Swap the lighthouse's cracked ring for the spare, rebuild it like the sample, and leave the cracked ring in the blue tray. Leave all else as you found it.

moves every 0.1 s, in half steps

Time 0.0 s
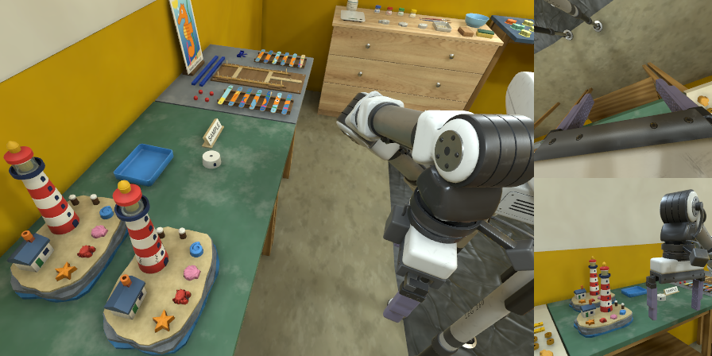C544 R554603305500600500460500408110e557587385

hold
R500496500
R500484500e500484500
R500470500e500468500
R500454500e500456500
R500446500e503452496
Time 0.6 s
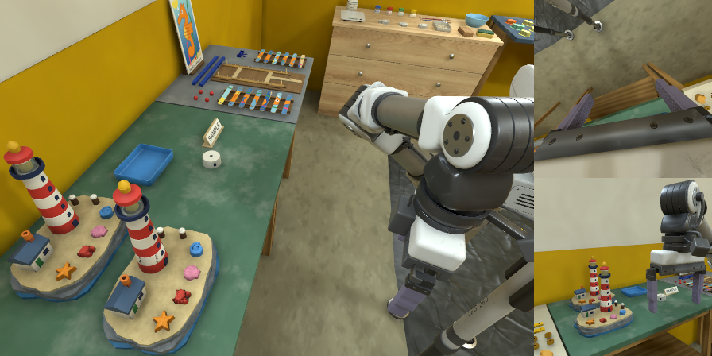C544 R554598305500600500460500408110e557582384

R500448500e503452496
R502454499e502456499
R500458500e500458500
R500458500e500458500
R500458500e498458501
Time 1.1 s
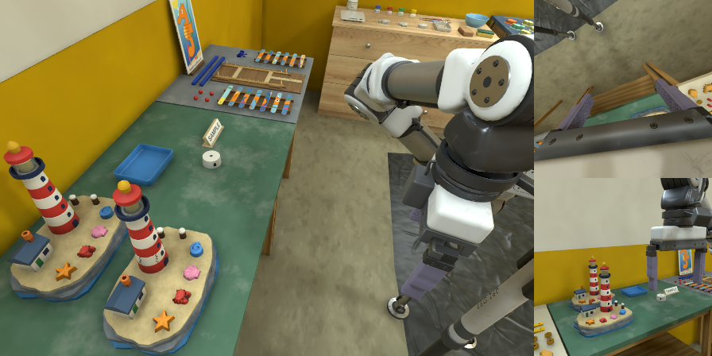C544 R554585305500600500460500408110e557571384

R500458500e498456501
R500454500e500454500
R500456500e500454500
R500462500e499458503
R500474500e496466505
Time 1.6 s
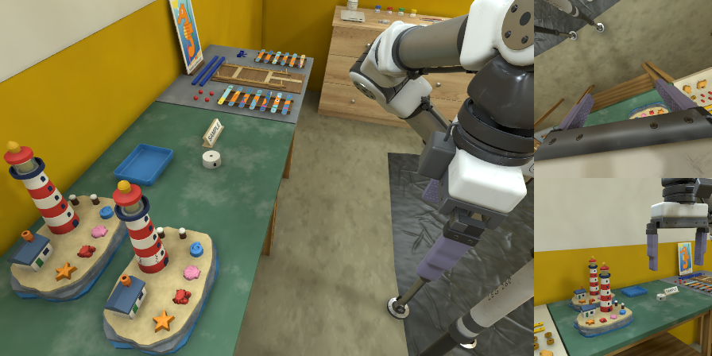C544 R554575305500600500460500408110e557560384

hold
hold
R498500501
hold
hold
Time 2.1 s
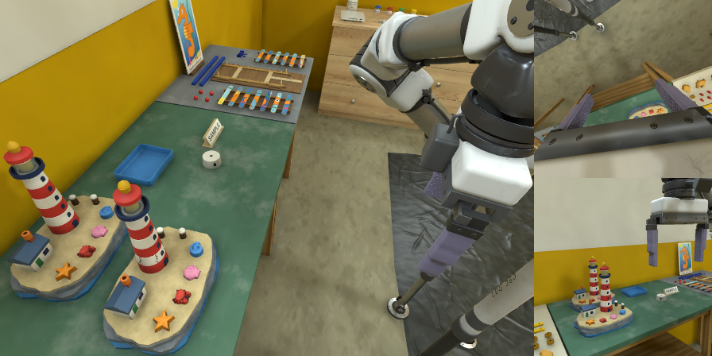C544 R554573305500600500460500408110e556558385

R500498500500500500460
R495498503499506498460
R488498504497512495460
R474496511494522489500
R462494518490532485460
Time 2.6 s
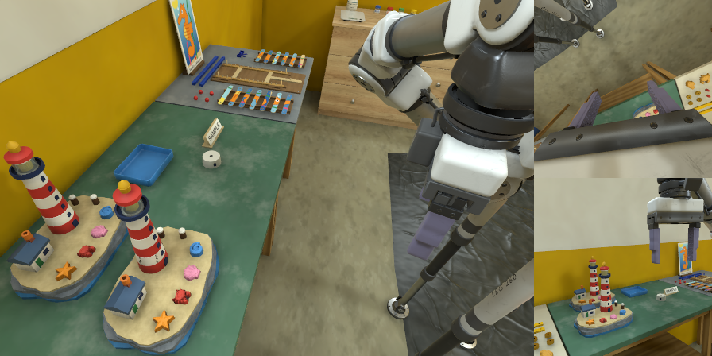C544 R552573306503600498453500412082e556558386

R445492524485546481460
R432492529481556476466
R418492534476562476500
R410494539474564477500
R404494541472566481500
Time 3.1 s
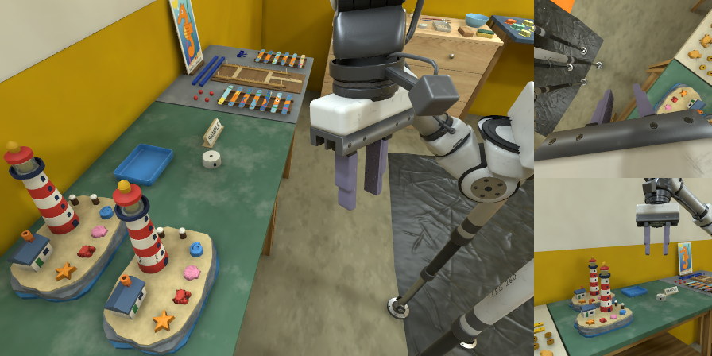C544 R532571315517595473415500447036e555563397

R401498543469566485500
R397500545467566488500
R394502547464564492500
R393504550467564497500
R393508550467562502500
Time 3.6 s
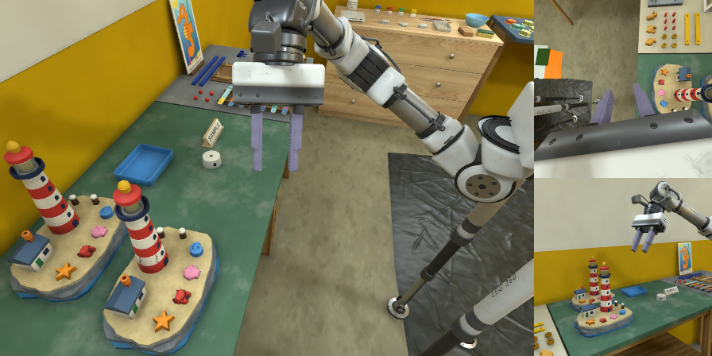C544 R506571326499582442400500501036e558572414

R393512550468562503500
R391514551467560506500
R389516552469560510500e527526556
R389518552471558513500
R391520546476556515500
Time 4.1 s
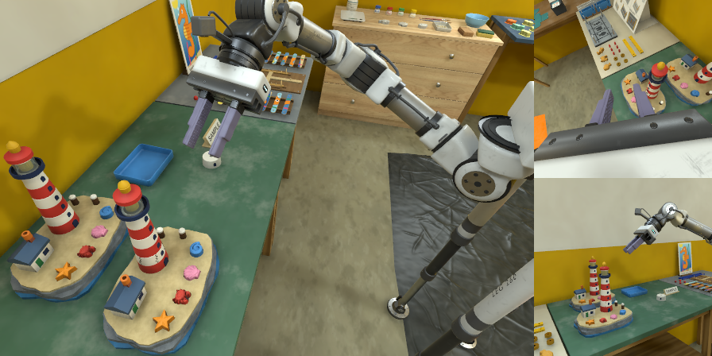C544 R479575339461562432414501550036e564580428

R398522538479550516500
R412522522483540516500
R428520509489530513500
R452516496493518508500
R472510490497510504500
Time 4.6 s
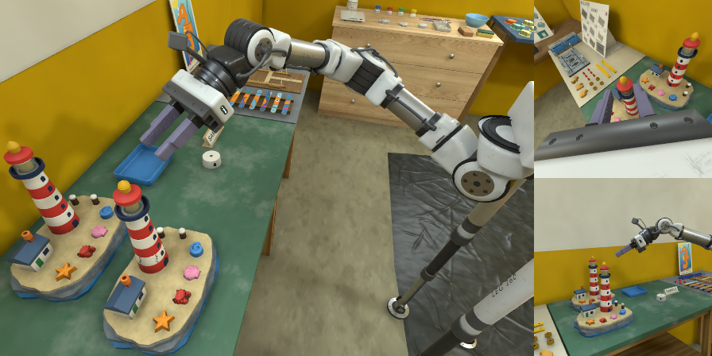C544 R461580343438550440430500572036e564582431

R487506493
hold
hold
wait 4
R497504495
R492508489
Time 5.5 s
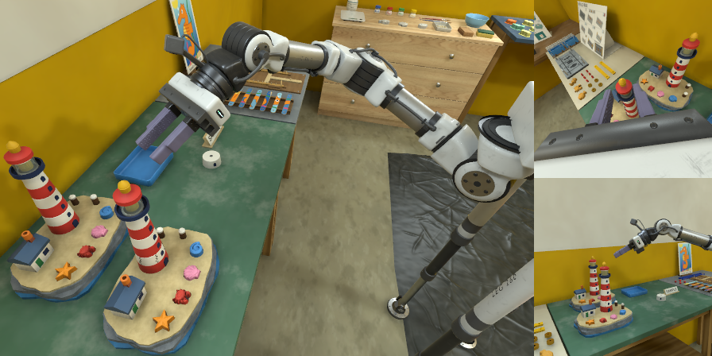C544 R460580342437550441431500573036e564582429

R482518478
R473524471
R469528467
R469526467
R474522473
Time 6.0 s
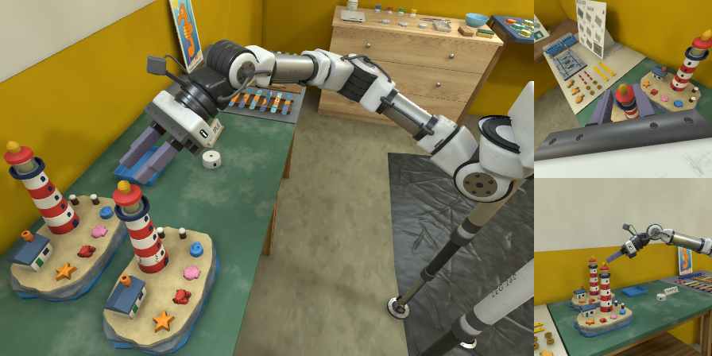C544 R453586335437550440431500573036e558584424

R483516480
R486512487
R490508489
hold
hold
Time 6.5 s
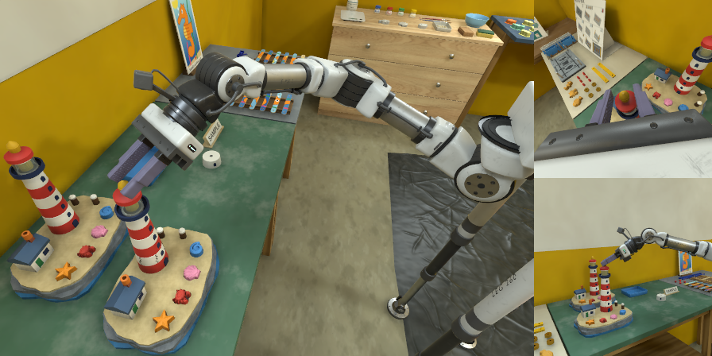C544 R450589331437550441431500573036e555585420

hold
R498500501500500500464
hold
R500500500
hold
hold
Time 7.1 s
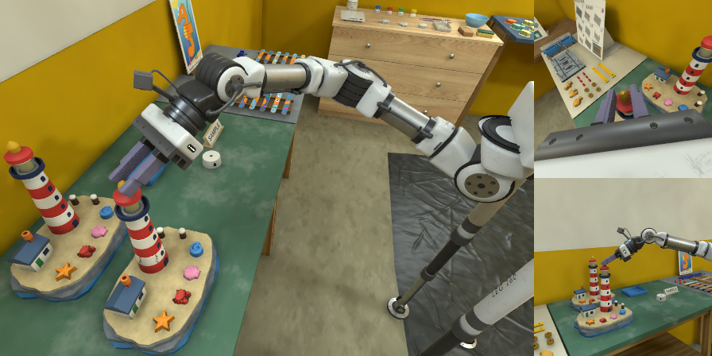C544 R450589331437550441431500573018e555585420

hold
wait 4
R500496500
R500492500
R500488500
R502482499
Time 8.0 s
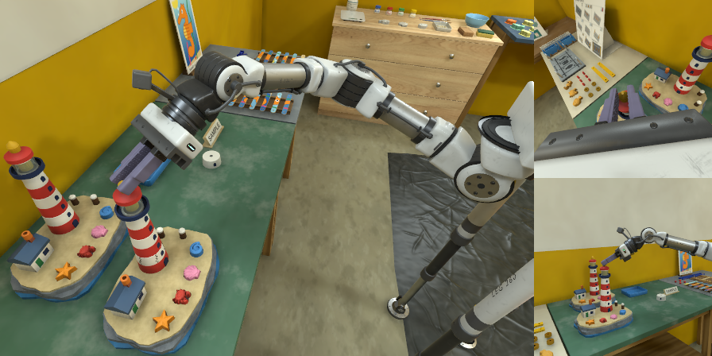C544 R450588331437550441431500573016e555585420

R502482499
R498486501
R498486501
R500484500
R500490500
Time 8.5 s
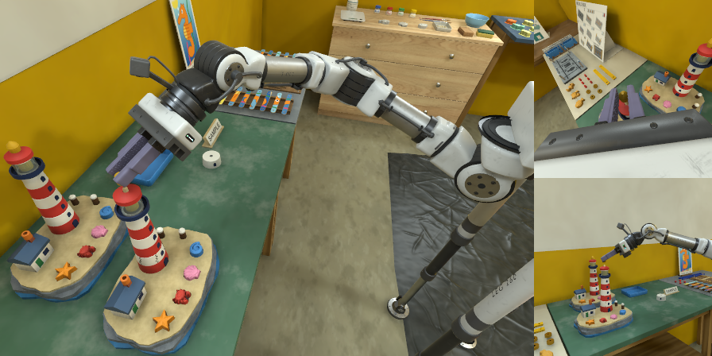C544 R450584331437550440431500573016e555583419

hold
hold
hold
R508498507
R517496518
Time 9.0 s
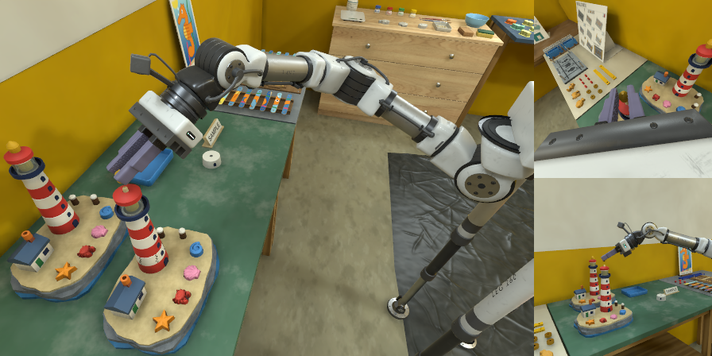C544 R451583332437550441431500573016e555583419

R531494538500502500500
R544498554500504500500
R553516562500508500500
R553540562500510500500
R548570561500512500500
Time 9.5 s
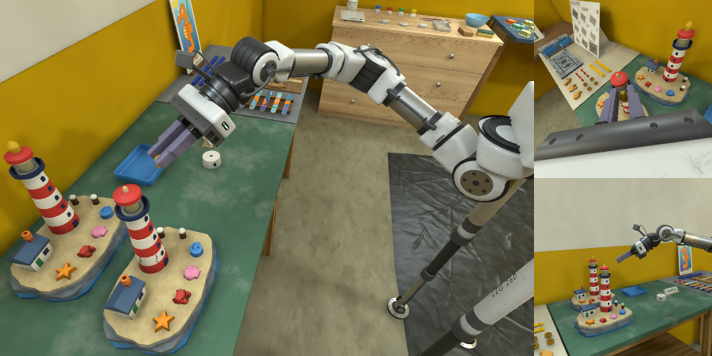C544 R462588346433550445436500577016e567582433

R543590556499512498500
R540602551499512498500
R537606544500512500500
R535608540502512499500
R534610539502510499500
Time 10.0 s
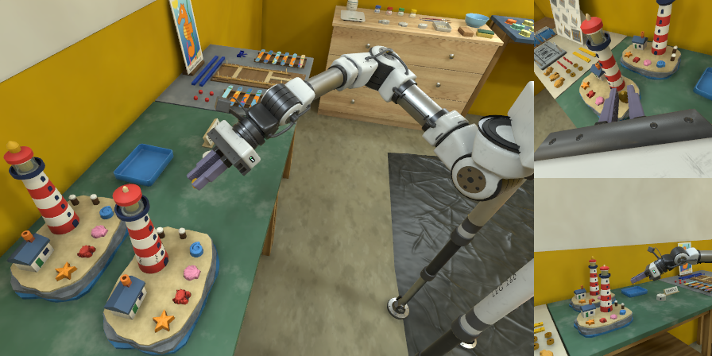C544 R472613358428550452445500583016e580586446

R530612536500508500500
R527614533500506500500
R521612527499506498500
R517604520
R511588512
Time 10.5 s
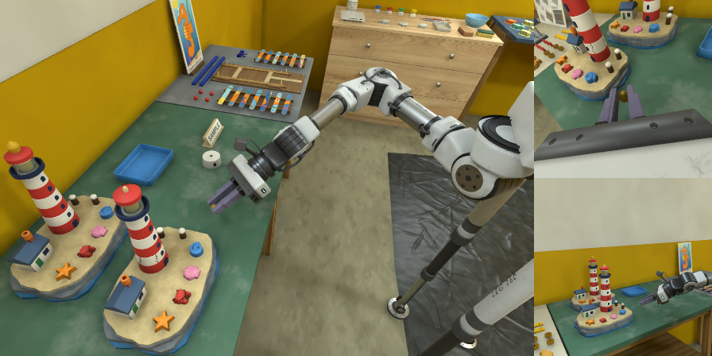C544 R478640364426550455449501586016e586603453

R506568506
R501546502e497536499
R500530500e497520499
R500520500
R500516500
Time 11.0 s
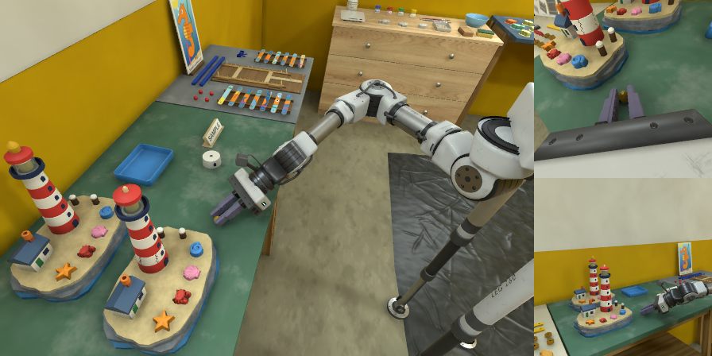C544 R478650365426550455448500586016e586612454

hold
R500506500502502499500
hold
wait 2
R500504500
R500502500501500497520
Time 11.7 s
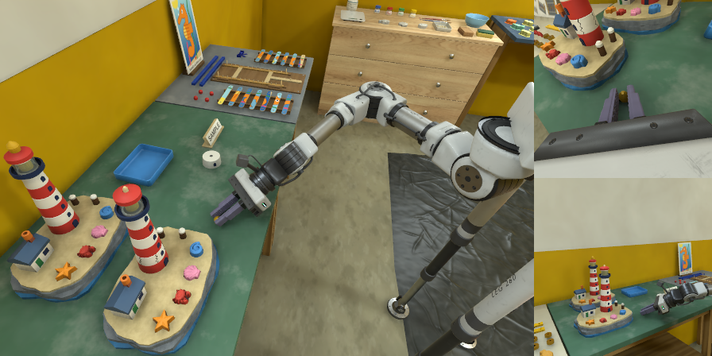C544 R478650365425549456449500586016e586614454

R500500500
hold
R500500500500500500500
hold
hold
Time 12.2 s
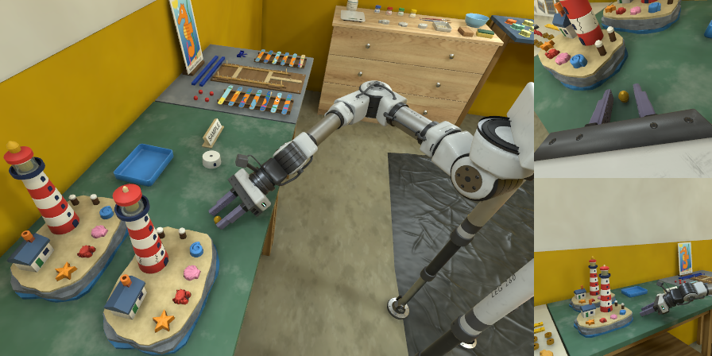C544 R478650365425550456449500586036e586613454

hold
hold
R507496505
R516490509
R527480517
R534474518e536468517
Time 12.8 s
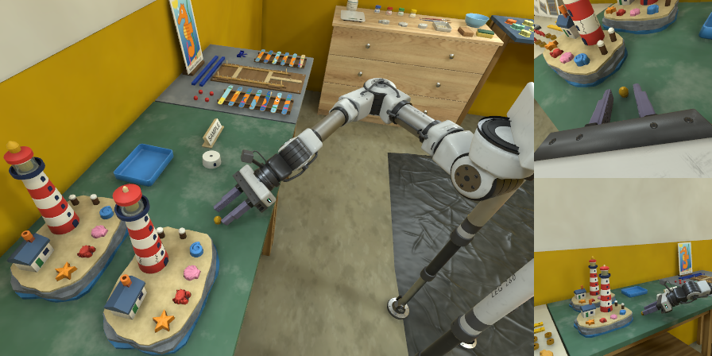C544 R482647367425550456449500586036e589611455

R529470512
R519466497500502500500
R505454475500506500500
R494442454500510500531
R482434435499516503500
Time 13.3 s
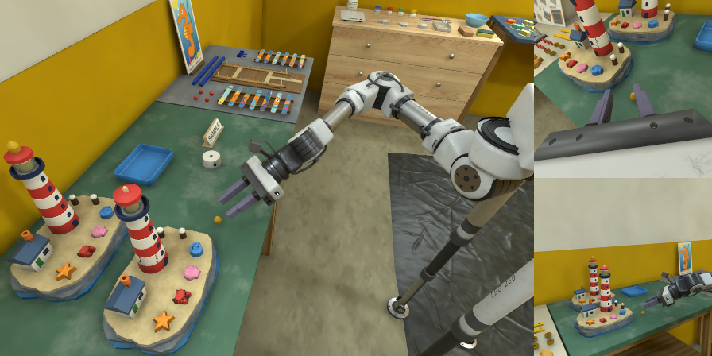C544 R484636362423550460453500589037e590606455

R471432427499522503500e415482450
R458434420499526503500e403472436
R448440419499528503500
R439458419499530503500
R433468425499530503500
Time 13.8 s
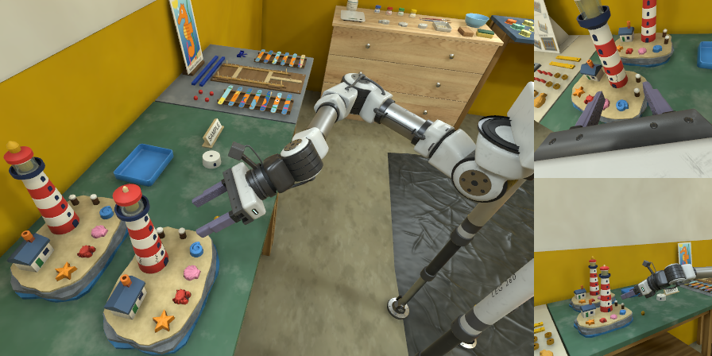C544 R472622343415548478475500597067e566601438

R435484437499526503500e421486406
R442496454499522503500e443486422
R456504473501514502500e465494446
R472508485501508502500
R486506496
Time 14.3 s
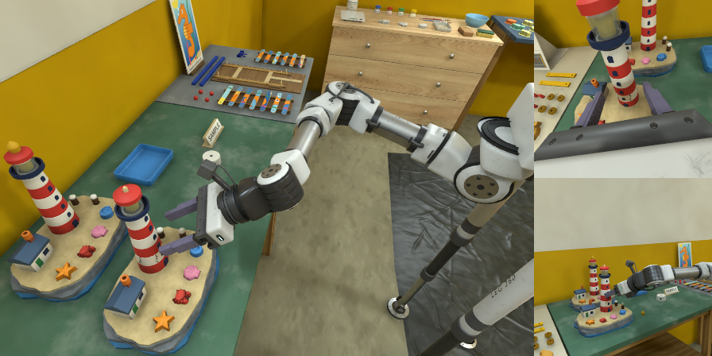C544 R461621334412547490489500599067e553599421

hold
hold
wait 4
R491504500
R481510499
R464518496
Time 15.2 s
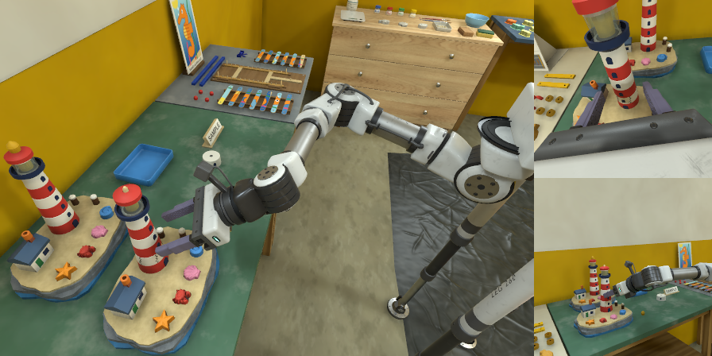C544 R459622334412547490489500599067e552600420

R456524494500498500500
R457522496
R465518498
R473512496
R481510499
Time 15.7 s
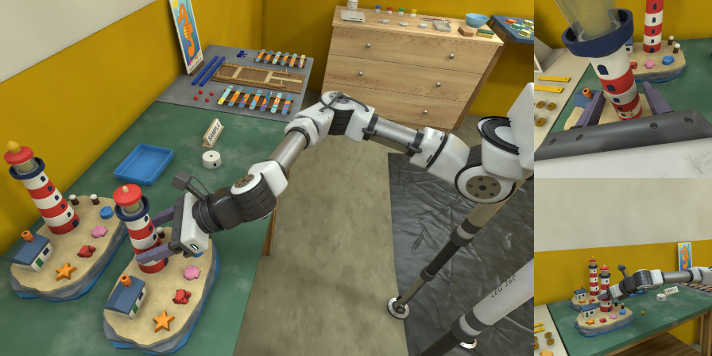C544 R449627333412547490488500599067e549604416

R490506498
hold
hold
R500498500500500500460
R500498500500500500460
R500498500500500500460
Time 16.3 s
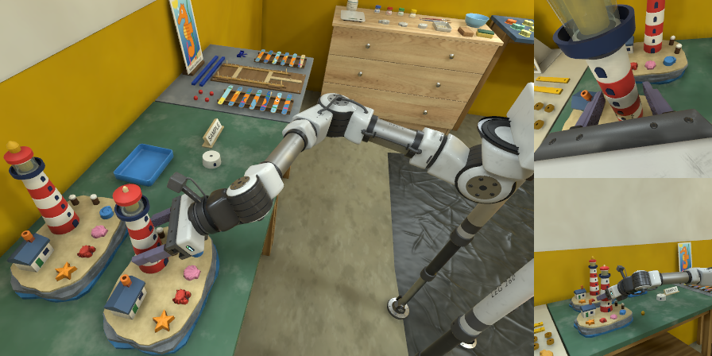C544 R448628333412547489488500599062e548604415

R500500500500500500460
R500500500500500500460
R500500500500500500490
R500500500500500500490
R500500500500500500490
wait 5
R500494500
R500488500
R500474500
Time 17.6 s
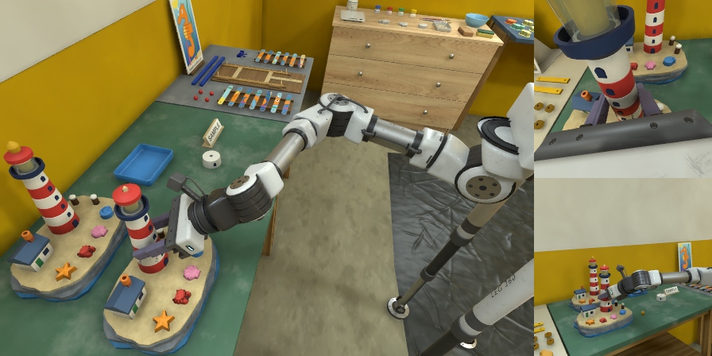C544 R448627333412547490488500599047e548604415

R500464500
R500450500
R500440500e503464496
R502430499e505456497
R502430499
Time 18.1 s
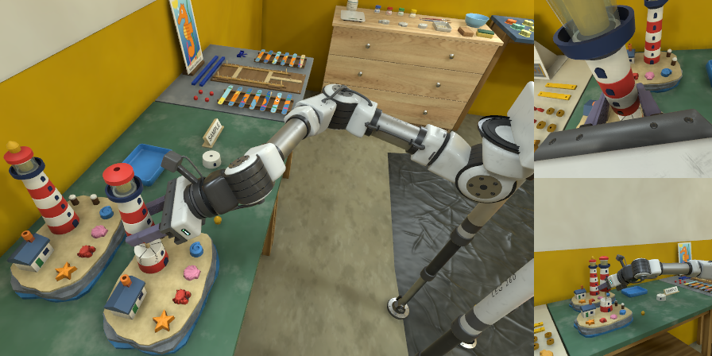C544 R448616333412547489488500599047e549596414

R500432500
R500432500
R501432502
R502432499
R500432500
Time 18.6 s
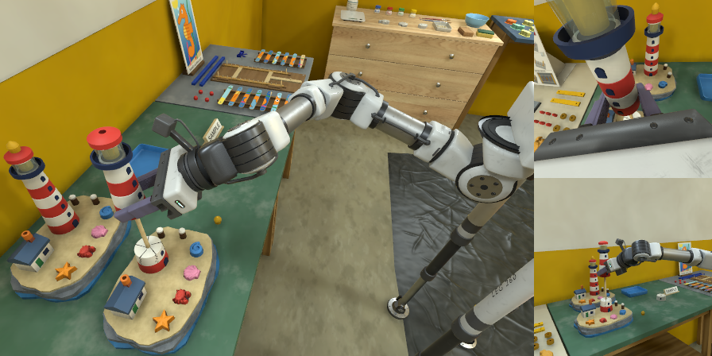C544 R448598333412547489488500599047e550588412

R500432500
R500438500
R502448499
R502464499
R501476502
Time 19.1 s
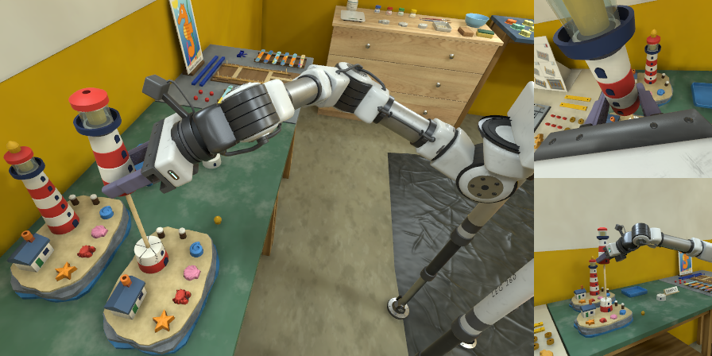C544 R448585332412547489488500599047e551582409

R499488503
hold
hold
hold
R499498507
R498496517
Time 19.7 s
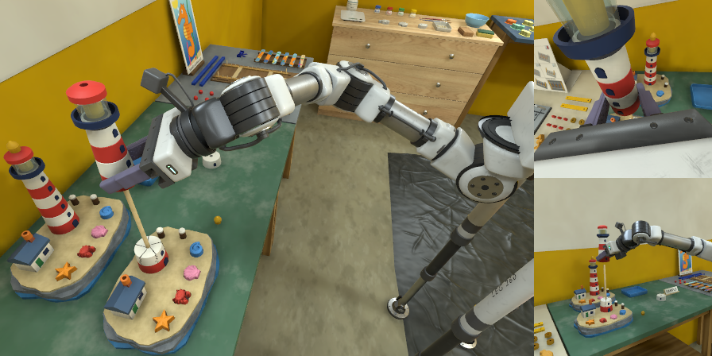C544 R448583333412547490488500599047e551581409

R495494534
R492494549
R490500562500498500500
R487510570
R486532573500496500500
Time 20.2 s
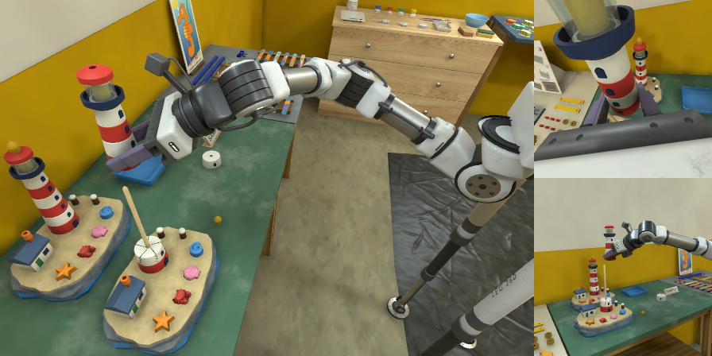C544 R446583345412547489487499599047e554583417

R487552570
R489568565500496500500
R491576559
R490580555500498500500
R493582551
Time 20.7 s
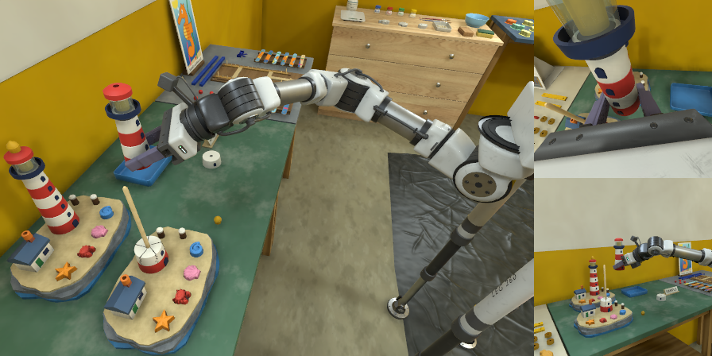C544 R443600361413547486484500599047e559595429

R494584548500498500500e521544536
R496586545
R496590540500498500500
R496592536
R496592531
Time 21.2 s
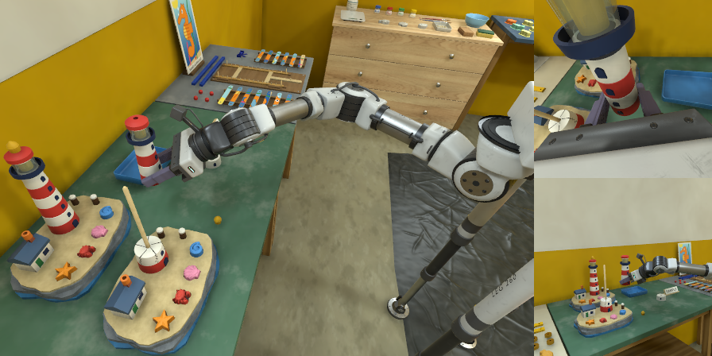C544 R442620371413547485483500599047e563607436

R497592524
R498590517
R499582512e510544506
R501566506
R501552502
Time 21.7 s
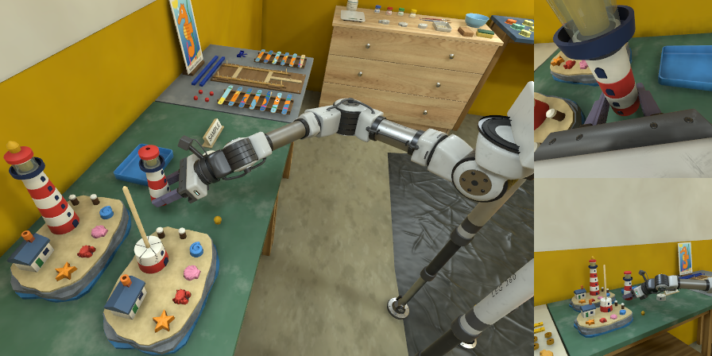C544 R441643376413547485483500599047e566620438

R500536500
R500524500
R500514500
R502512499
hold
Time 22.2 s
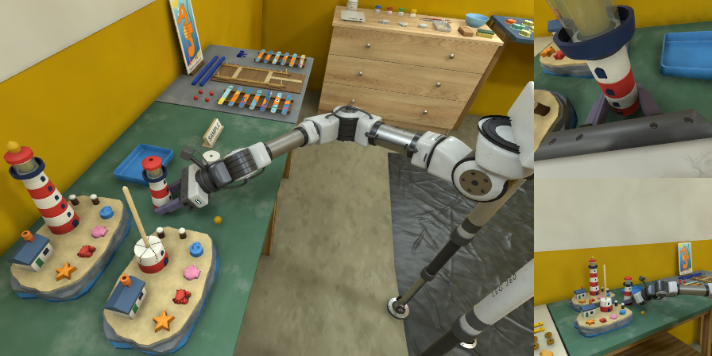C544 R441649376413547485483500599047e566624438

R502506499
hold
hold
R500502500
R500500500499498498520
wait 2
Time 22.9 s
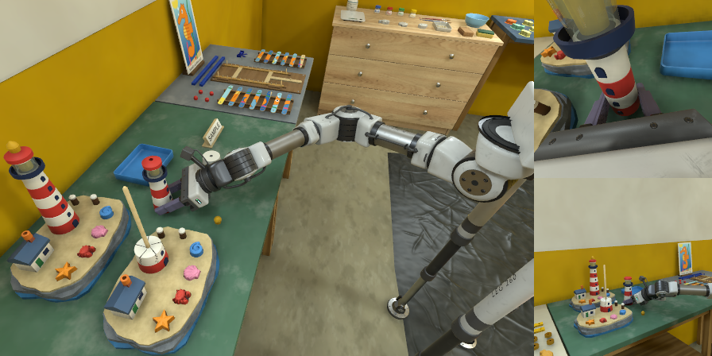C544 R441649376413547484482500598047e566624438

hold
hold
hold
hold
hold
R510496502
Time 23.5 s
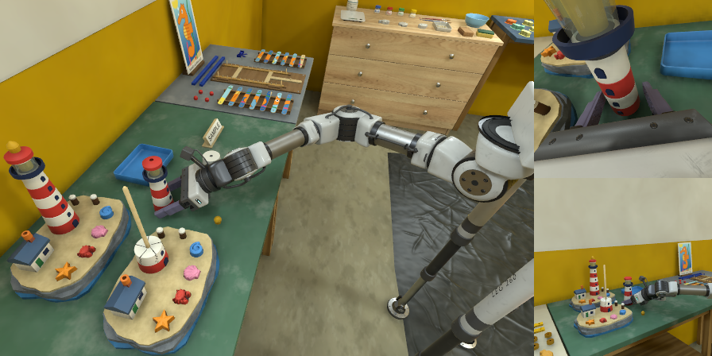C544 R441649376413547484482500598067e566624438

R520490503
R538480507
R550470510
R561464509501500497500e537472537
R564462502502498495500e533462532
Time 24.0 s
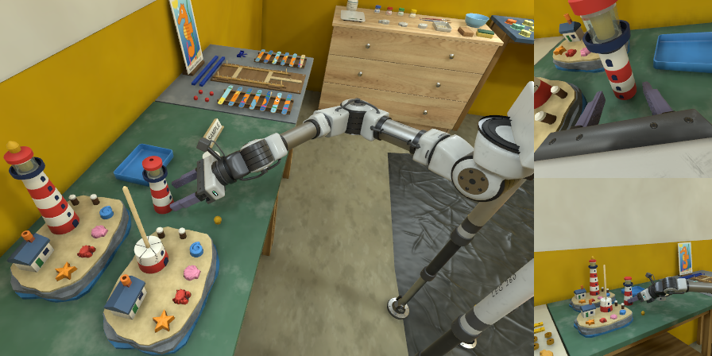C544 R453643378413548484482500598067e572622444

R564456480503496489500
R561448457503494485504
R554442431503492485500
R544442416503492485500
R528448404502494487500
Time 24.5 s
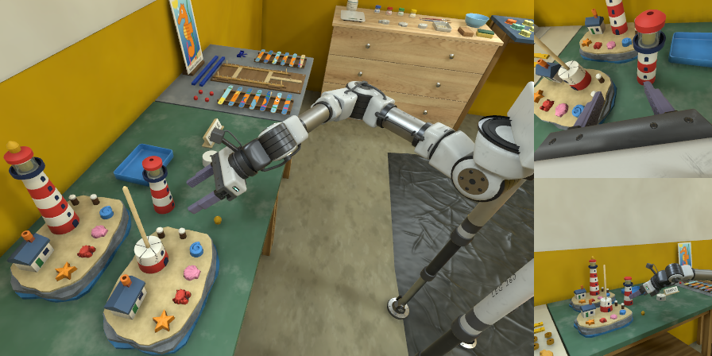C544 R465631366420557482478500597071e572609444

R516456397503496489500
R498466393502496490500e437456432
R483478396502496490500e434464422
R469492410e443478426
R465504430501498497500
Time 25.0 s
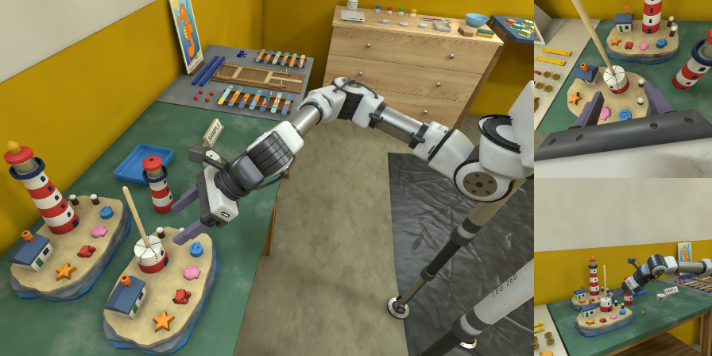C544 R463624339425564480474500597071e557599428

R469510458501498497500
R479510477
R489508492
hold
R498500501
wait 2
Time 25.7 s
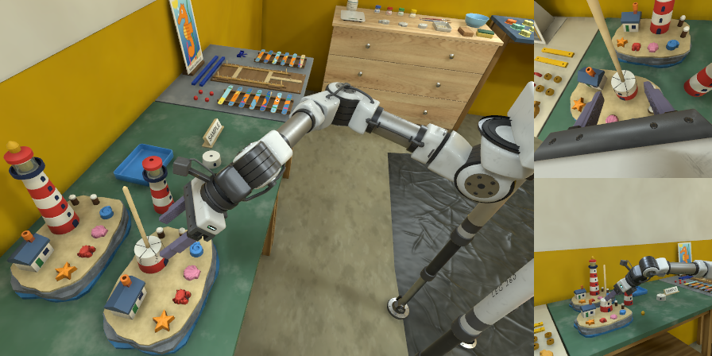C544 R459626335426564480474500596071e553600421

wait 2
R493504499
R485512497
R471526493
R461534491
R461532491
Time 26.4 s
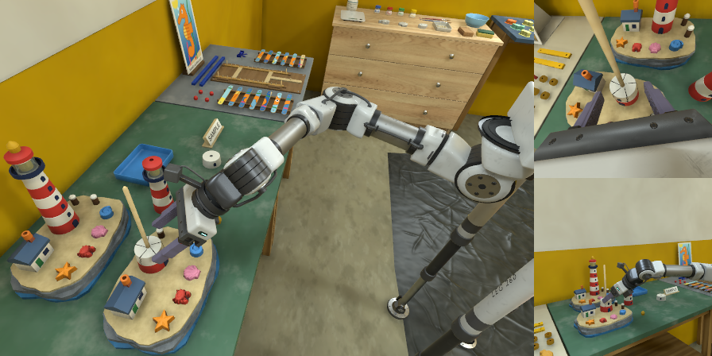C544 R454630334426565480474500596071e550602418

R469526492
R478518493
R485514497
R492508497
hold
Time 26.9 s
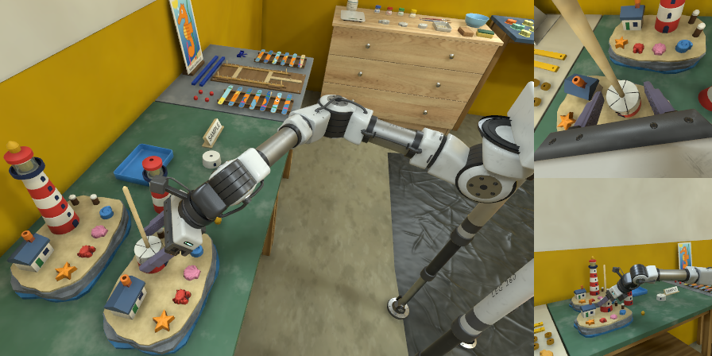C544 R449635332426565480474500596071e548605415

hold
R500500500500500500460
R500500500500500500460
R500500500500500500460
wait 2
R500500500500500500460
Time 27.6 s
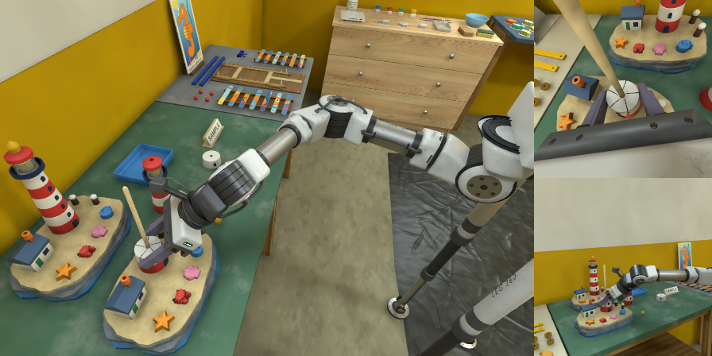C544 R449635332426564480474500596052e548605415

R500500500500500500490
R500500500500500500490
R500500500500500500490
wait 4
R500492500
R500484500
R500468500
R500456500
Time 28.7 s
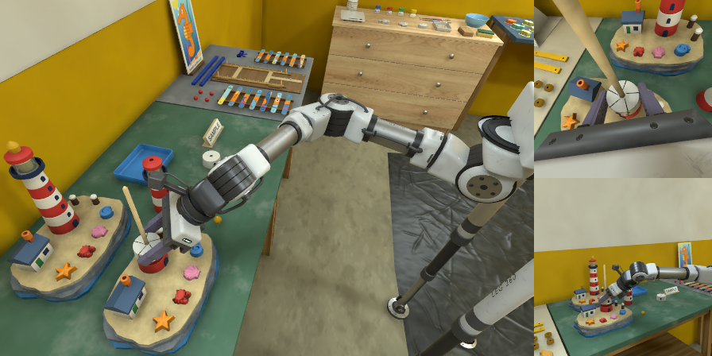C544 R449631332426565480474500596052e548604415

R500436500
R500420500
R501410502
R500406500
R500406500
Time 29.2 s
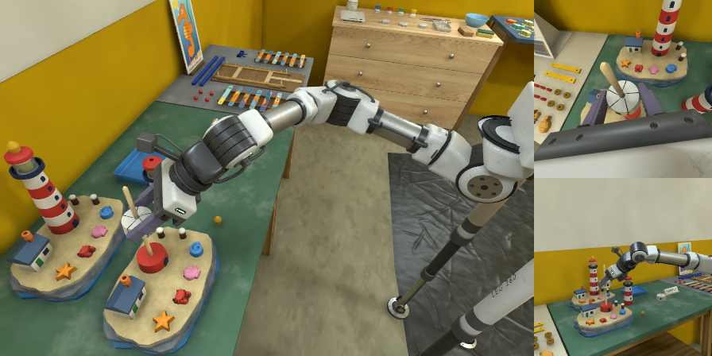C544 R449610332426565480474500596052e549594412

R499406498
R502406499
R502408499
R500420500
R500432500
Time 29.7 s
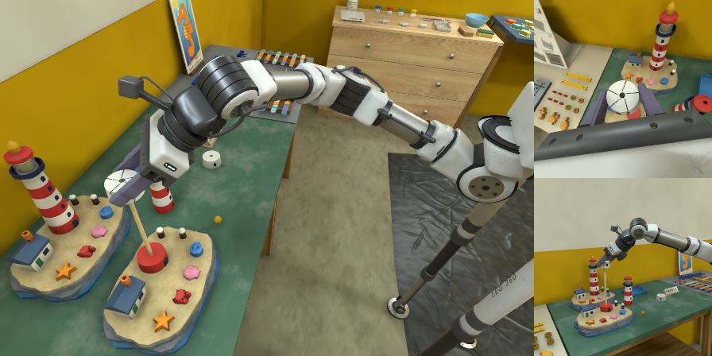C544 R449590332426565480473500596052e549583407

R500454500
R500470500
R500488500
hold
hold
hold
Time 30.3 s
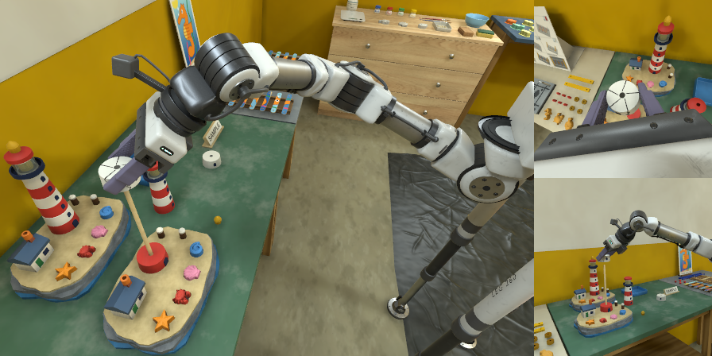C544 R449583332426565480474500596052e550580405

R497498511
R492498523
R482496548
R476496567500502500500
R469498591
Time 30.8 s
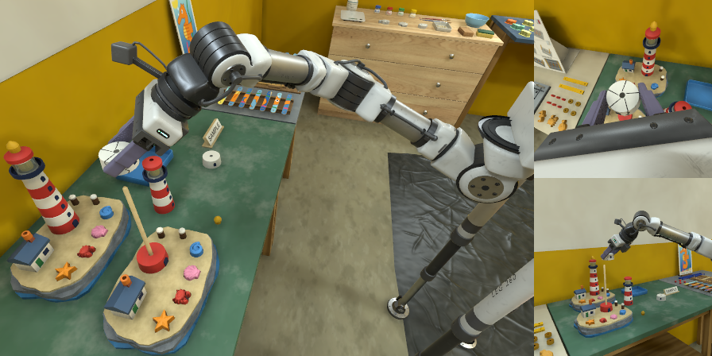C544 R446583340426565480474500597052e551581408

R465504605500504500500
R460514614500506500500
R462522613498506501500
R465534609501506502500
R467544608501508502500
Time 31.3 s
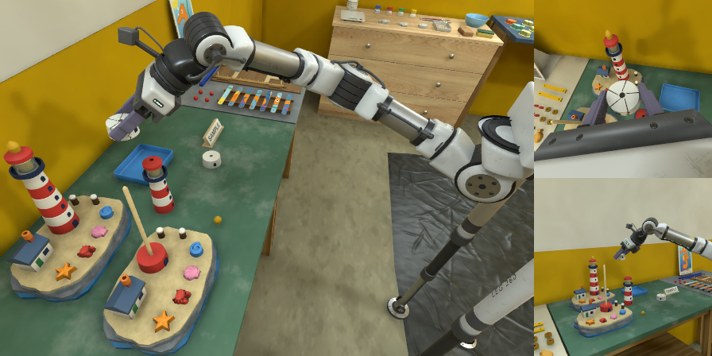C544 R437587367425564483478500598052e553585417

R468554603500508500500
R468562598500508500500
R470572593500510500500
R471578587500510500500
R473586582500510500500
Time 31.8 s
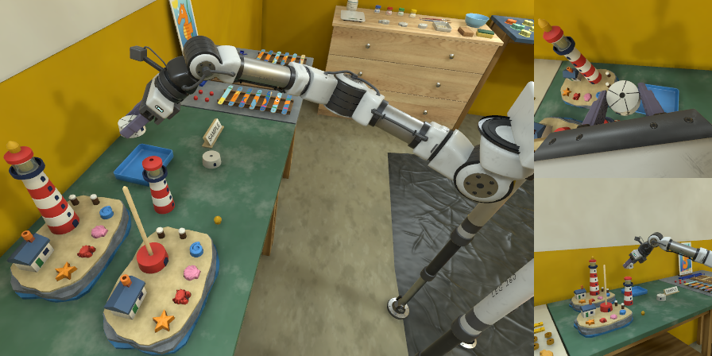C544 R428605394424564489486500599052e555595424

R475590577500510500500
R476594569501512502500
R476598567500512500500
R476598558500512500500
R478596548500512500500
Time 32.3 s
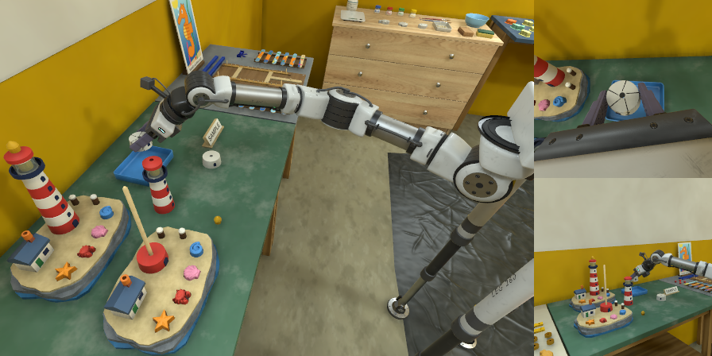C544 R422629410424564496496500600052e555606427

R484584529
R492572515500504500500
R498558505500502500500
R498550501
R500540500
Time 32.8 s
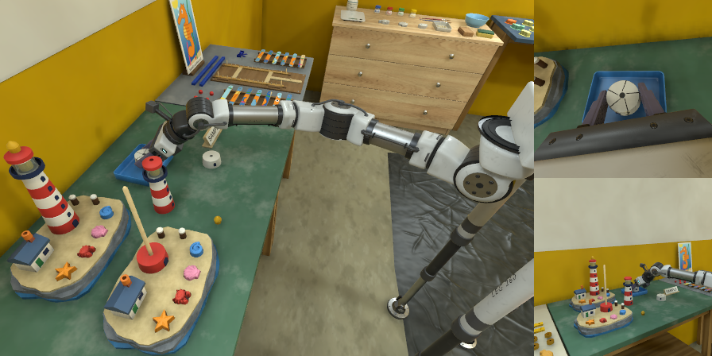C544 R420645413423564499499500600052e555615426

R500528500
R502518499
R500514500
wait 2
R500502500
R500500500500500500519
hold
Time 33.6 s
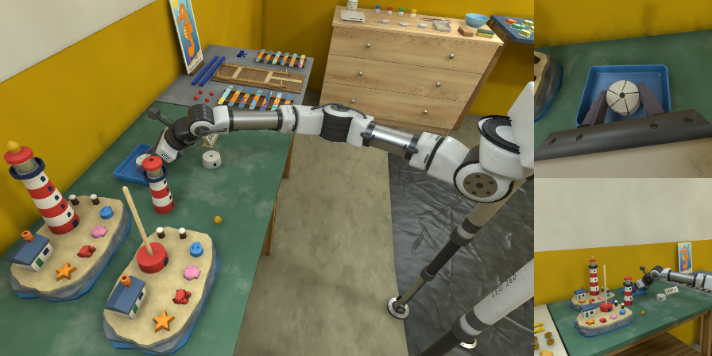C544 R420649413423564499499500600052e555617426

hold
hold
hold
hold
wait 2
R503492501
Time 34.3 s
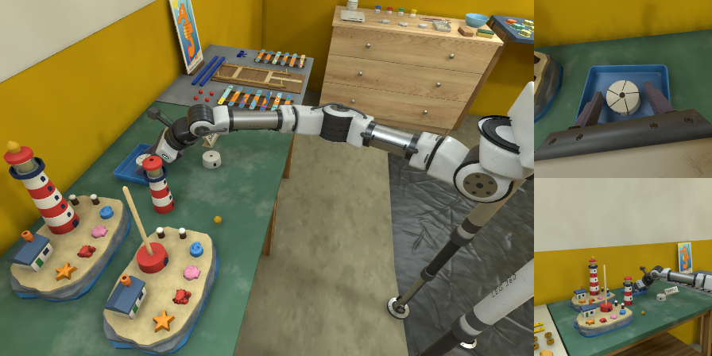C544 R420649413423564499499500600071e555617426

R510480502
R517462502
R522450500
R522446500
R521448500500502500500
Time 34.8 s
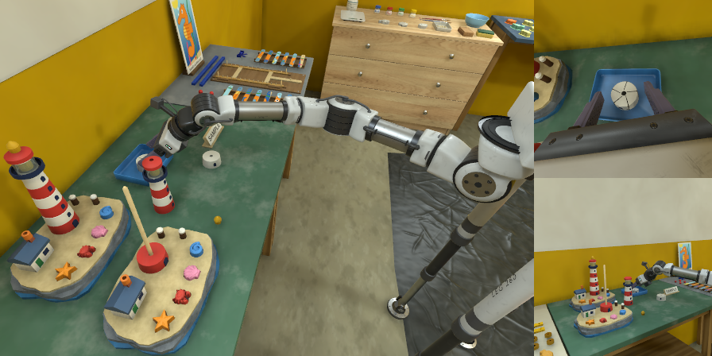C544 R425640413423564499499500600071e558613430

R528442501500506500500
R542438503499508498500
R565442507499510498500
R583460511500510500500e558484558
R597482512500510500500e570498565
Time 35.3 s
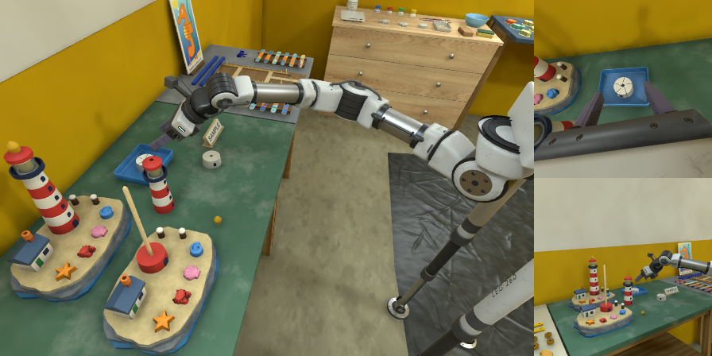C544 R437626414423564505506500600071e567606440

R604502513500508500500
R607520514499506498500
R605532515499506498500
R601542515
R592550512500504500500
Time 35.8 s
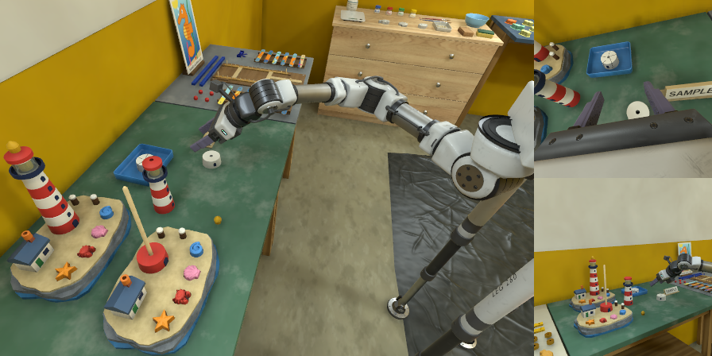C544 R463630418424564509512500599071e587610454

R579552513
R562548510499502498500
R538536507
R520526503
hold
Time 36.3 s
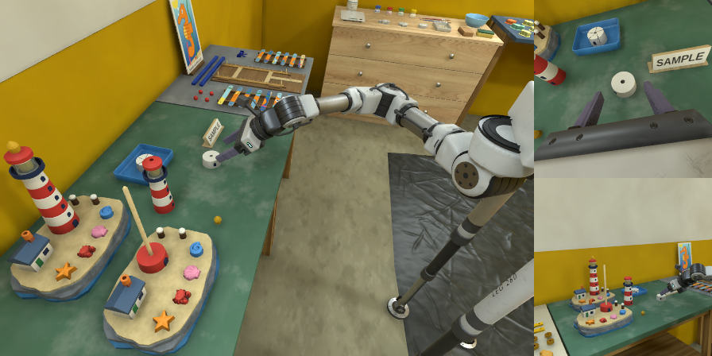C544 R477640420424564510513500599071e599617459

hold
R500500500
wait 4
R492506502
R483514502
R470526502
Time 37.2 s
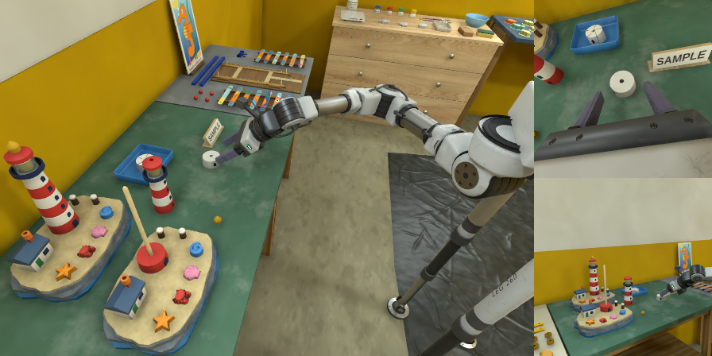C544 R475642420424564510513500599071e598618459

R459532504
R460532505
R468526503
R479518502
R483514502
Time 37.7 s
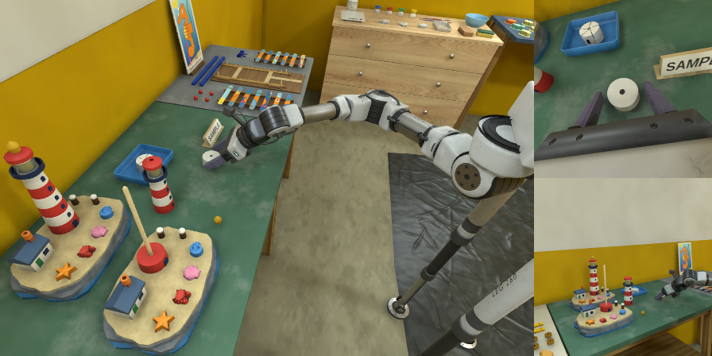C544 R467649421424564510513500599071e592621456

hold
hold
hold
R500500500500502500460
R500500500500502500460
R499500498500500500460
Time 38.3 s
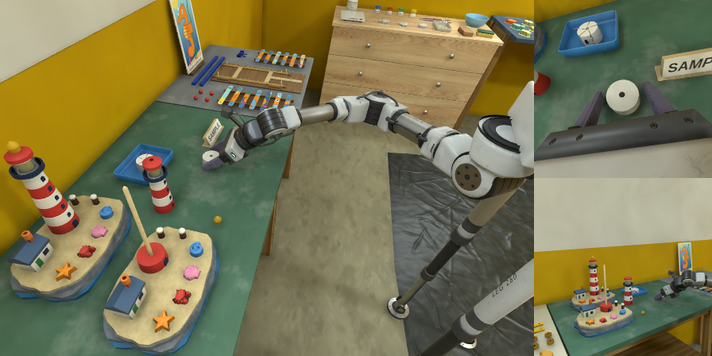C544 R466650421424564511514500599070e591622455

hold
R500500500500500500460
R500500500500500500490
R500500500500500500490
R500500500500500500490
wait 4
R500490500
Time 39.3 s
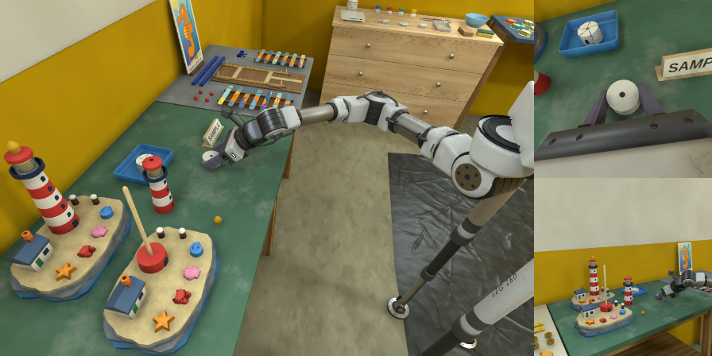C544 R466650421424564510514500599050e591622455

R500476500
R500458496500498500500
R498444488500494500500
R497428468500486500500
R495418448500478500500e484448495
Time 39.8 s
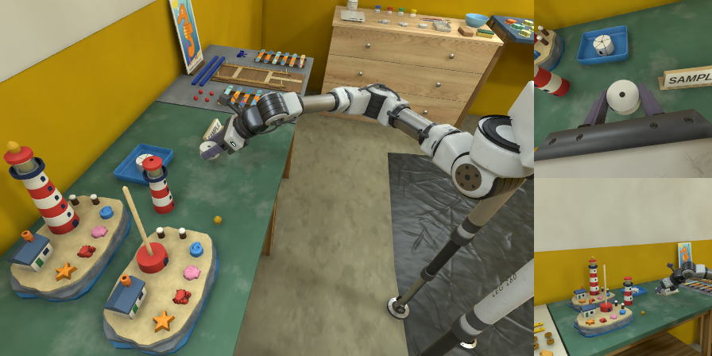C544 R465637417424564506508500600050e590616455

R495410430500472500500
R496410419500468500500
R495412410500466500500
R497416409500466500500
R496418407500466500500
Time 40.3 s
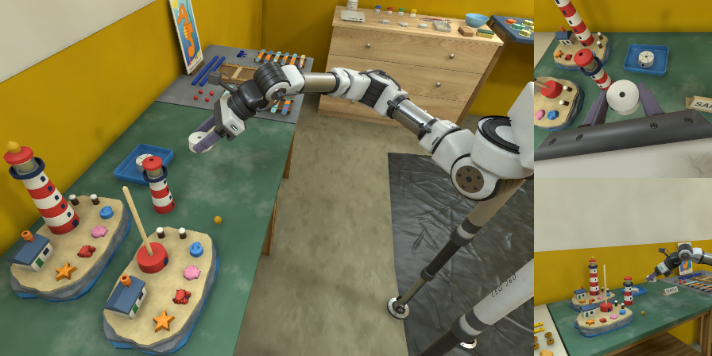C544 R464615396425565485480500598050e583604452

R497418404501464502500
R499420403498464501500
R501422402498464501500
R501426400500464500500
R503428399500466500500
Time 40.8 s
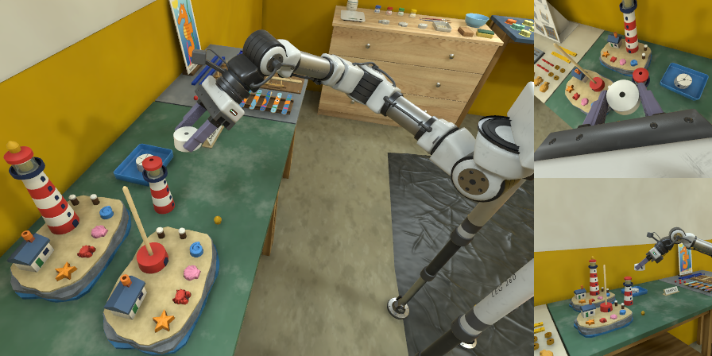C544 R464596372434565463451500587050e572596443

R502432397500466500500
R503438399498468501500
R503452408498474501500
R504466421500482500500
R501482443501490502500
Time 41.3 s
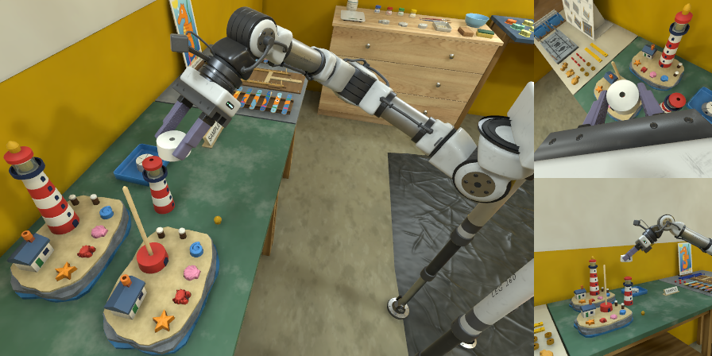C544 R465584351443565449434500575050e561589430

R500492462
R500498482500498500500
hold
hold
R501502502
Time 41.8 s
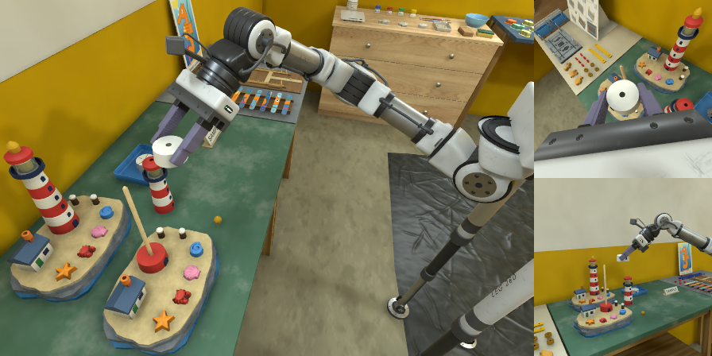C544 R465583345444565448432500573050e559588427

hold
hold
hold
R492500493
R483500484
R468500469
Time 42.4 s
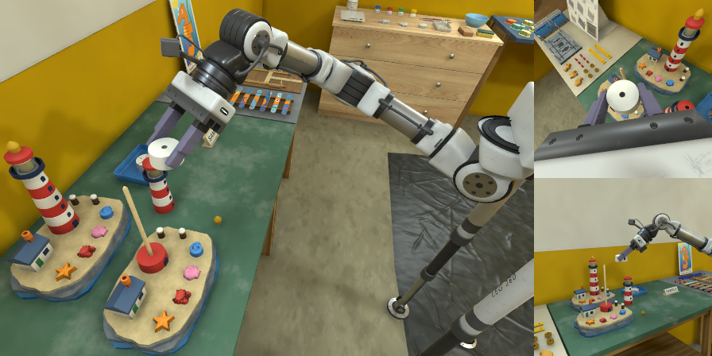C544 R463584344444565448432500573050e558588426

R455500458
R446500449
R443502448
R456506460
R470510473
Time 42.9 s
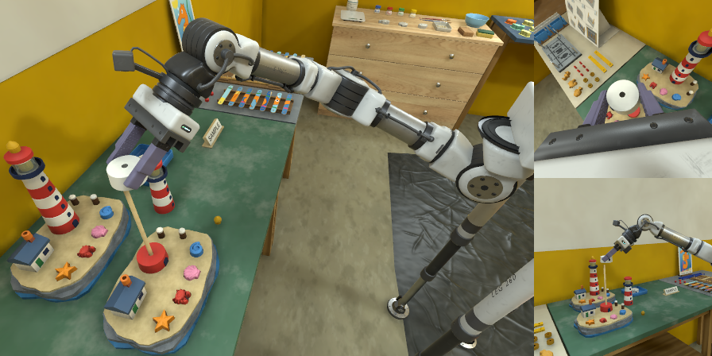C544 R451584332445565448432500573050e550586411

R485516488
R494518497
R500516500
R502512499
R500508500
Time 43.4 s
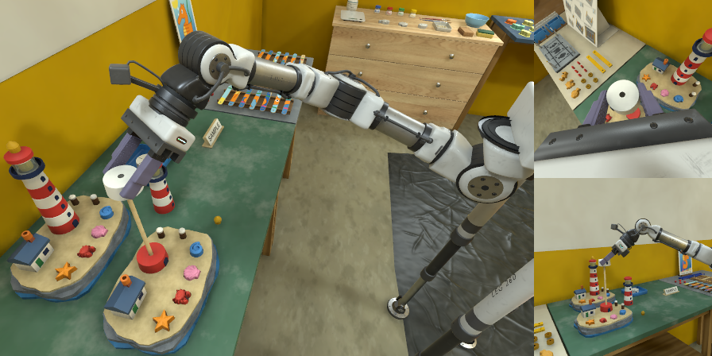C544 R450588331444565448432500573050e549588410

hold
hold
hold
R500508500
R500516500
R500526500
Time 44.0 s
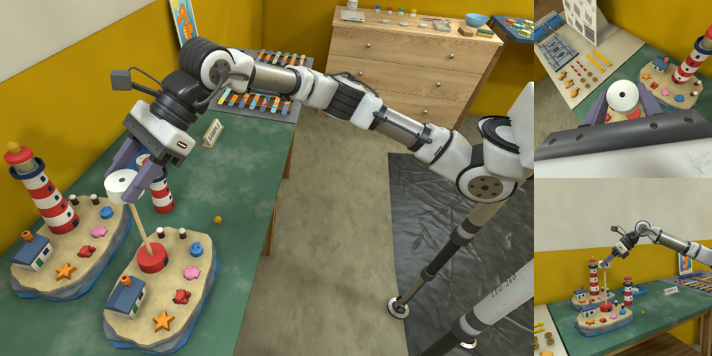C544 R449591331444565448432500573050e549589411

R500534500
R500550500
R500566500
R500578500
R500582500e500548518
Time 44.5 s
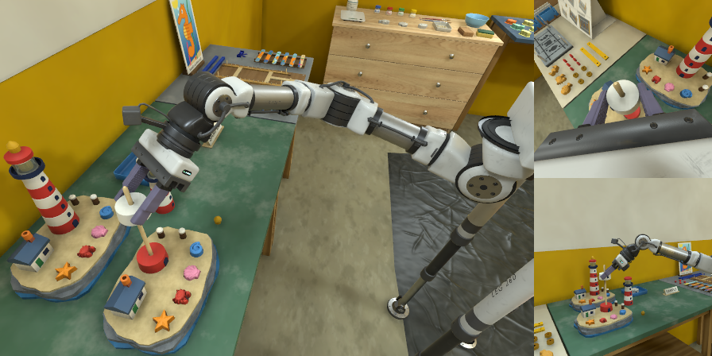C544 R449606331444565448432500573050e549596415

R502582499e503552519
R502584499
R500584500
R500582500
R500570500
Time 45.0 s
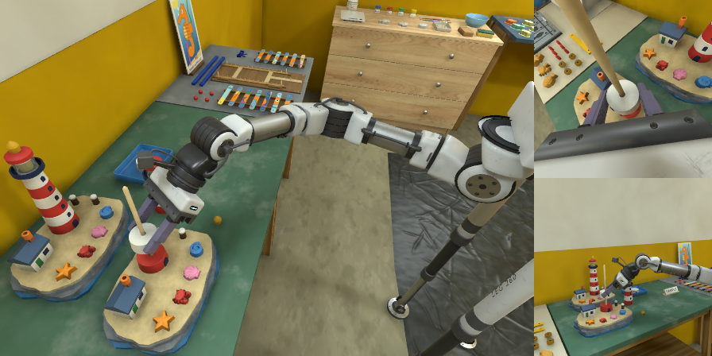C544 R450624331444565448432500573050e550608418

R500556500
R501538502
R500526500
R500518500
R500514500
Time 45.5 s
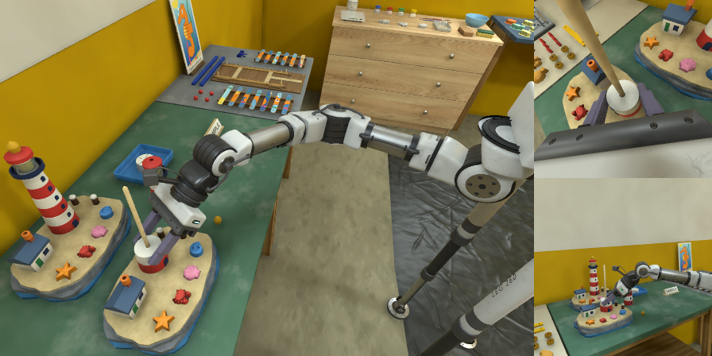C544 R450635331444565448432500573050e550613419

hold
hold
hold
R500500500500500500520
hold
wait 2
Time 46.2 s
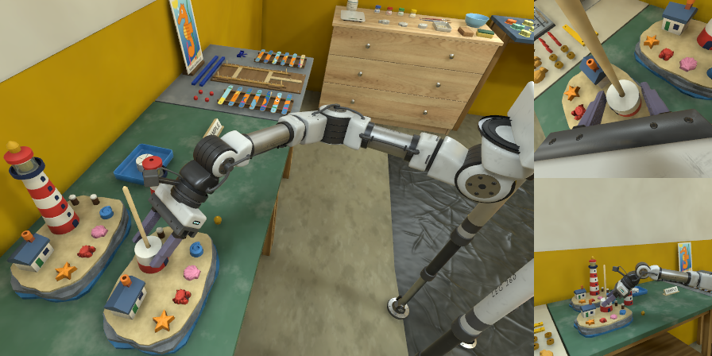C544 R450635331444564448432500573068e550614419

hold
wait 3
R505494504
R510486511
R521474523
R531466529
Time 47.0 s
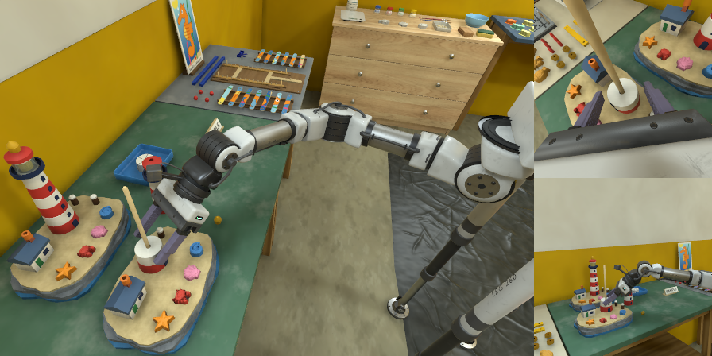C544 R452632333444564448432500573070e552613422

R537460537500502500500
R538462541499506503500
R537474557496516505500
R537490575495524507496
R532508591493532508500
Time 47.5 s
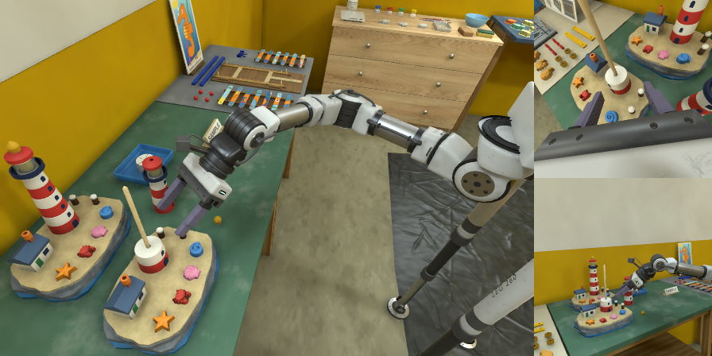C544 R461625346437561452439500580070e562610435

R525520600492538511500
R514536603493542513500
R501546601494542514500e552558538
R481554592496538514500
R466556577495534512500
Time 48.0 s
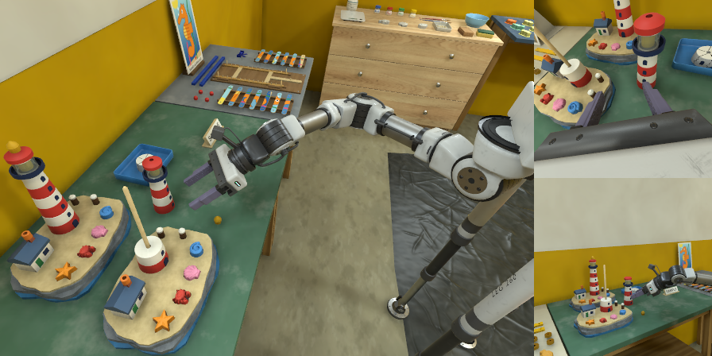C544 R463633371418551474469500595066e576621447

R456550553497526508500
R455542530498518505500
R463530511
R475518504
R487506500
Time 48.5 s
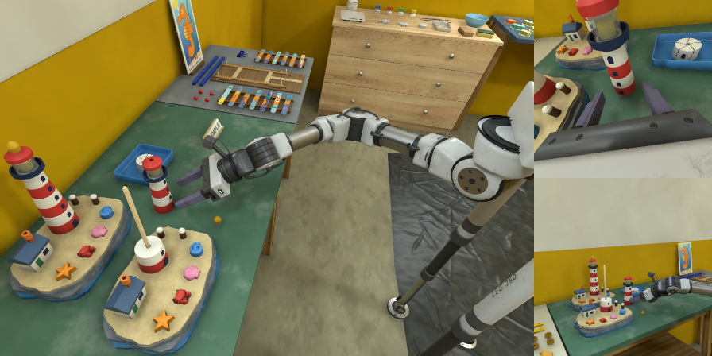C544 R454643378413547484482500598066e574630444

hold
hold
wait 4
R493504499
R482510496
R467518493
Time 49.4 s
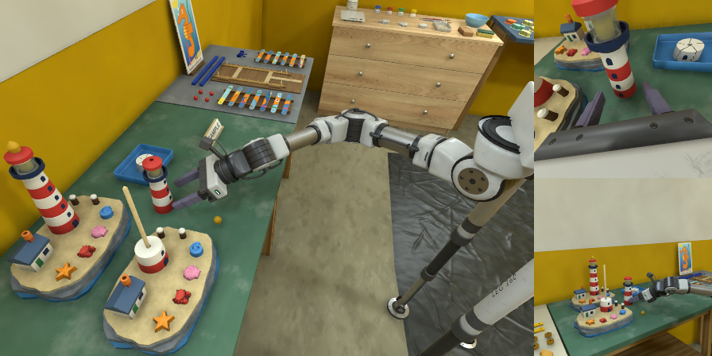C544 R452643378413547484482500598066e573630443

R457524491
R458522493
R466518495
R476512497
R482510496
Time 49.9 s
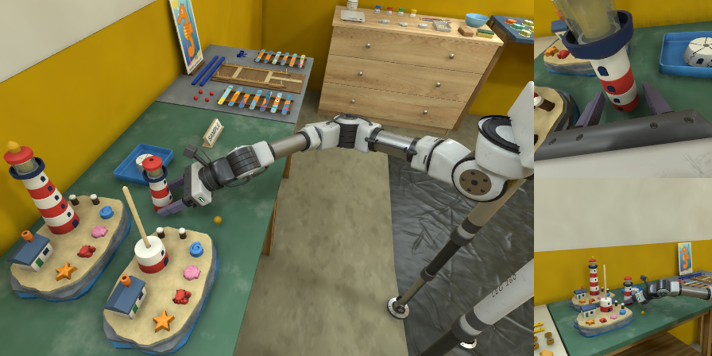C544 R443649376413547484482500598066e567631437

R490506498e493496495
Re497494499
hold
R500500500500500500460
R500500500500500500460
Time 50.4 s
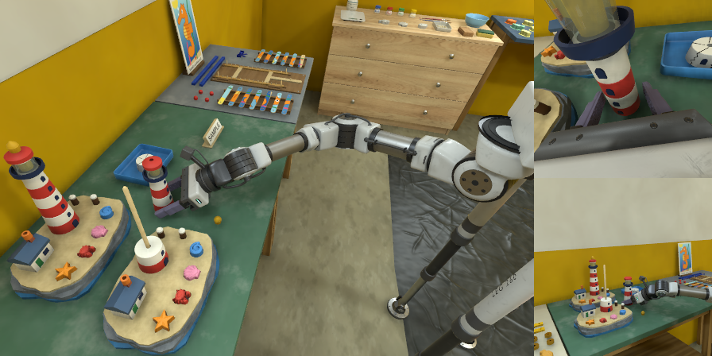C544 R441649376413547484482500598066e567631437

R500500500500500500460
hold
hold
R500500500500500500460
R500500500500500500490
R500500500500500500490
R500500500500500500490
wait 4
R500492500
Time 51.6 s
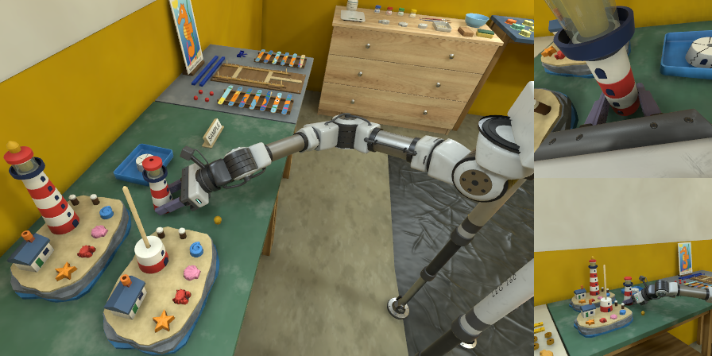C544 R441649376413547484482500598047e567631437

R500484500
R499464498
R501450497
R503432496501502502500
R508422494
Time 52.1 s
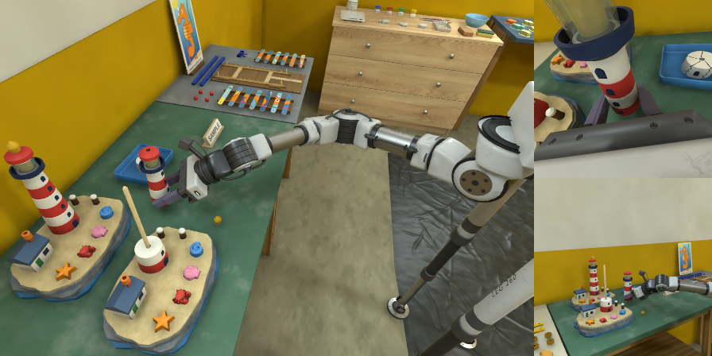C544 R441640376413547485483500599047e566626437

R515412485500502500500e492446502
R519408481500502500500
R523406474500504500500
R523408474
R524408472
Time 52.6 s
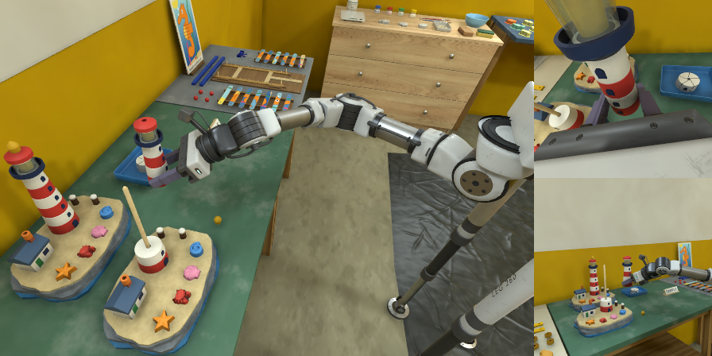C544 R446618371413547487485500599047e563613436

R524408474500502500500
R524408472
R524408472
R524410472501502502500
R524414472
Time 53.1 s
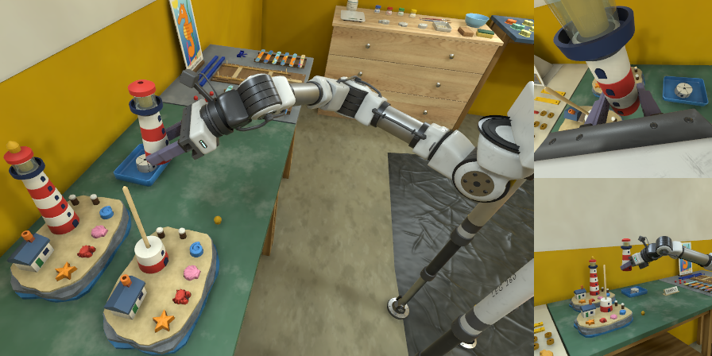C544 R451598365413547488486500599047e561600433

R523428474500502500500
R518444479
R515464481
R511478487
hold
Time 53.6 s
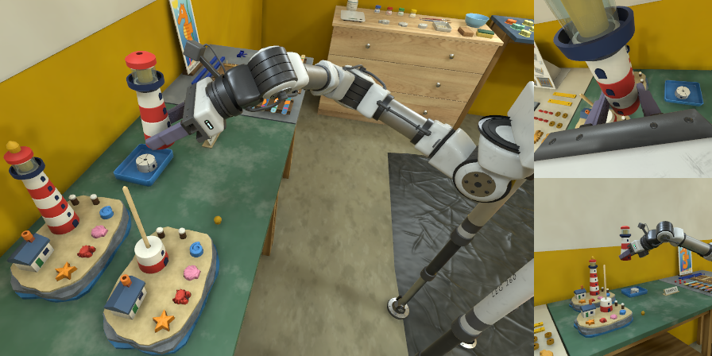C544 R456584359413547489487500599047e560592430

R502496499
hold
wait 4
R499500494
R497498486
R491498471
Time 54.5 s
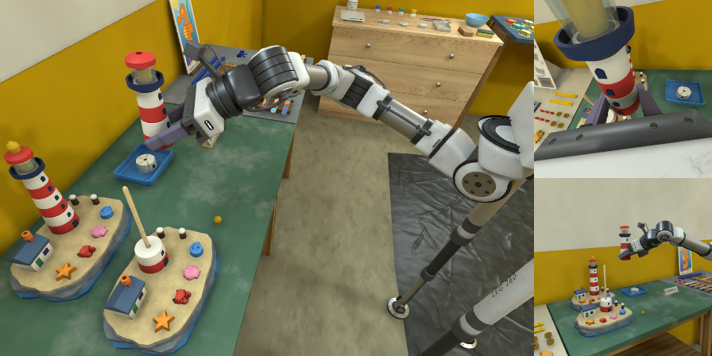C544 R456583358413547489487500599047e559592429

R487498459
R484500443
R481500433
R478500428
R479498430
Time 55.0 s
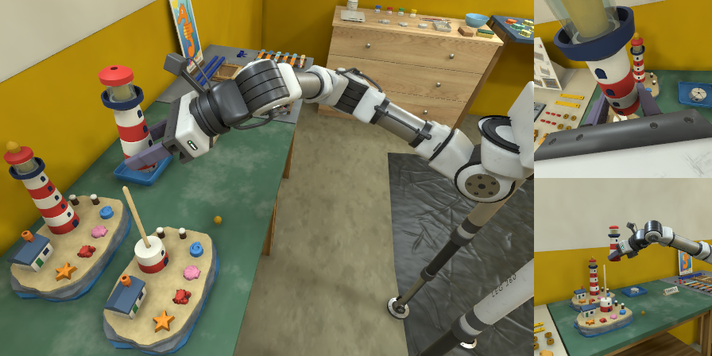C544 R452583345413548489487500599047e553589418

R482498440
R488500452
R493508470
R495514482
R496516493
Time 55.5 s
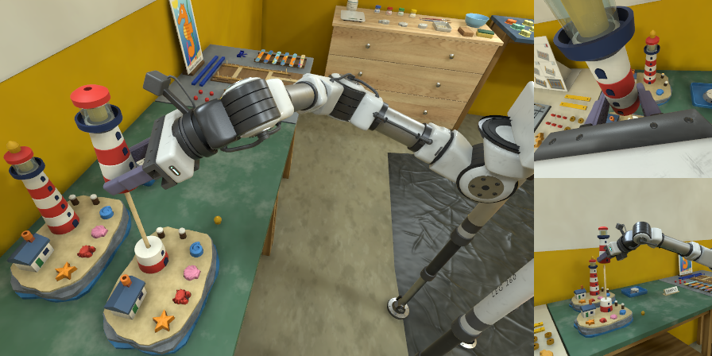C544 R448585333413547489487500599047e548589409

R499514498
R502512499
R501512502
hold
R500502500
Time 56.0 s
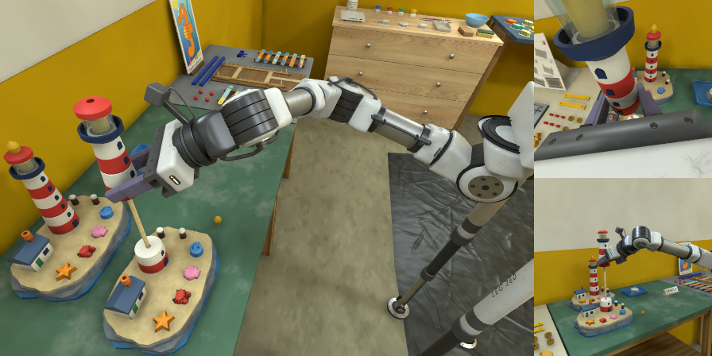C544 R448588333413547489487500599047e548590410

hold
hold
hold
R501504502
R500512500
R500524500
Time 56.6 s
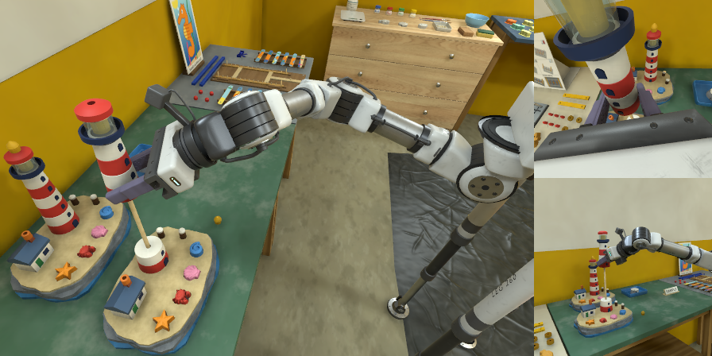C544 R448589333413547489487500599047e548591410

R502532499
R501542502
R500548500
R500552500
R500554500e501522511
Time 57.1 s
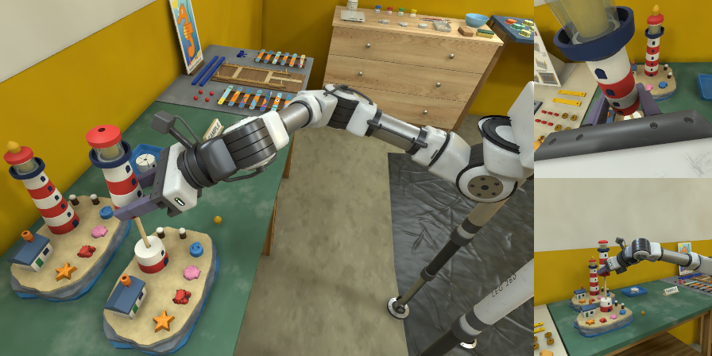C544 R448600333413547489487500599047e548597412

R501554502
R500554500
R502554499
R502552499
R501554502
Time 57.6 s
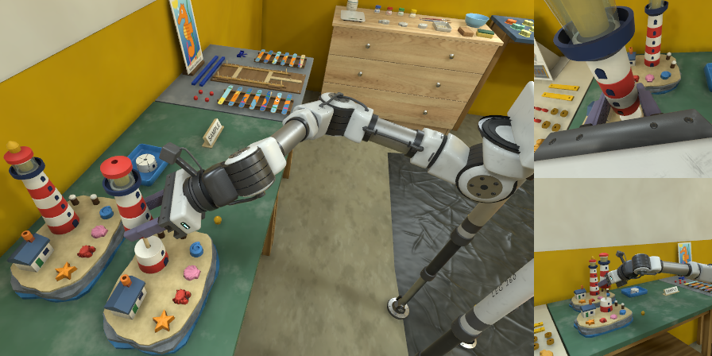C544 R448613333413547489487500599047e548603414

R500552500
R500550500
R500542500
R501532502
R500524500
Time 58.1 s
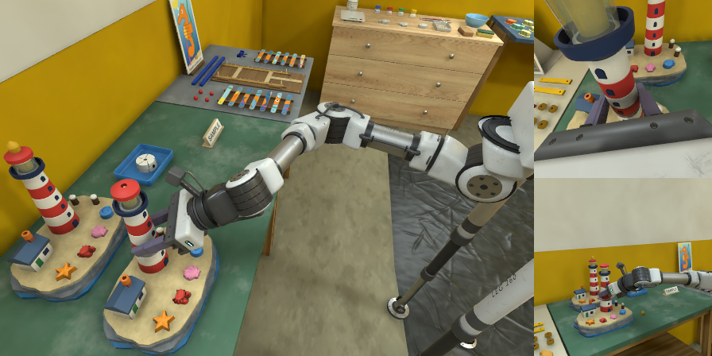C544 R448625333413547489487500599047e548610415

R502516499
R502512499
hold
R500504500
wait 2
R500502500
R500500500500502500520
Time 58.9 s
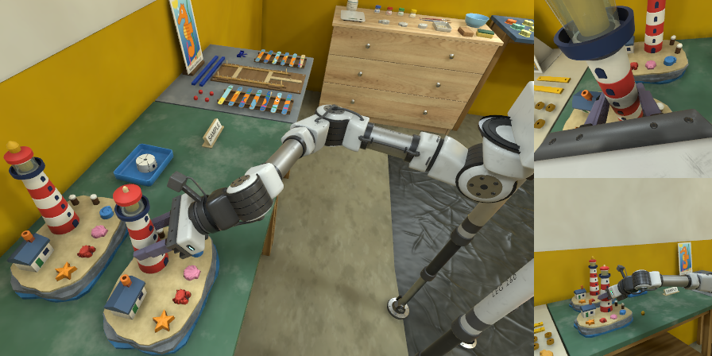C544 R448628333412547489487500599047e548612415

hold
hold
hold
hold
hold
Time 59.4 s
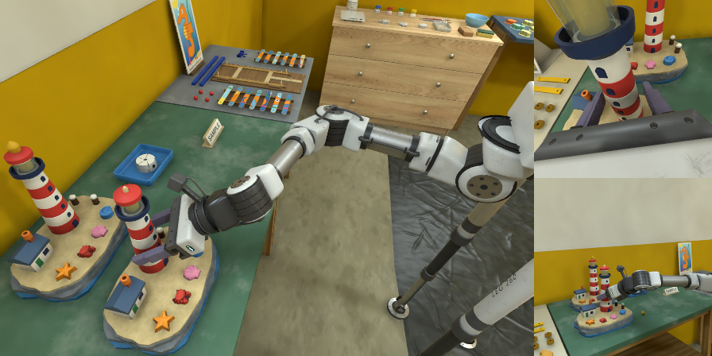C544 R448628333412547490488500599067e548612415

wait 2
R508496503
R518490504
R537480505e510484519
R550472505
R563466508500498500500
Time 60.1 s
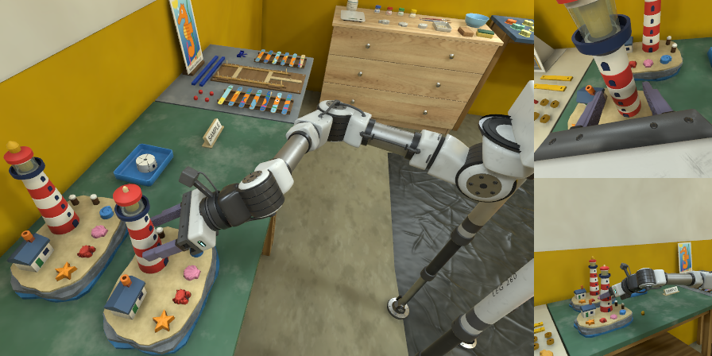C544 R455624333412547490488500599067e550609418

R567468512499496498500
R567478524501492497500
R563494537501488497469
R560518554501486497500e558512576
R561538569501486497500e572524584
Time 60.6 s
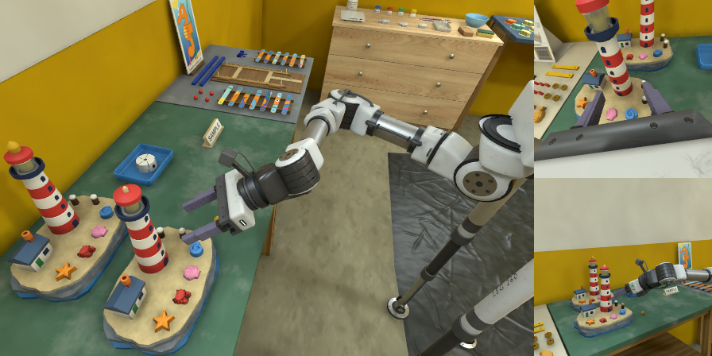C544 R471621341414548483481500598063e559608432

R557552578501488497500
R553558578501490497500
R546566578501492497500
R542566575501492497500e588536560
R533560566499494498500e582532549
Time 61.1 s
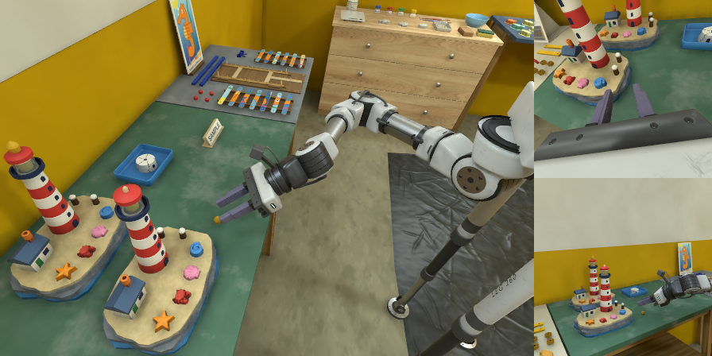C544 R484635360416549476473500596036e580619450

R525552552499494498500
R513538534
R504528520502498499500
R498514510
hold
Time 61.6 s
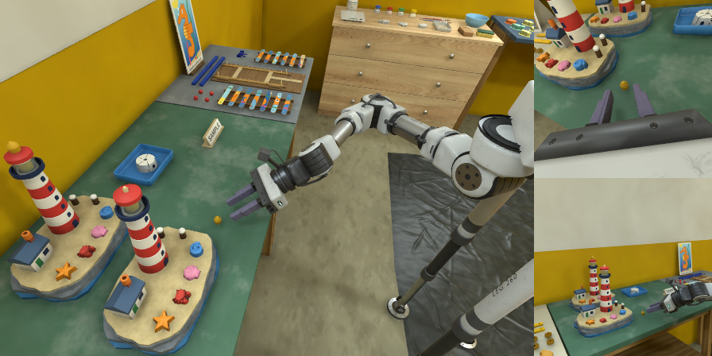C544 R487644368417550474470500595036e591624455

hold
hold
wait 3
R494504497
R486508494
R473516492
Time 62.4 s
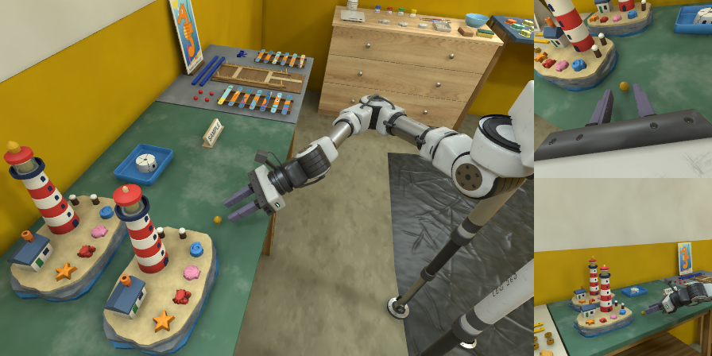C544 R485645367417550474470500595036e589624454

R466520491
R468520490
R473516492
R480512492
R485508497
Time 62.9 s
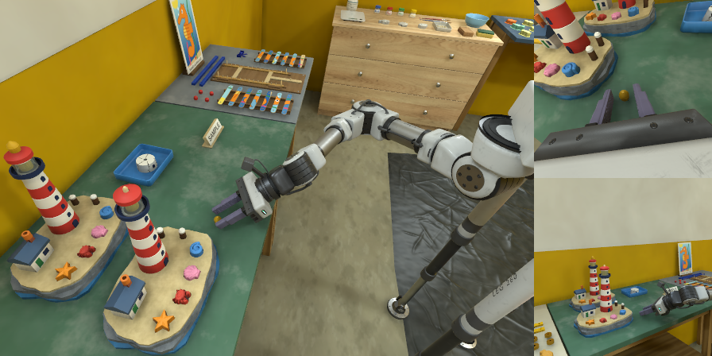C544 R479649365417550474470500595036e584627451

R492504497
hold
hold
R500500500500500500464
hold
hold
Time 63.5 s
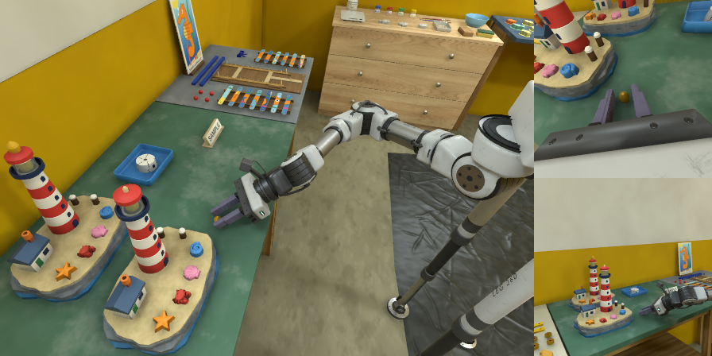C544 R477650365417550474470500595022e583627450

hold
hold
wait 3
R500492500
R500480500e497480504
R500462500e496468505
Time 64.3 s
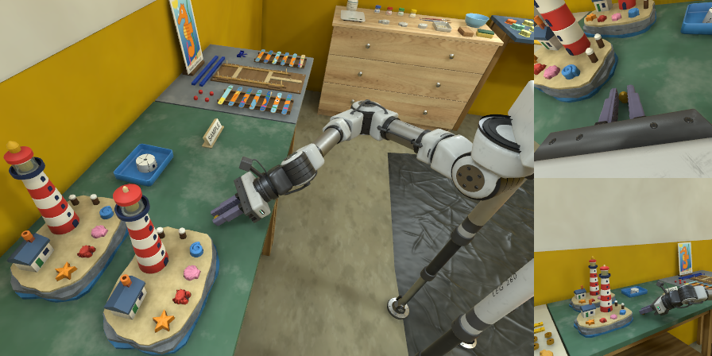C544 R477648365417550474470500595016e583626450

R501446497e492460502
R498426492500496500500e488444499
R493412483500492500500e484434495
R486402473500488500500
R482398462500486500500
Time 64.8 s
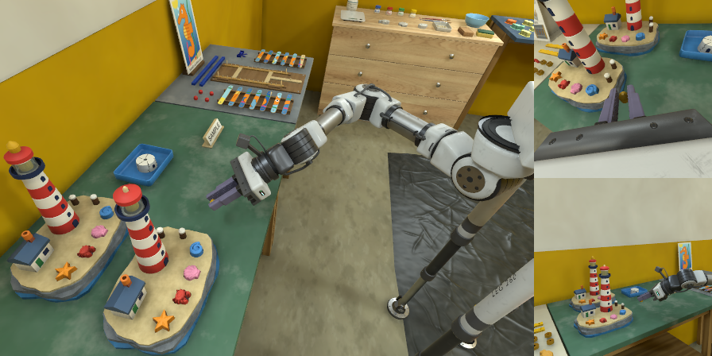C544 R476629362419550470465500594016e580612450

R479398457500486500500
R478396455498488501500e468428469
R477396456498488501500e469434467
R477396456500490500500
R475398457500490500500
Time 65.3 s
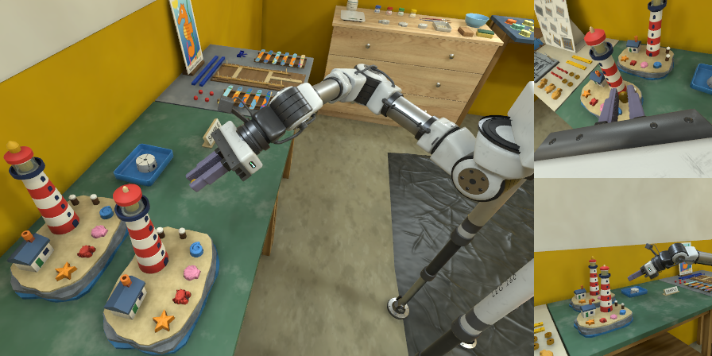C544 R471604351423550461456500590016e572595442

R477402456501492502500
R477416460499494503500
R481432465498494501500
R484456474
R488474481500498500500
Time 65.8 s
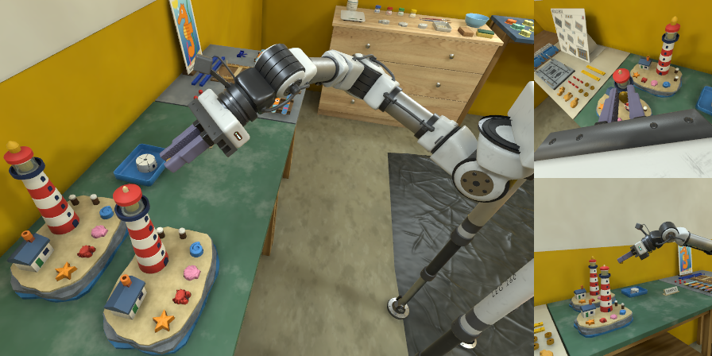C544 R466585342425550457450501587016e565586433

R493490490
hold
hold
hold
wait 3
R494500497
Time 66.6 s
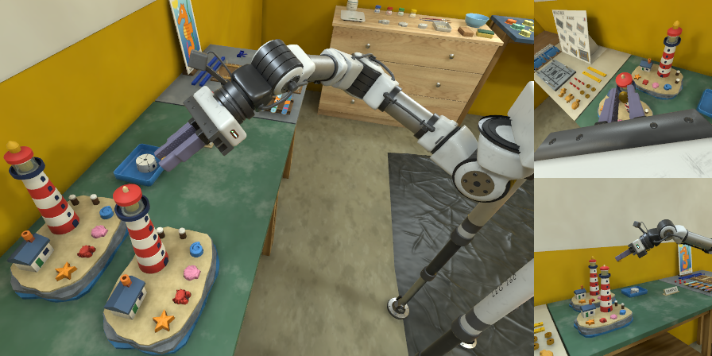C544 R465583341425550457450500587016e564585431

R484502491
R465502480
R451502472
R442502467
R446504470
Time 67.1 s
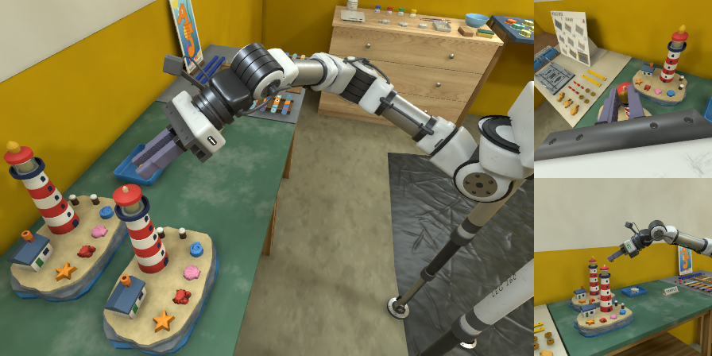C544 R457584336425550457450500587016e558585423

R458508477
R474514484
R487518493
R496516497
R500514500
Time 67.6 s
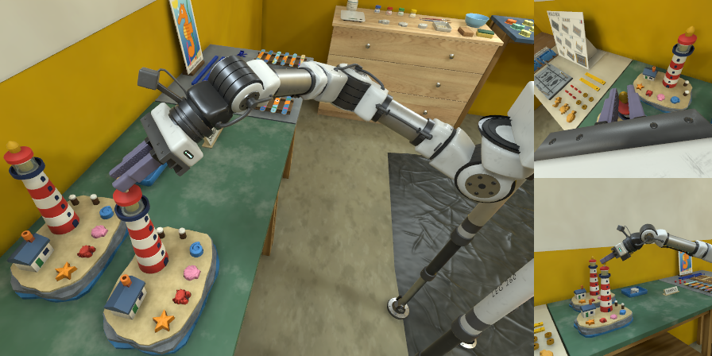C544 R449587332425550457450500587016e554587418

R501512502
R500510500
R500504500
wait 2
R500502500500500500513
hold
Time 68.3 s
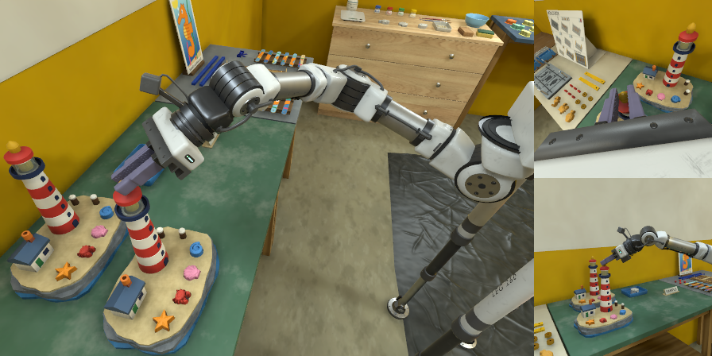C544 R449589332425550457450500587016e554588419

hold
hold
hold
hold
R500496500499500503500
R498492501497500506500
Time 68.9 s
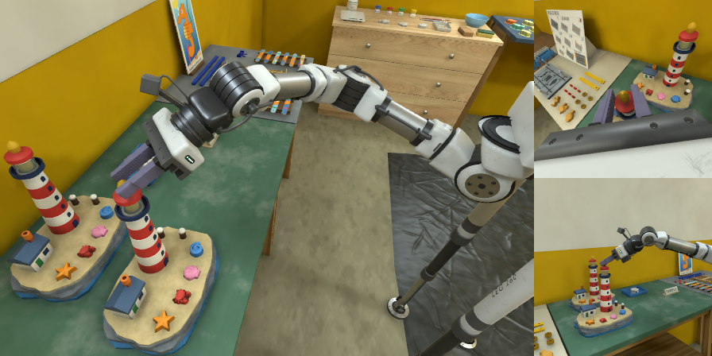C544 R449589332425549457450500587029e554588419

R497484499491500516500
R496476497485500528500
R497476495478500536500
R497484490477500542500
R497494490478500536500
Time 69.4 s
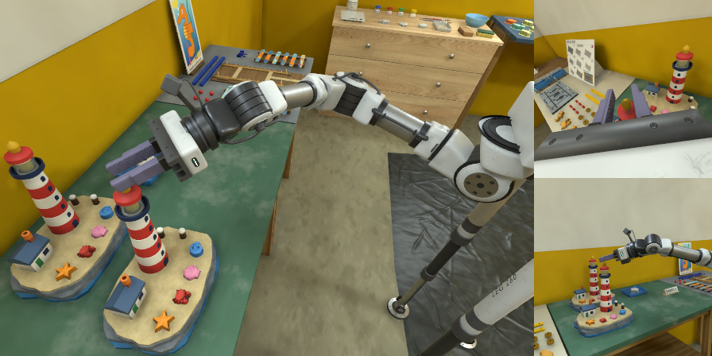C544 R449584331416524452451500587029e555596425

R500498491484500526500
R500498496491500516470
hold
R500500500
hold
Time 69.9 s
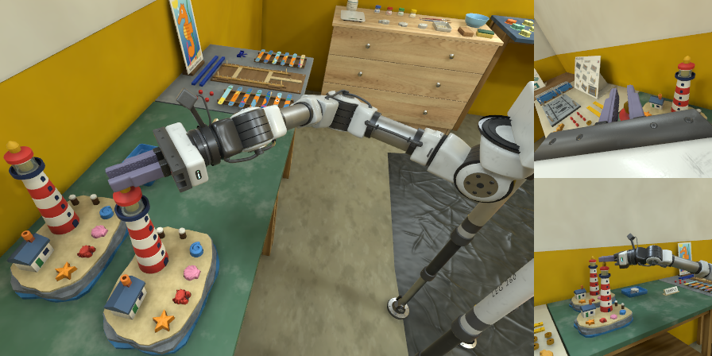C544 R448584330413509451451500587009e554607425

hold
hold
R500504500
R500510500
R500518500
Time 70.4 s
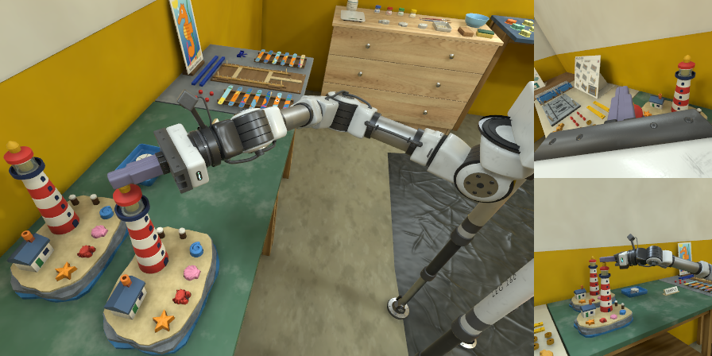C544 R449585330413509451451500587000e554607425

R499522498
R497526499
R497532499
R497534499
hold
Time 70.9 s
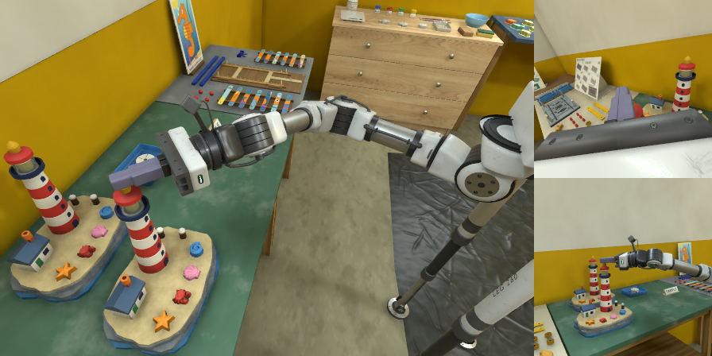C544 R449585330413506451450499587000e554611425

R496536500501500493500
hold
hold
R496530500
R496524500
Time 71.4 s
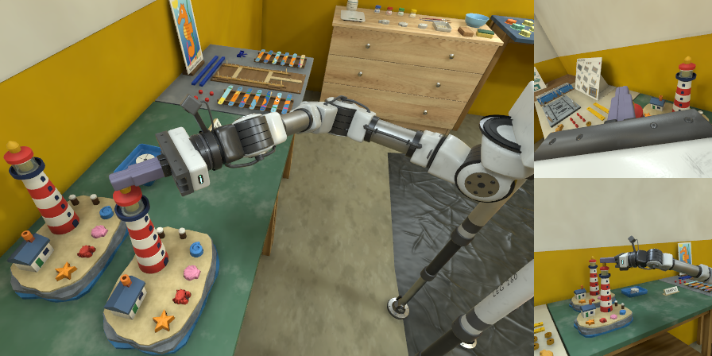C544 R449585330413505450450499587000e554611425

R496512500
R498502501e501474506
R498494501
R498490501501500497532
hold
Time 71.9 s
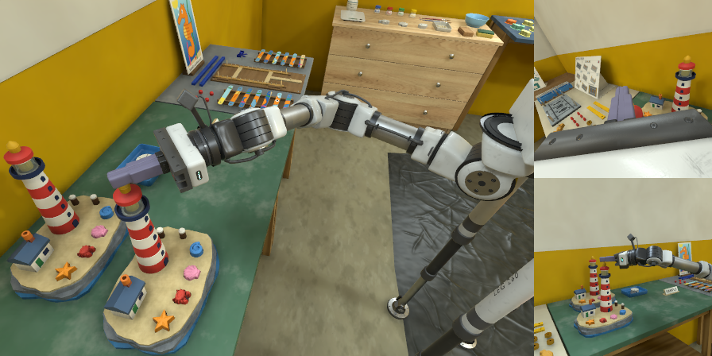C544 R449584330414508450450500587000e554607425

hold
hold
hold
R500500500
hold
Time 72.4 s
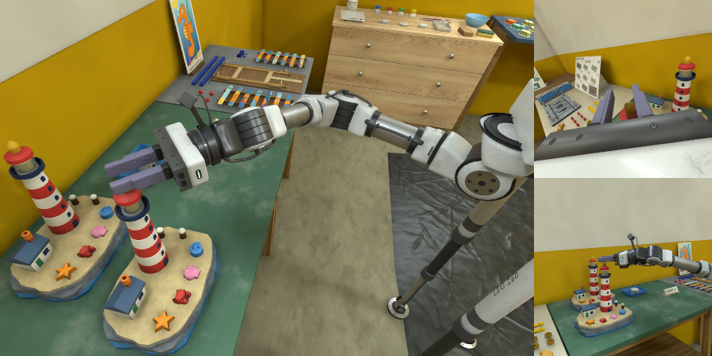C544 R449584330414509450450500587032e554607425

R501500502503500494500
R500500504509500486500
R501500506516500474500
R500506509520500465500
R505514509522500461500
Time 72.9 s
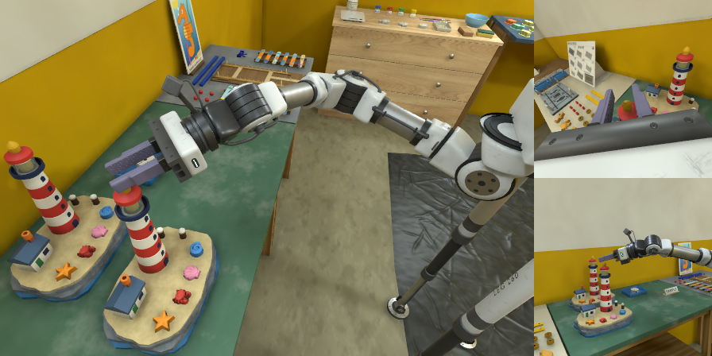C544 R449584331417530453450500587032e556593425

R506526506522500461500
R505526502518500470500
R503520501510500481468
R501512502504500491500
hold
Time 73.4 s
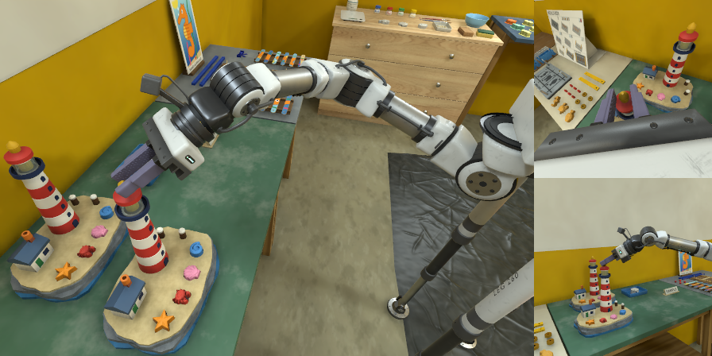C544 R449589332425550457450500587019e555584420

R500500500
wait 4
R500498500
R500496500
hold
R500496500500500500500
hold
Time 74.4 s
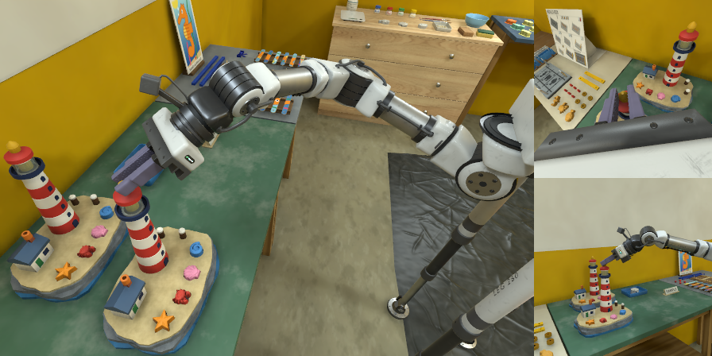C544 R449589332425550457450500587016e555584419

hold
hold
R500498500500500500533
R500500500
hold
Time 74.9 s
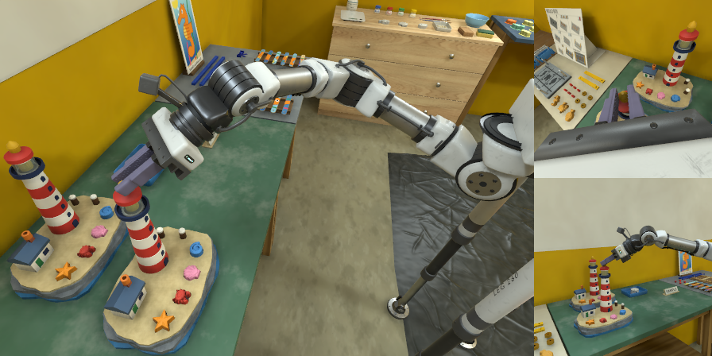C544 R449589332425551457450500587016e555584419

hold
hold
hold
hold
hold
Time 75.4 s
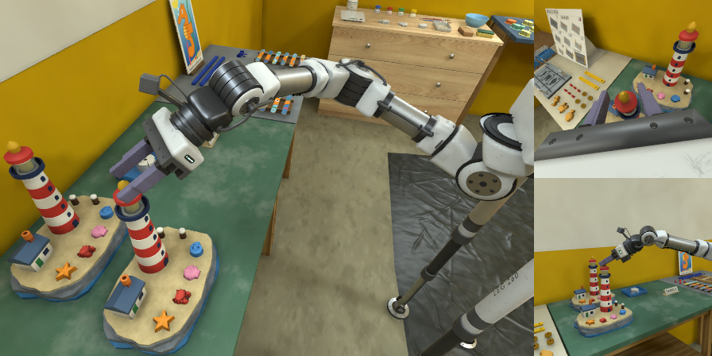C544 R449589332425550457450500587049e555584419

R500500500500500500540
R506496503500500500540
R513492507500500500540
R524482515500500500532
R533474519
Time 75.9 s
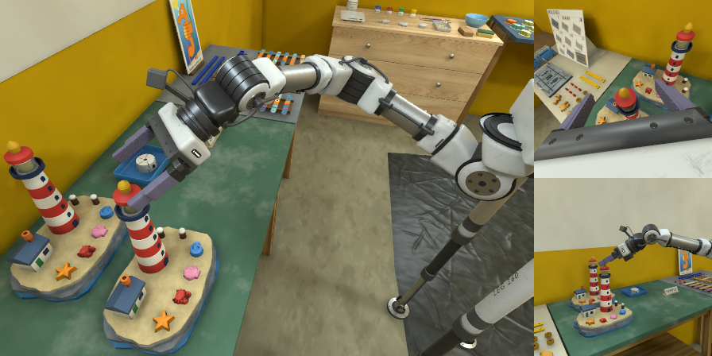C544 R453587334425550457450500587110e556583421

R539462522
R541454521
R537452519
R530454518
R520468512
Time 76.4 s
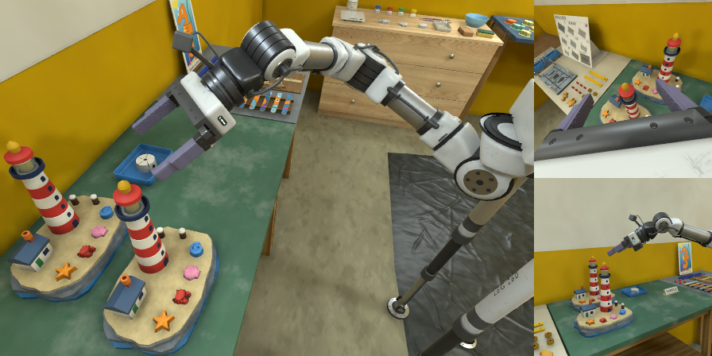C544 R462576339425550457450500587109e562578427

R513480507
R506490503
hold
hold
hold
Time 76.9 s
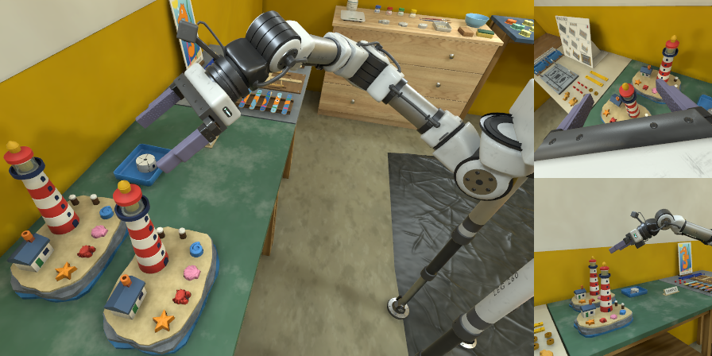C544 R463574340425550457450500587109e563577427

hold
hold
hold
hold
hold
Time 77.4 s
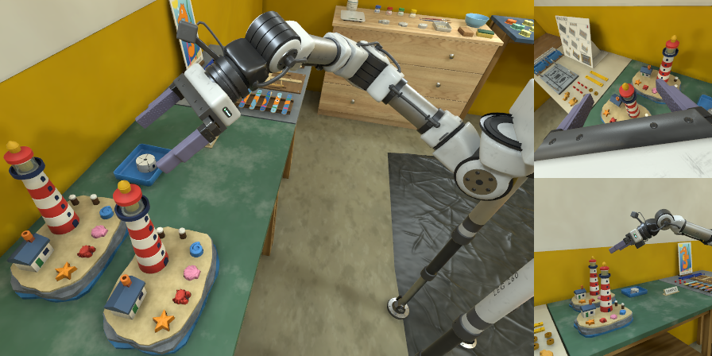C544 R463574340425550457450500587109e563577427

done
